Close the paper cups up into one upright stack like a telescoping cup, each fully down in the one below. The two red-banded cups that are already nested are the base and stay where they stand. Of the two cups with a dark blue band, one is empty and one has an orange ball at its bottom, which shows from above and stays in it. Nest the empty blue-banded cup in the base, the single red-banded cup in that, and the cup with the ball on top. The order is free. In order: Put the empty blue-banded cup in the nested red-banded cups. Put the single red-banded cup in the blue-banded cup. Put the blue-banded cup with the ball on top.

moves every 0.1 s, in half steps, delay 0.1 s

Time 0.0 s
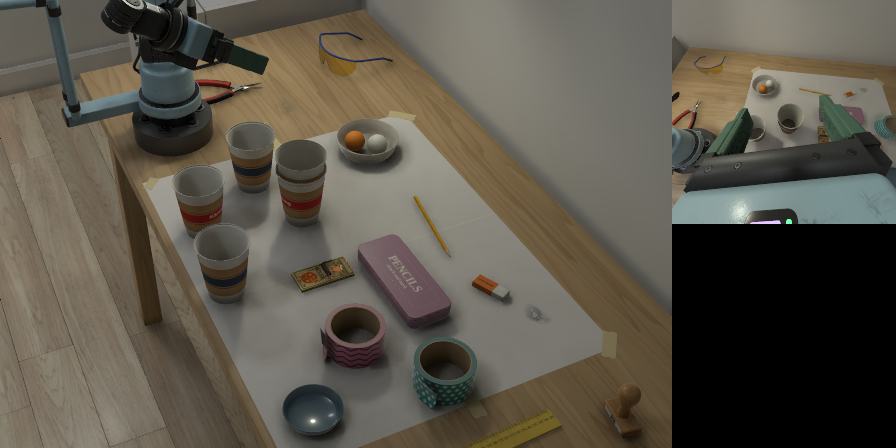C542 R463702575572557540558482421094

hold
R498508504500502500500
R494522513501504502500
R486546526502512506500
R477574541503522512500
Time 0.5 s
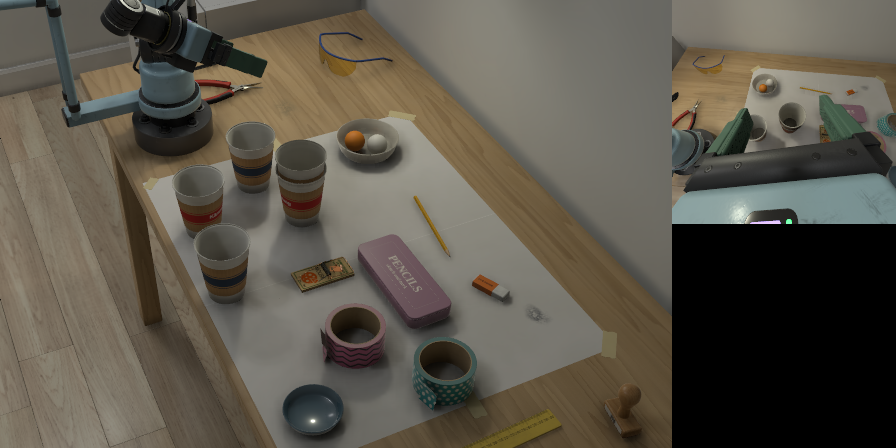C542 R461708579573559536554484417094

R468594554505532518500
R464604559505538523500
R463608557505542526500
R464612559506544527500
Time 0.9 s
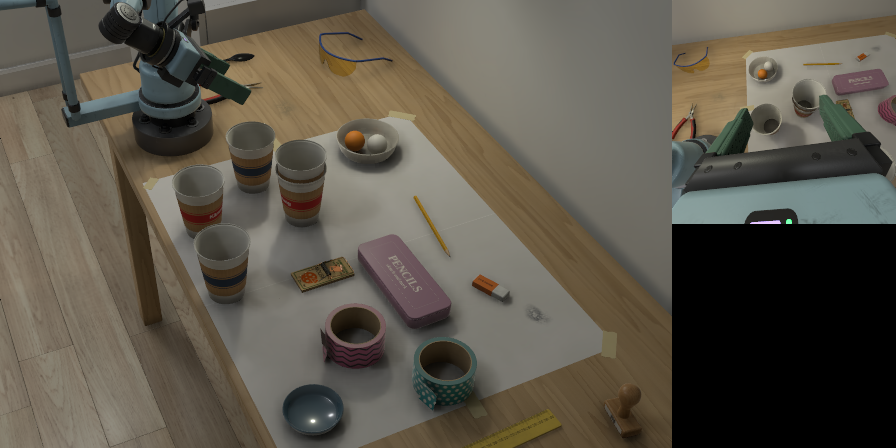C542 R454727590571567520534493406094

R470608557506540524500
R475606554506534520500
R486586540503524515500
R498560523502514511500
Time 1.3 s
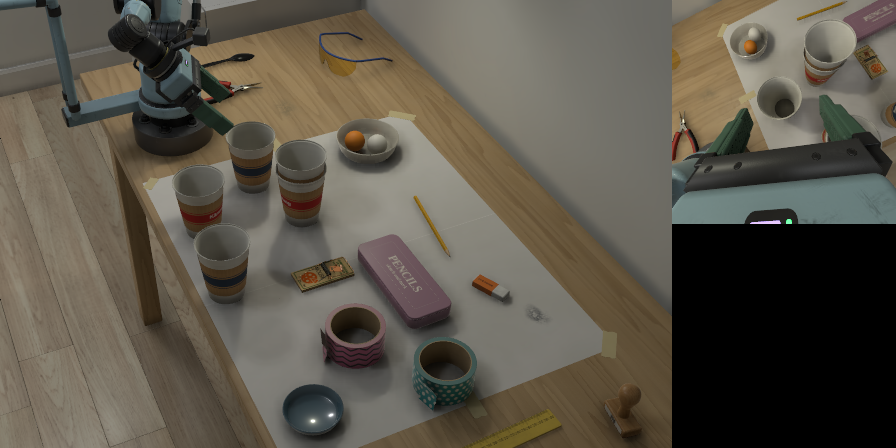C542 R449748600564577506510499400094

R505532511502506506500
hold
hold
hold
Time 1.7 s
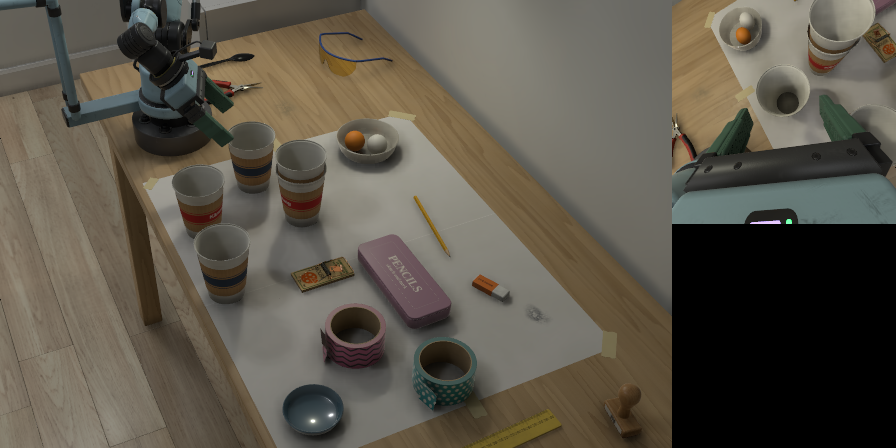C542 R450753602562578504507500400094

hold
R510508501
R524518501
R544530502
R555540505
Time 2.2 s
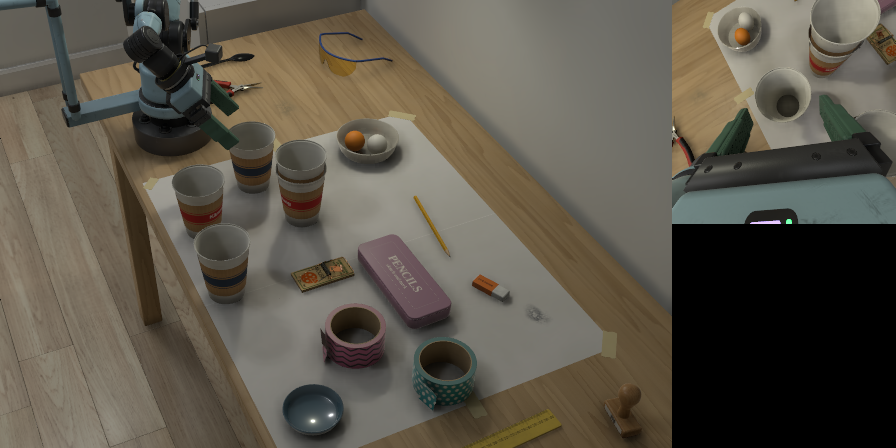C542 R455756602562578505507500400094

R548536504
R533526503
R517512501
hold
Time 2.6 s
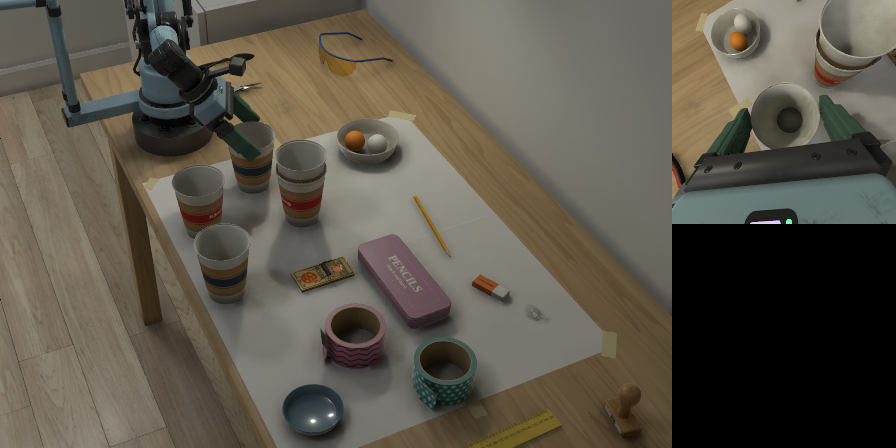C542 R462762603562578505507500400094

R500500500
R498500501500500500490
hold
R500500500
hold
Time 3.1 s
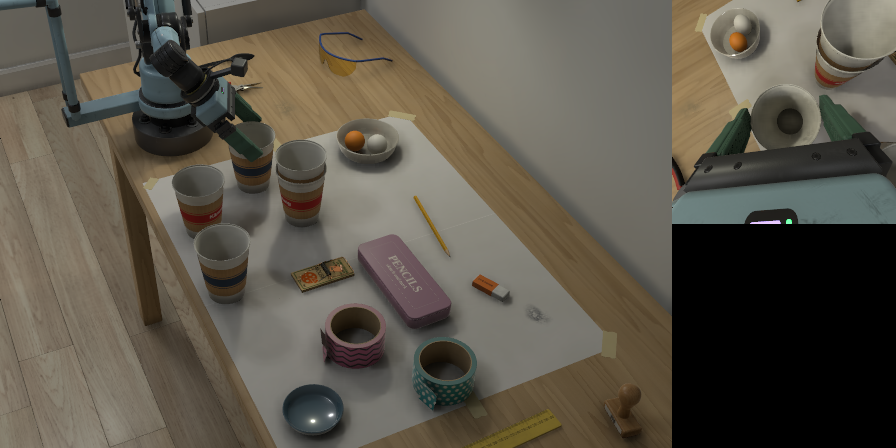C542 R462762603562578504507500400094

hold
hold
hold
hold
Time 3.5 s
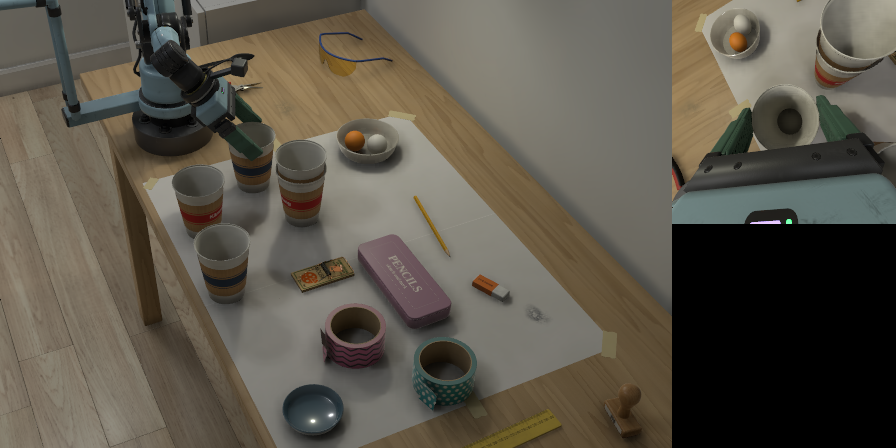C542 R462762603562578504507500400085

hold
R500484500
R500464500500502500500
R502438496500508500500
R505418492500512500500
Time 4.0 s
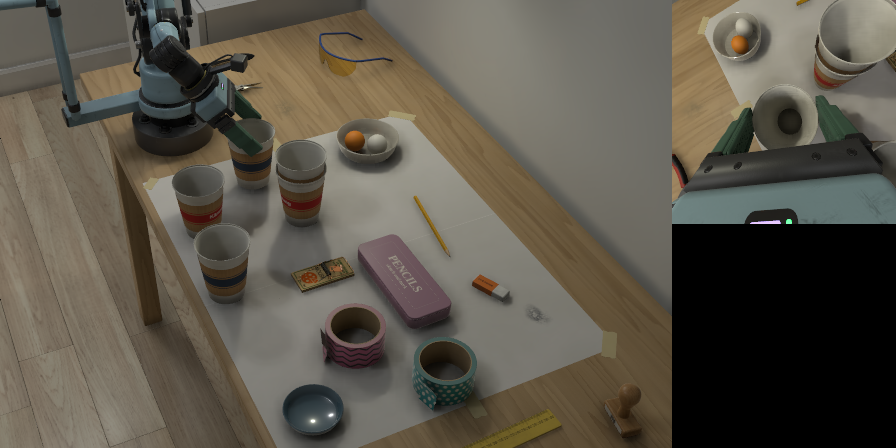C542 R462757603562578504506500400084

R510402489499520498500
R515392483499528498500
R523392473502536499500
R533396462502540499500
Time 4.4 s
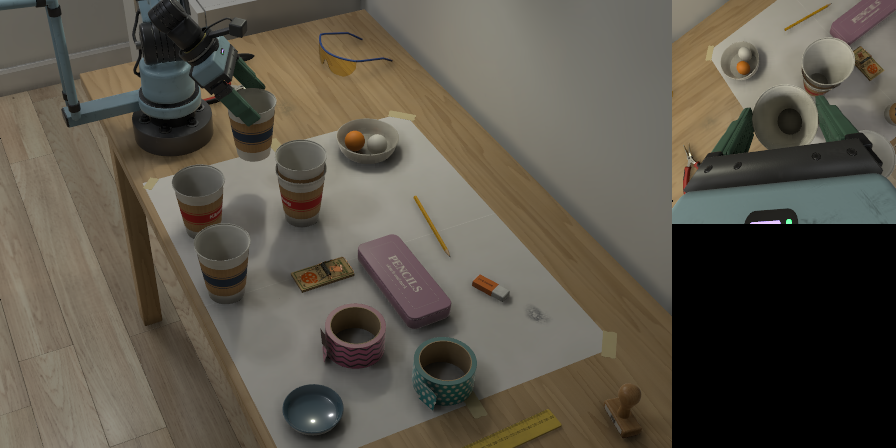C542 R465736600562578494490500401084

R547412448500540500500
R560430435499538498500
R569460427499534498500
R572490424499528498500
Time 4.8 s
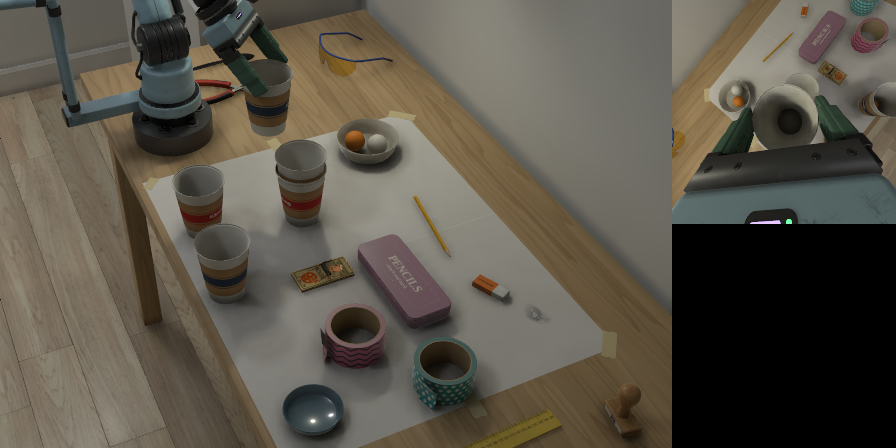C542 R475720589557579477463500407084

R558514439499520498500
R535528463
R517524482
hold
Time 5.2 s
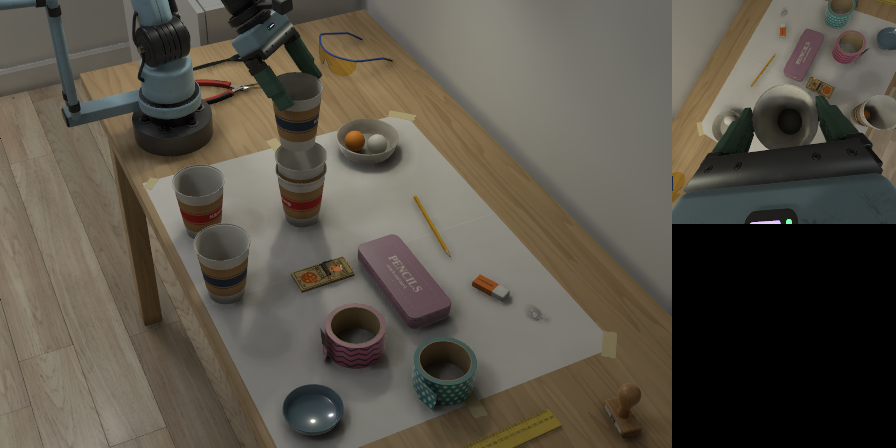C542 R485723578555578471452500412084

hold
hold
R500514500
R500528500
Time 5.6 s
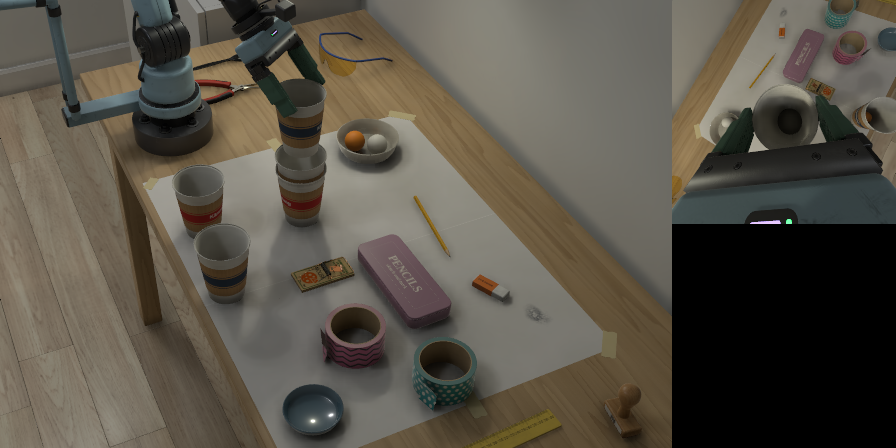C542 R485724578555578471452500412084

R500550500
R500568500
R500576500
R498570501
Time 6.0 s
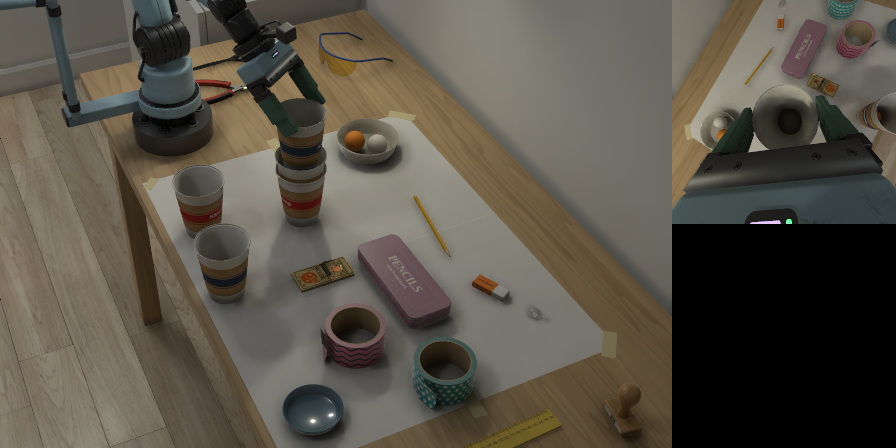C542 R486737578555578470452500412084

R498560501
R500546500
R500532500
R500520500501500502510
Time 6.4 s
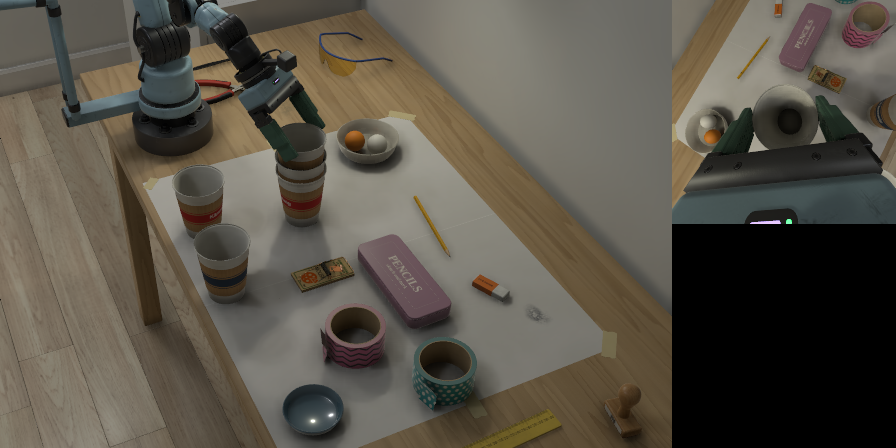C542 R485747578555578470452500412084

hold
R500502500
hold
hold
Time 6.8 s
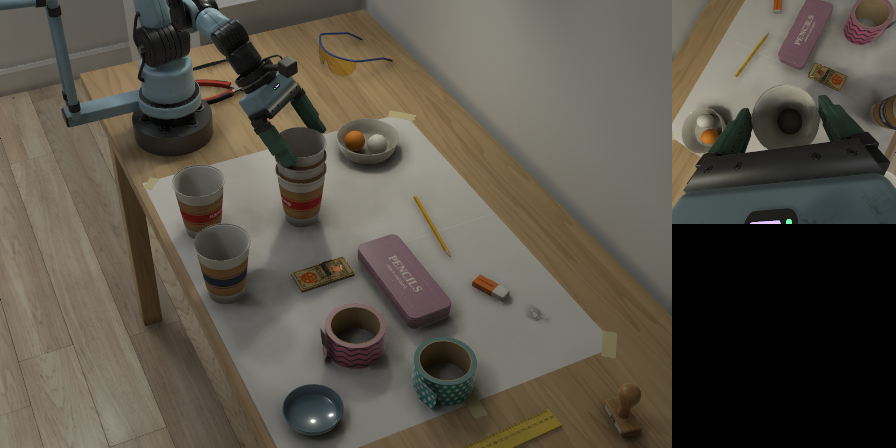C542 R485748578555579471452500412094

hold
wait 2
R492490505
R480476510
R460456519500502500500
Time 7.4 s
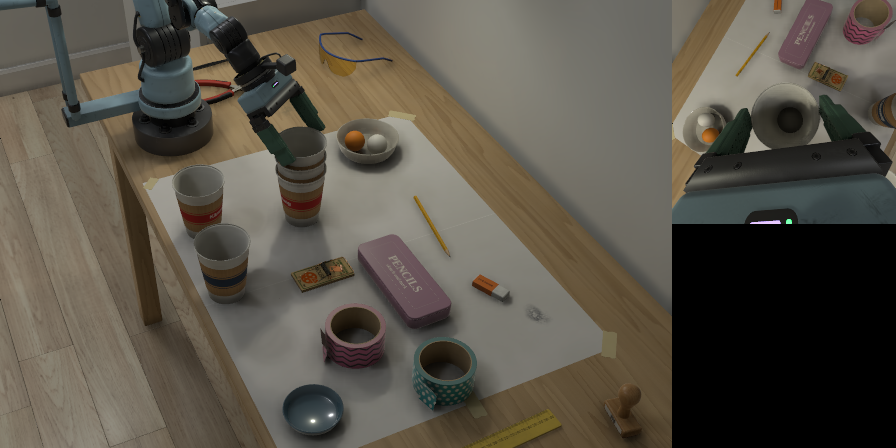C542 R484746579555579471453500412094

R440446522500504500500
R417460518499508498500
R400486508499514498500
R395508499500518500500
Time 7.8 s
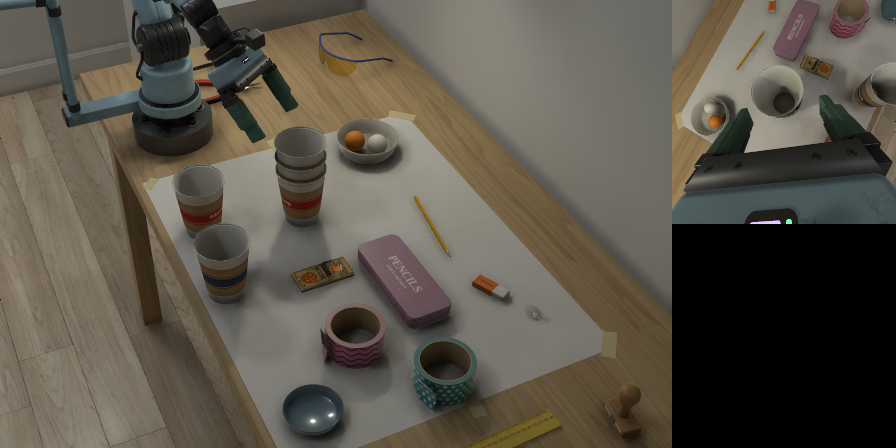C542 R468738582553578467448500415094

R391518494500522500500
R392528491498522501500
R394536488498522501500
R402542485500520500500
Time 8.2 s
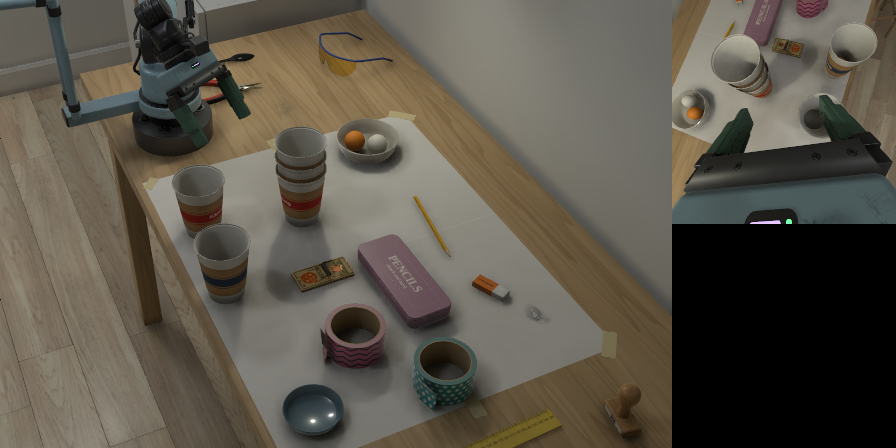C542 R446743581548578459436500424094

R411546481500516500500
R440542482500510500500
R471534485500506500500
R489520490
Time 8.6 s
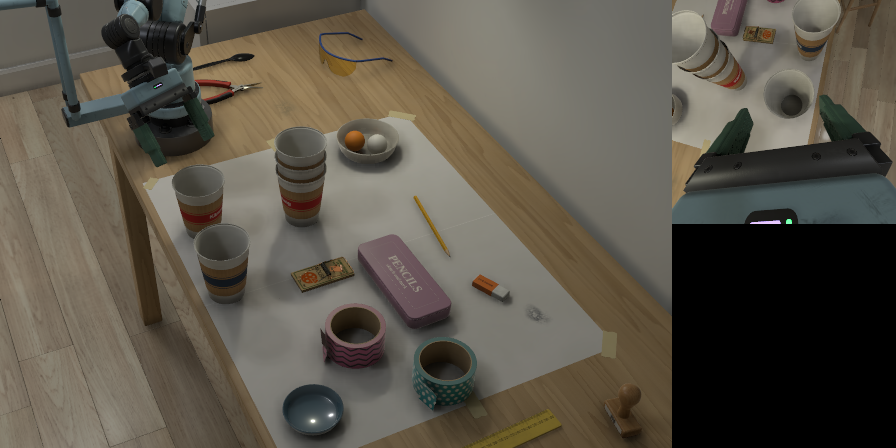C542 R433752577546577456430501429094

R496506498499502503500
hold
R500500500
R501502497
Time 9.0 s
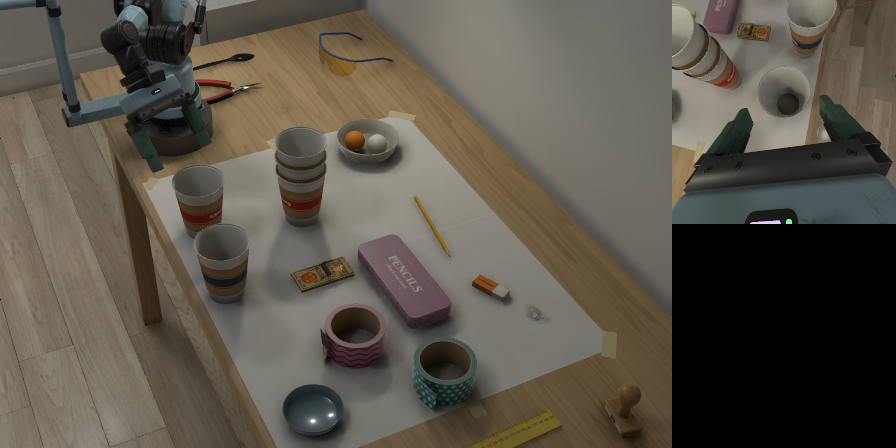C542 R433752577544577455429500430094

R506508491
R515518483
R528532470
R537542462
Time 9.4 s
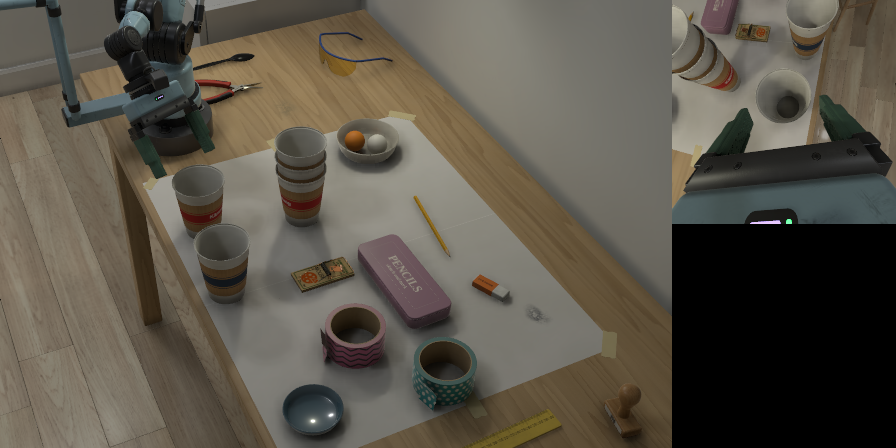C542 R436756573544578455429500430094

R533536467
R524524478
R510512489
hold
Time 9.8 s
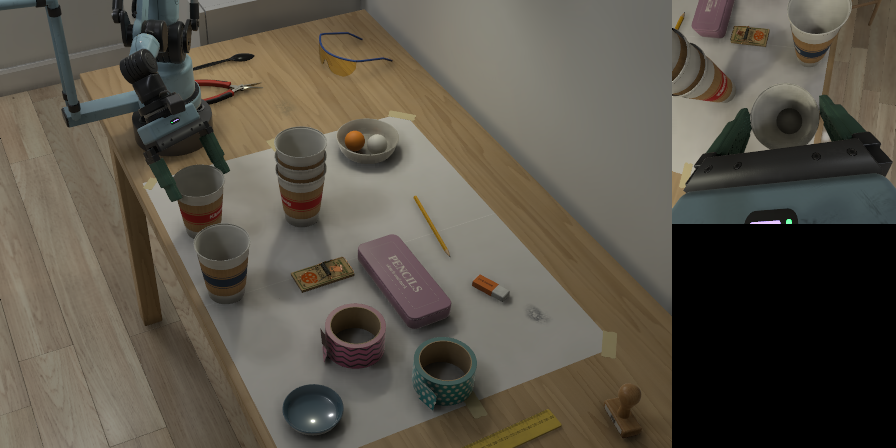C542 R441762568544578455429500430094

R500500500
R500500500500500500490
hold
R500500500
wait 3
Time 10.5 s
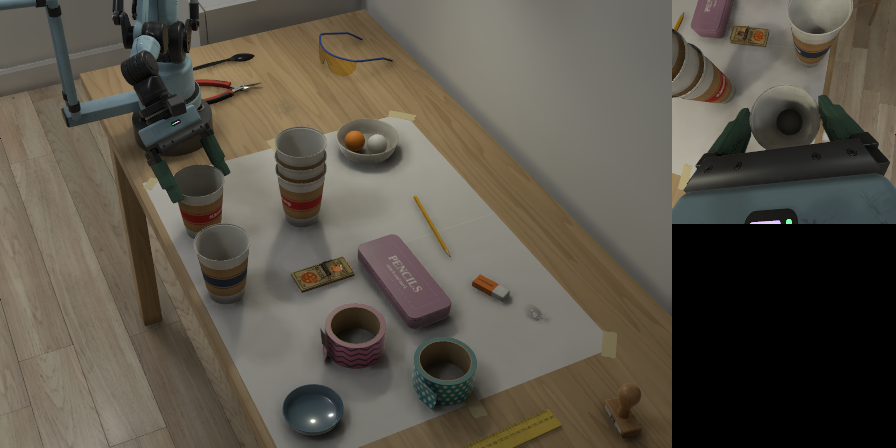C542 R441762568544578455429500430088

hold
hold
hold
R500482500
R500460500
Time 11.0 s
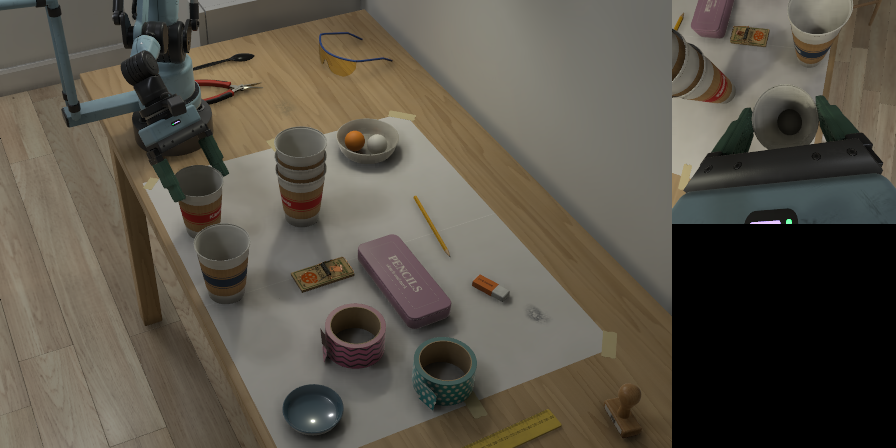C542 R441762568544578455429500430085

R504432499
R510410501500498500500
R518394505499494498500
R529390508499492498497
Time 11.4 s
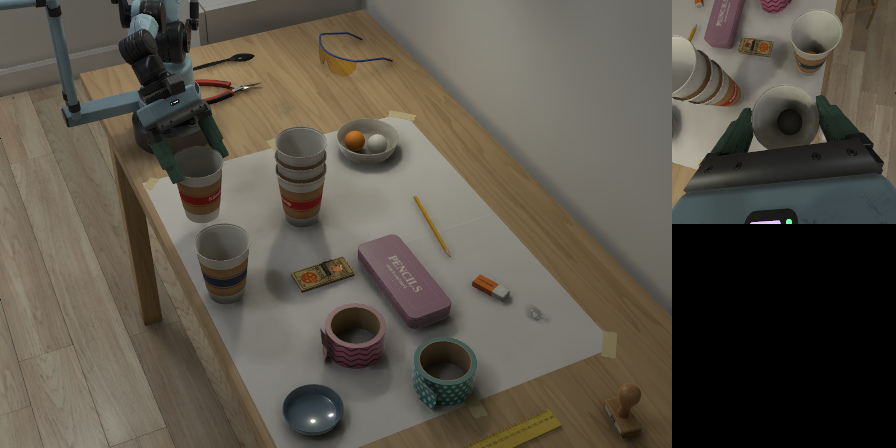C542 R442746568544578456430500429086

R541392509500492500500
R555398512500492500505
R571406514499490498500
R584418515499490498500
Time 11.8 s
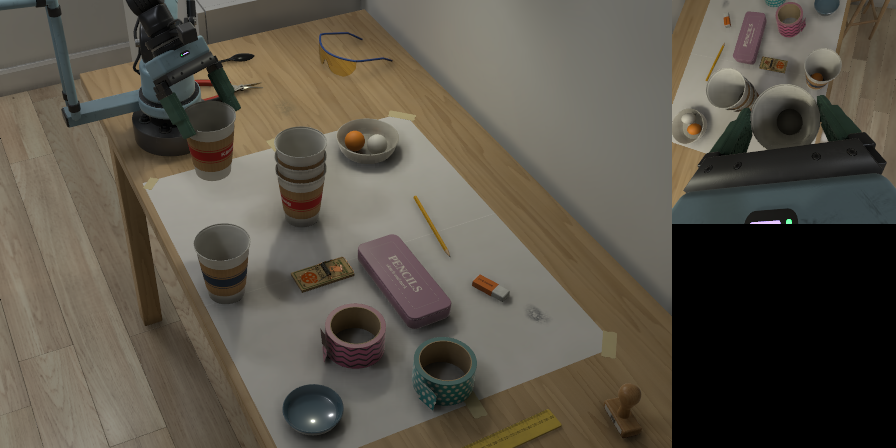C542 R451725570547578458434499425089

R596434519499490498500
R605452522502492499500
R610476522502492499500
R604500521499494498509
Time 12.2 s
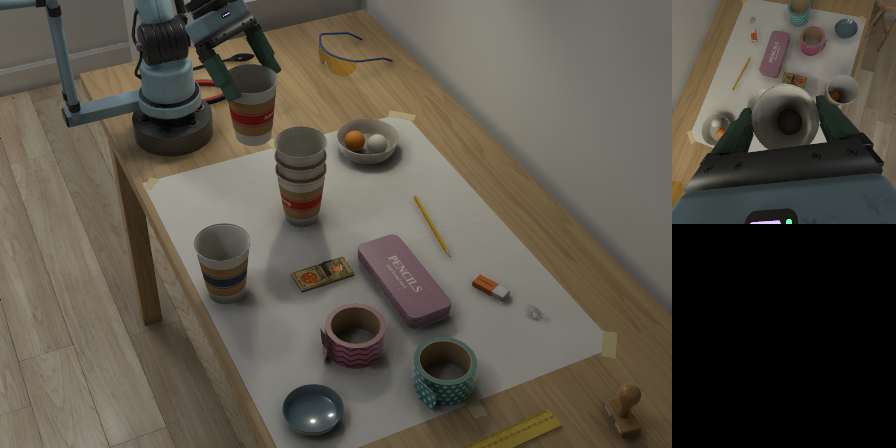C542 R474712575549578462439500421084

R576518515499496498500
R543528508
R517522504
hold
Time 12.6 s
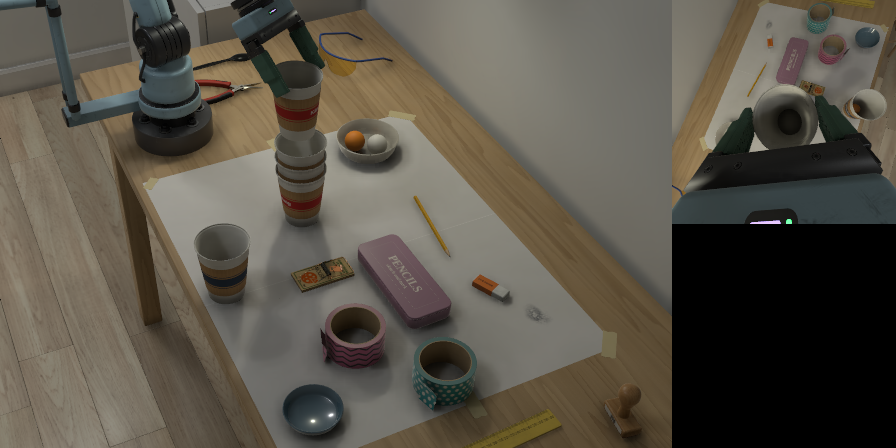C542 R485716577550578462440499420084

hold
R500512500
R500528500
R500552500
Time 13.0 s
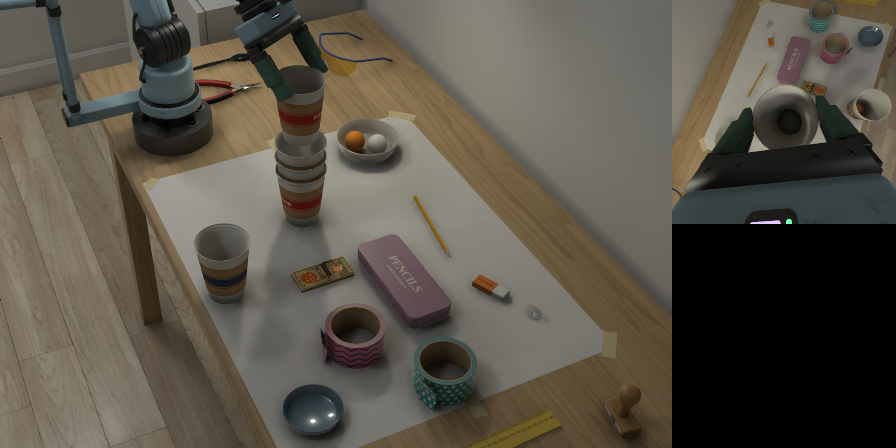C542 R485718577550578462440500420084

R500570500
R500576500
R500570500
R500558500
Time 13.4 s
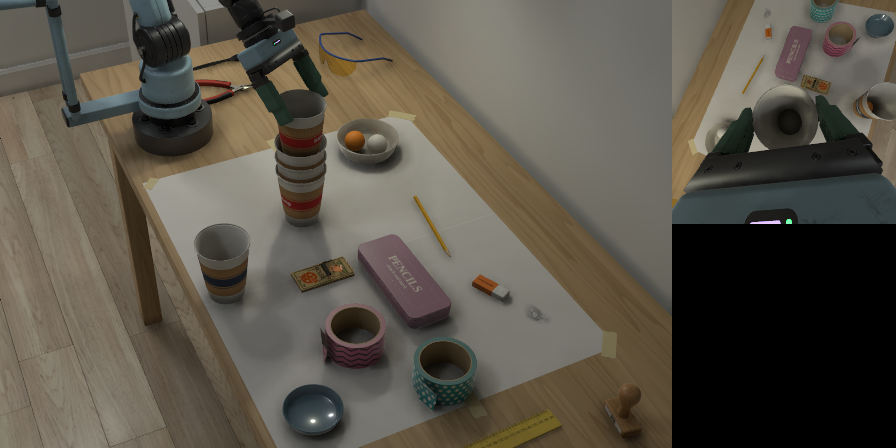C542 R485732577551577462440500420084

R500546500
R500532500
R500518500500500500510
R500508500
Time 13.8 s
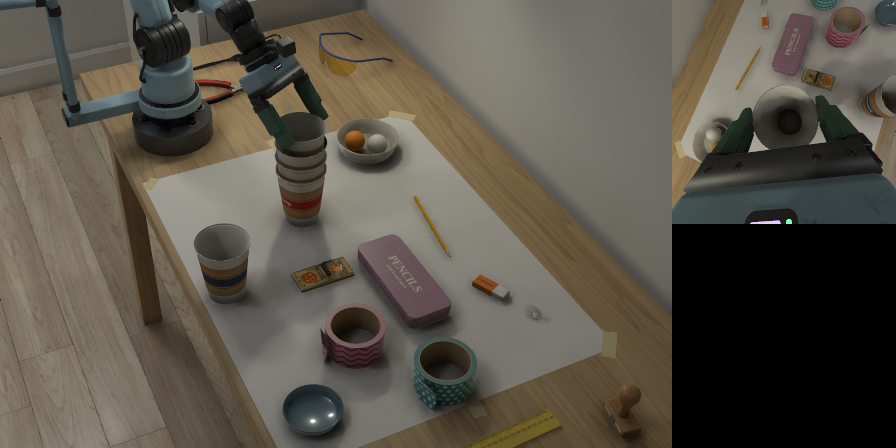C542 R485740577551577462440500420085

hold
hold
R500502500
hold
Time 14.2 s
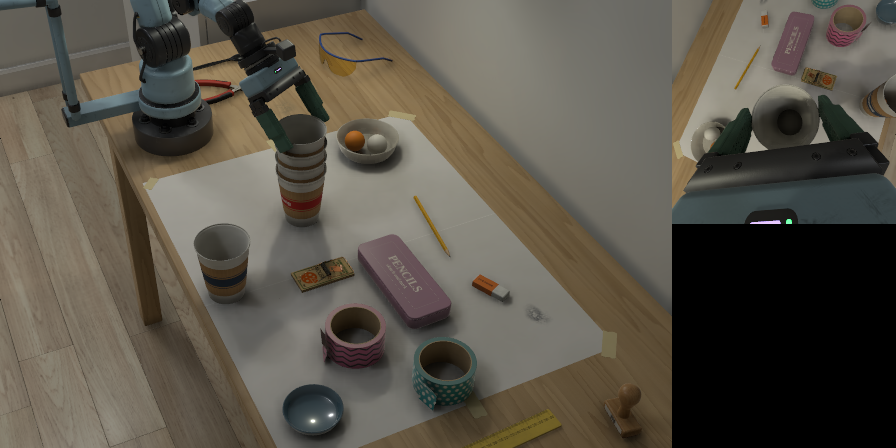C542 R485741577551577462440500420094

hold
hold
R492488505
R480474513
R464454518
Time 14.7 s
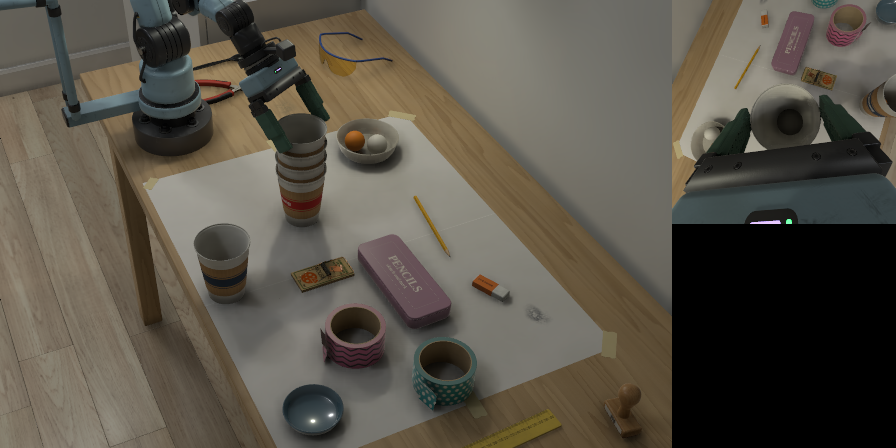C542 R484740578551577462440500420094

R450440515500502500500
R434454486500508500500
R424480449499512498500
R422502424499514498500
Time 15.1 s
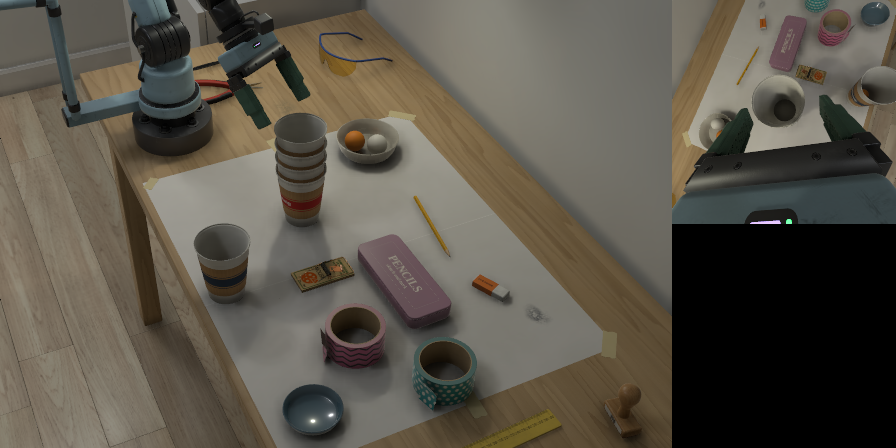C542 R473730578549577460438500422094

R428518418499516498500
R434530417497516499500
R437538414498516501500
R442546414498518501500
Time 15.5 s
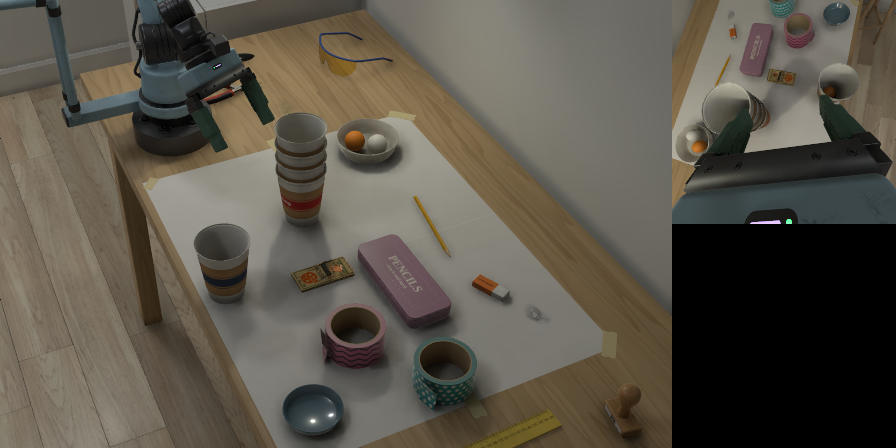C542 R458734561546576455430500429094

R447552415499518498500
R457558423499514498500
R467560431500512500500
R481552453498508501500
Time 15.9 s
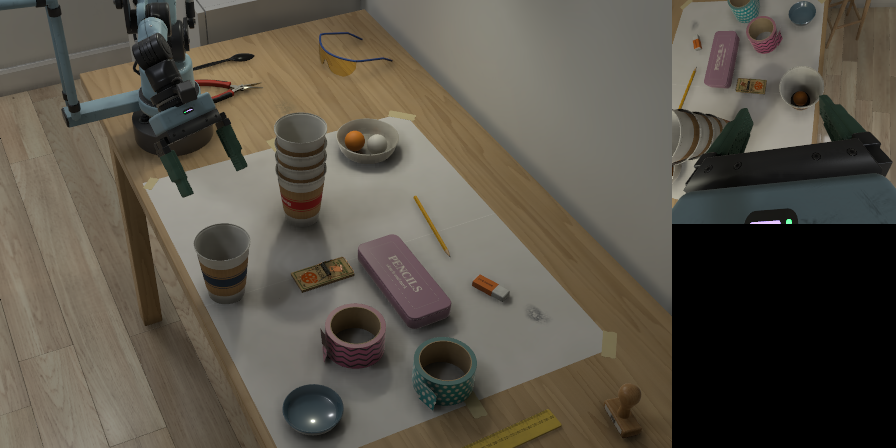C542 R448745544542576450423501437094

R493538471498506501500
R501520490
hold
hold
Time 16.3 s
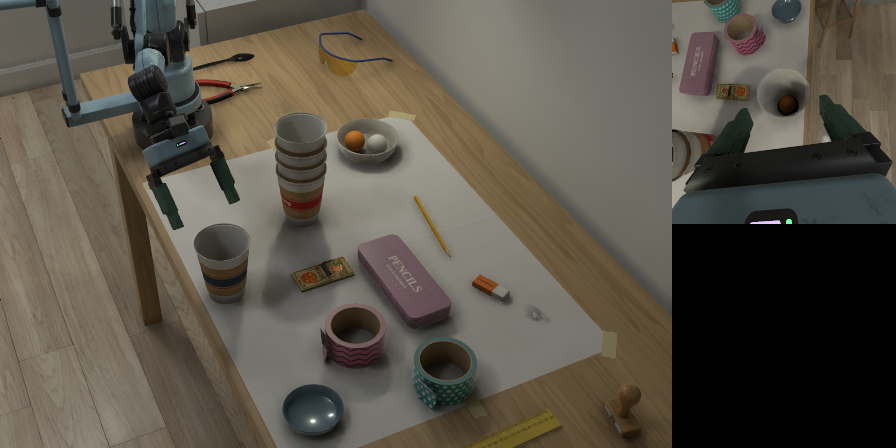C542 R447752539540575448420500439094

R500500500
R501502497
R506508491
R515516483
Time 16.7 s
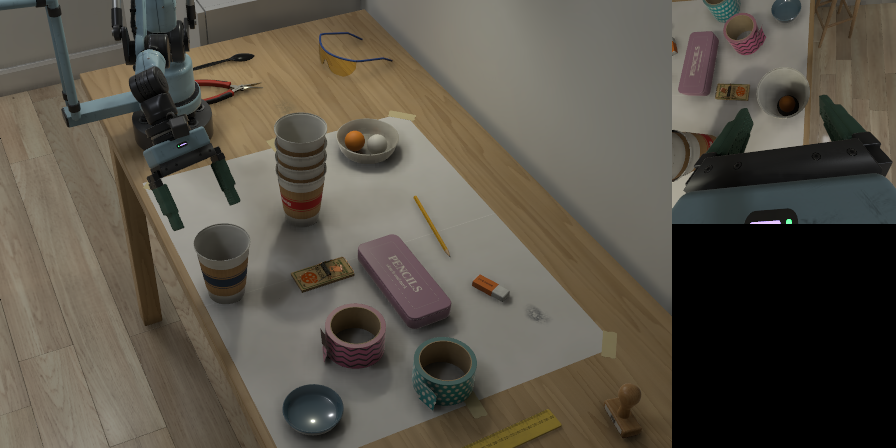C542 R447753538540575448420500439094

R527532468
R534542457
R530538462
R519524474
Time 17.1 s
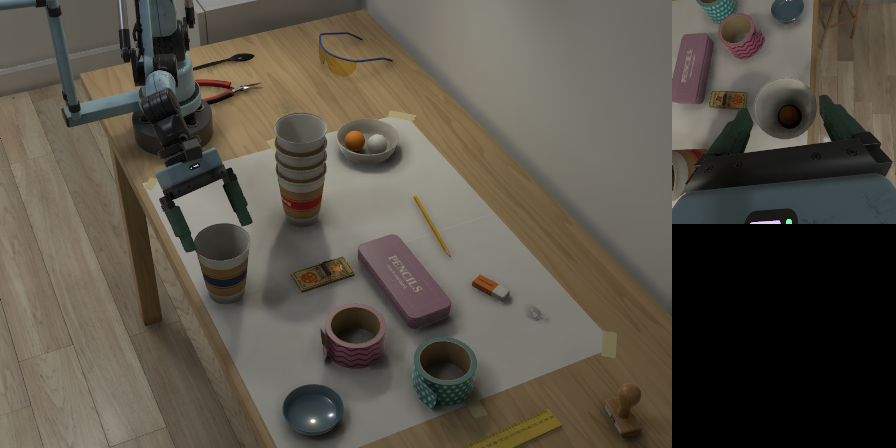C542 R453760530540575448420500439094

R508512487
R504504495
hold
R500500500500500500490
hold
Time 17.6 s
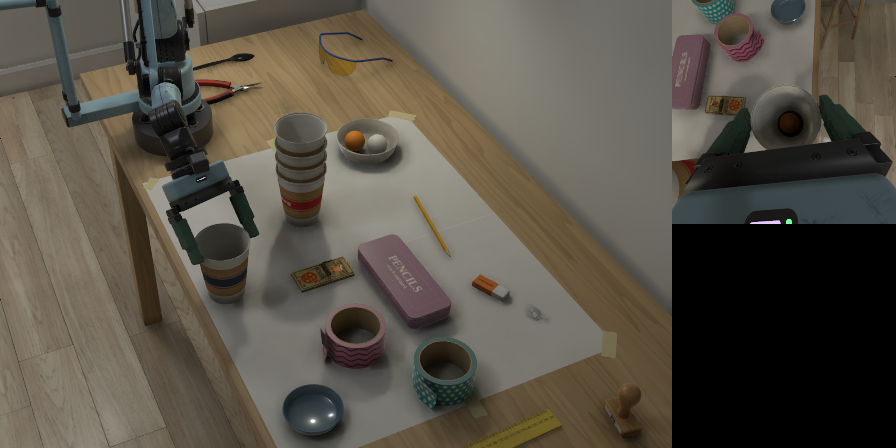C542 R454762529540575448420500439094

hold
hold
hold
hold
hold
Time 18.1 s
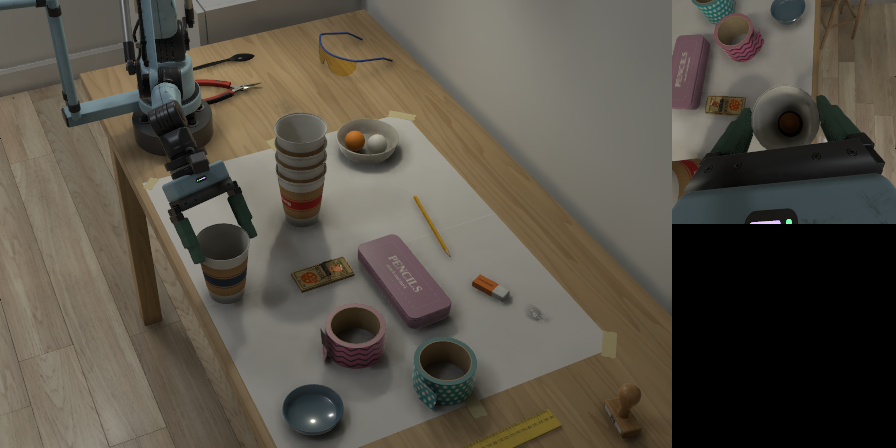C542 R454762529540575448420500439086

hold
R500482500
R501460502
R503430505500498500500
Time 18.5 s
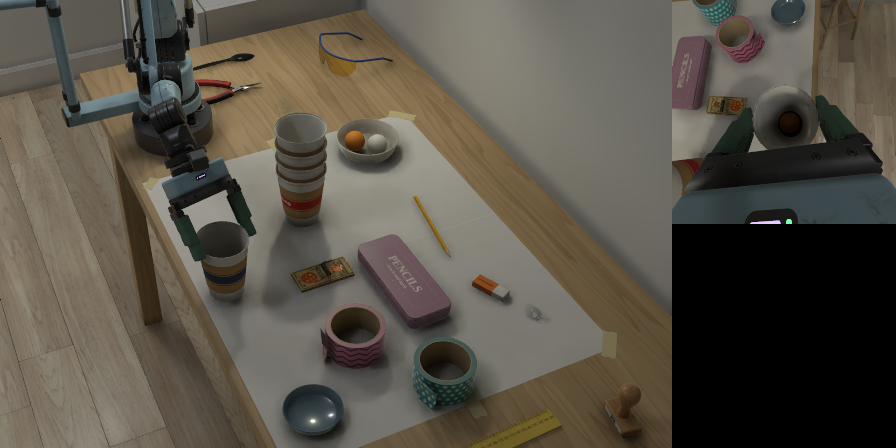C542 R454758529540575448420500439084

R507406510500496500500
R512392518500492500500
R520390527500490500500
R529394541500488500500
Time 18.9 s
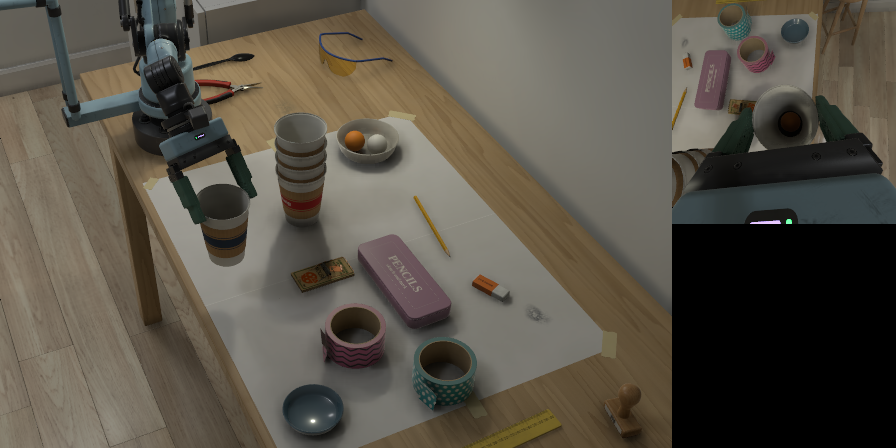C542 R457737532542576450423500436084

R535398551499486498500
R540410562499486498500
R546416570499484498500
R553428578500484500500
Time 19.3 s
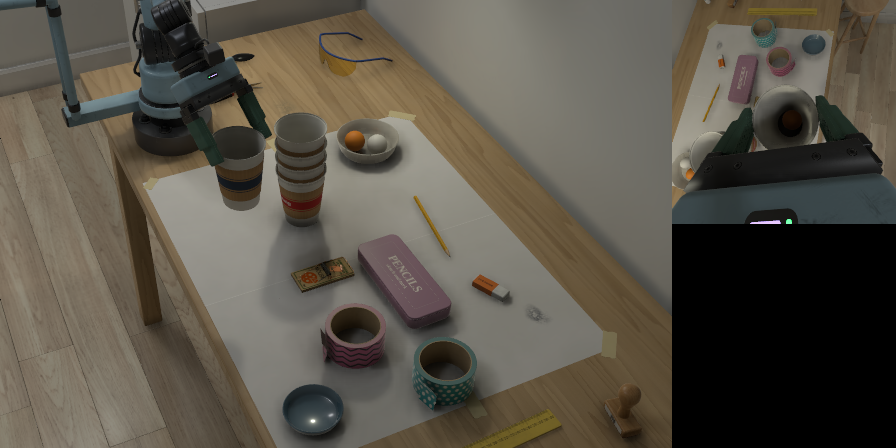C542 R465718545547576454430500429084

R556438583500486500500
R558452589500486500500
R561462594499488498500
R561480594499490498500
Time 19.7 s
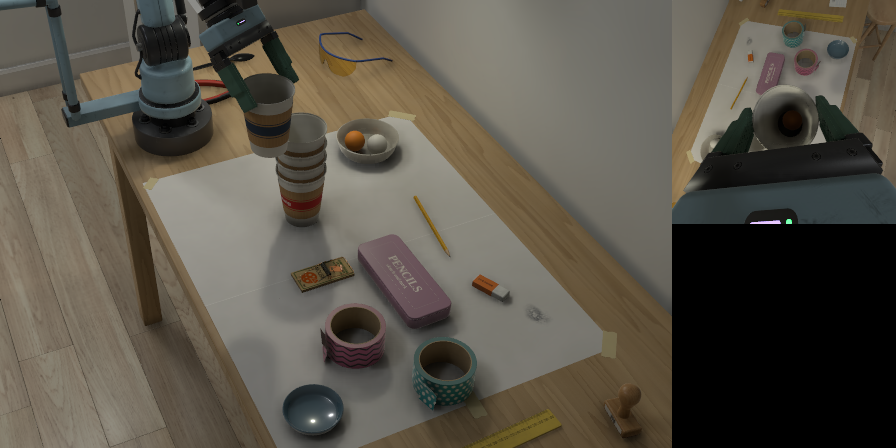C542 R476707563551576459437499422084

R558496589502490499500
R541514564502494499500
R524522537
R510518515
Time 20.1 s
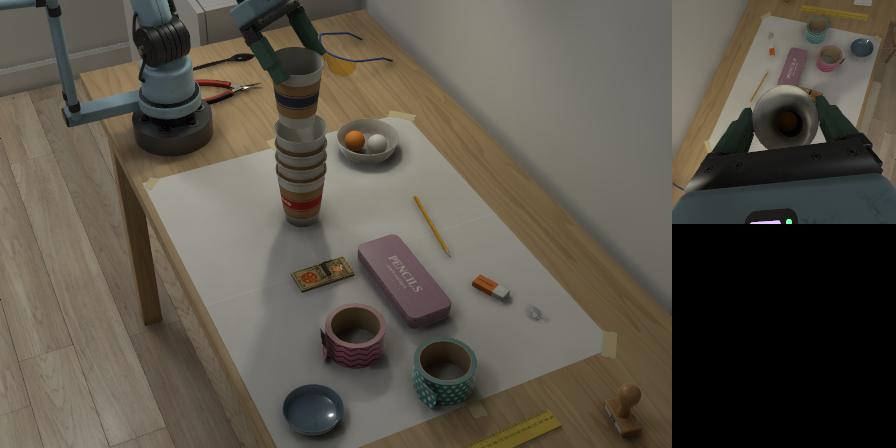C542 R486709578553575461440500420084

hold
R500502500
hold
R500502500
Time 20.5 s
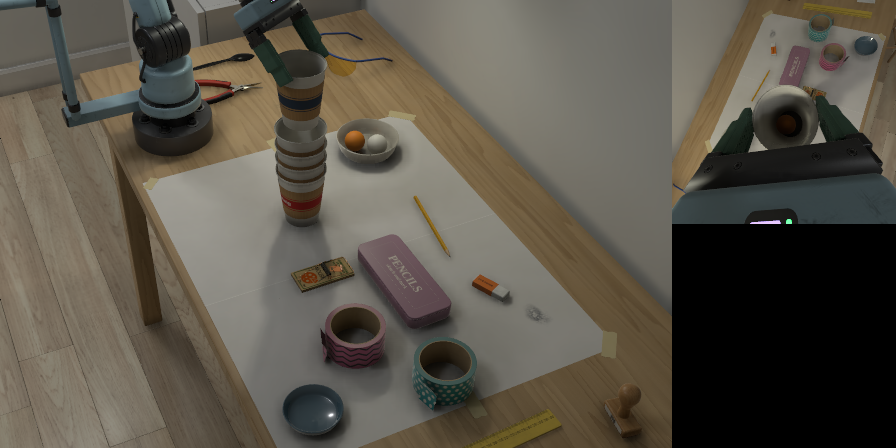C542 R486709578553575461440500420084

R500512500
R500526500
R500550500
R500570500
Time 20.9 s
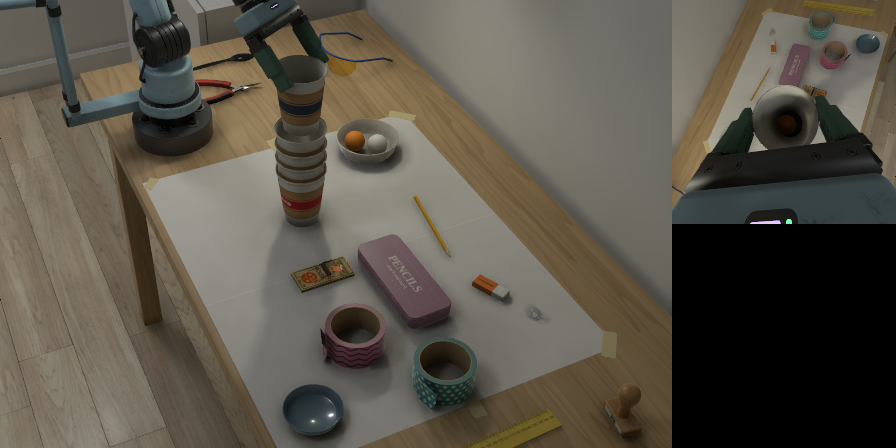C542 R486715578553575461440500420084

R500576500
R500572500
R500558500
R500544500
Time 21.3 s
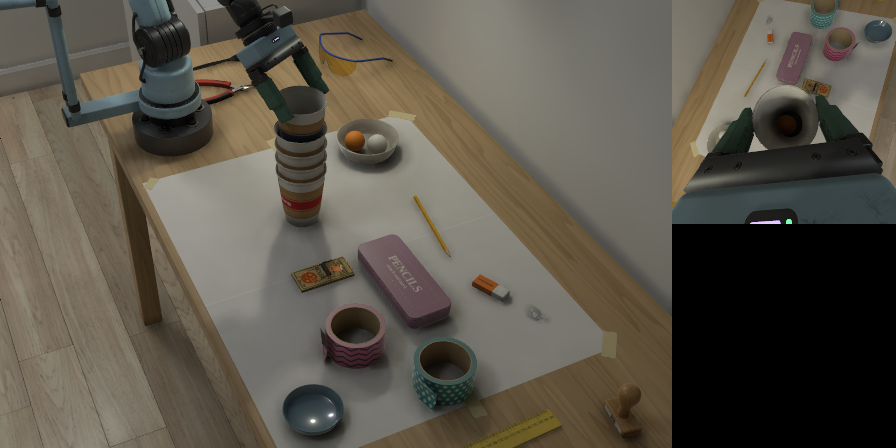C542 R486730578553575461440500420084

R500530500
R500520500500500500510
hold
hold
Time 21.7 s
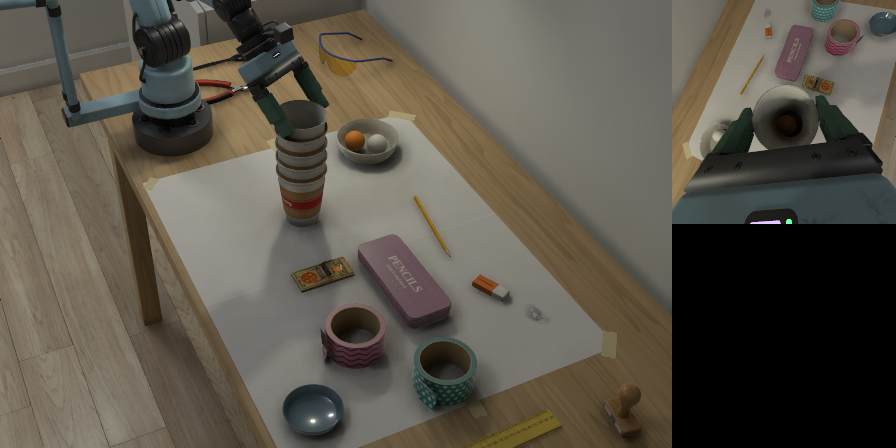C542 R486734578553575461440500420085

hold
hold
hold
hold
hold
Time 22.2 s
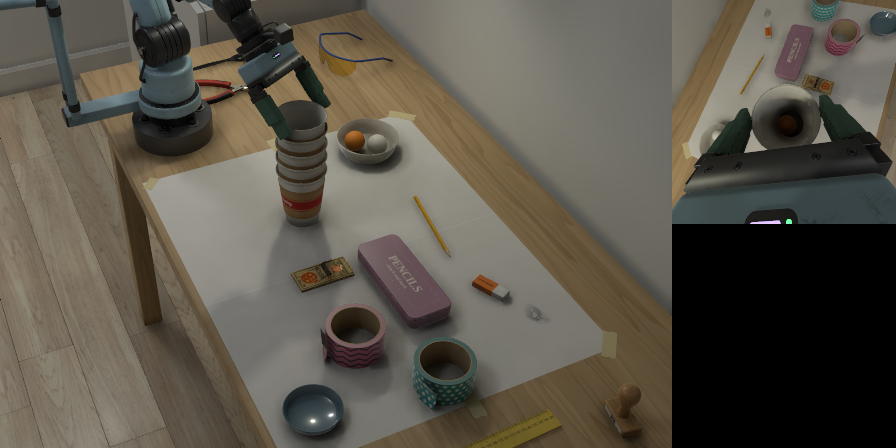C542 R486734578553575461440500420094

R492490505
R483476514
R468456523
R457438533
R450430537
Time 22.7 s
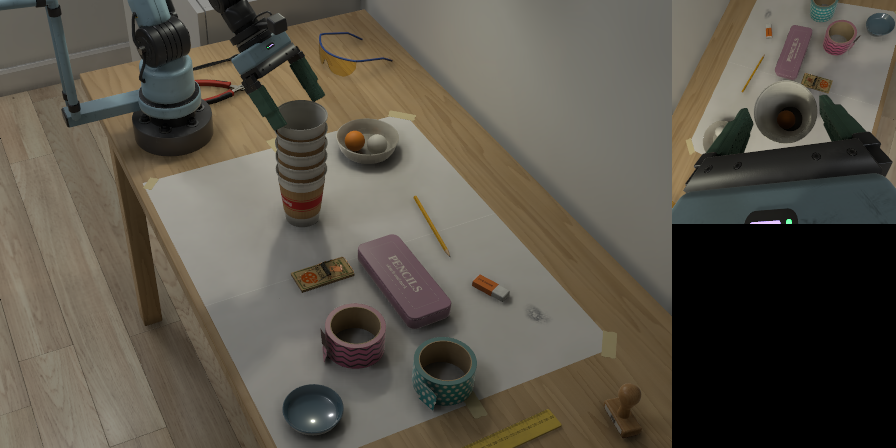C542 R481727581553575461440500420094

R452432536
R462446529
R476466518
R488484508
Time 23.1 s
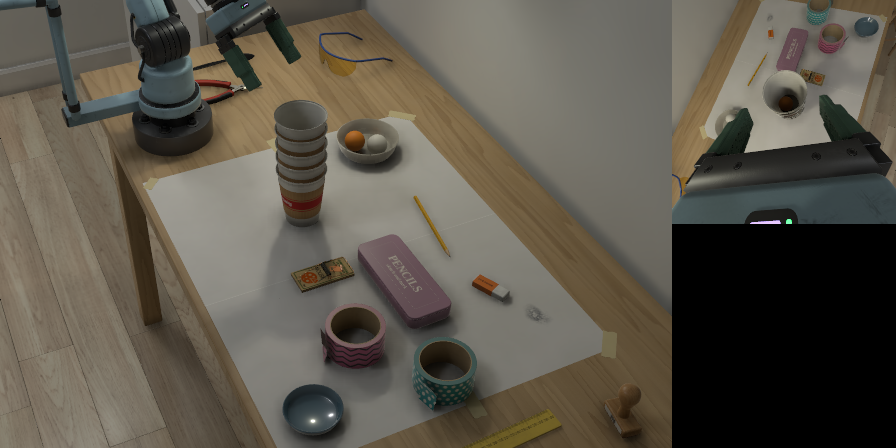C542 R472715588553575461440500420094

R497494502
hold
hold
hold
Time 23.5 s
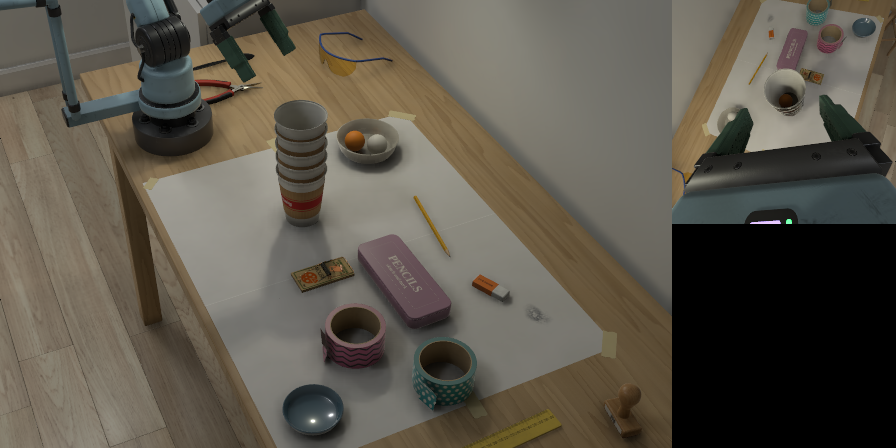C542 R471714589553575461440500420094

hold
hold
hold
hold
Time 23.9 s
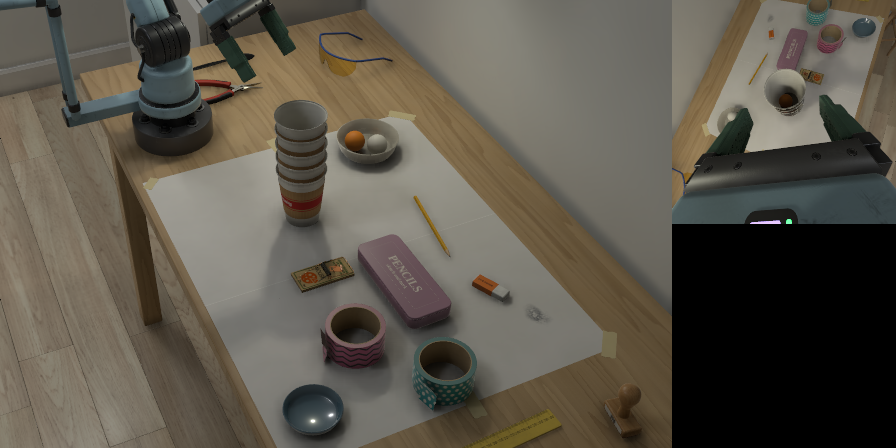C542 R471714588553575461440500420094

hold
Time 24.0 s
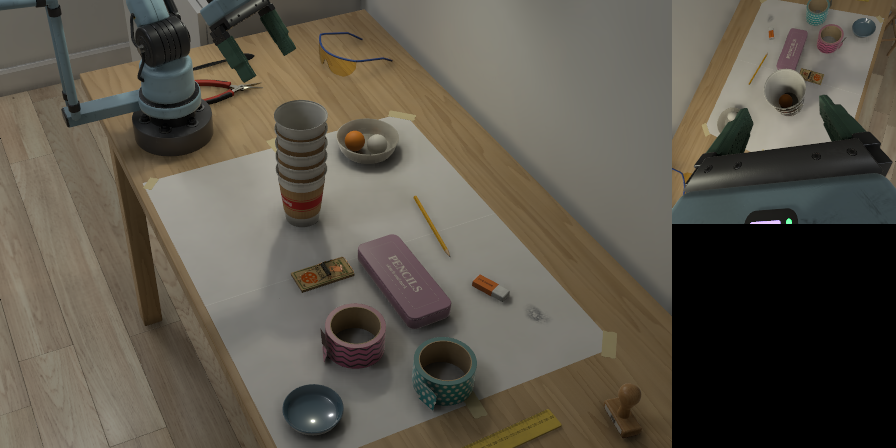C542 R471714588553575461440500420094

hold
hold
hold
hold
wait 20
done
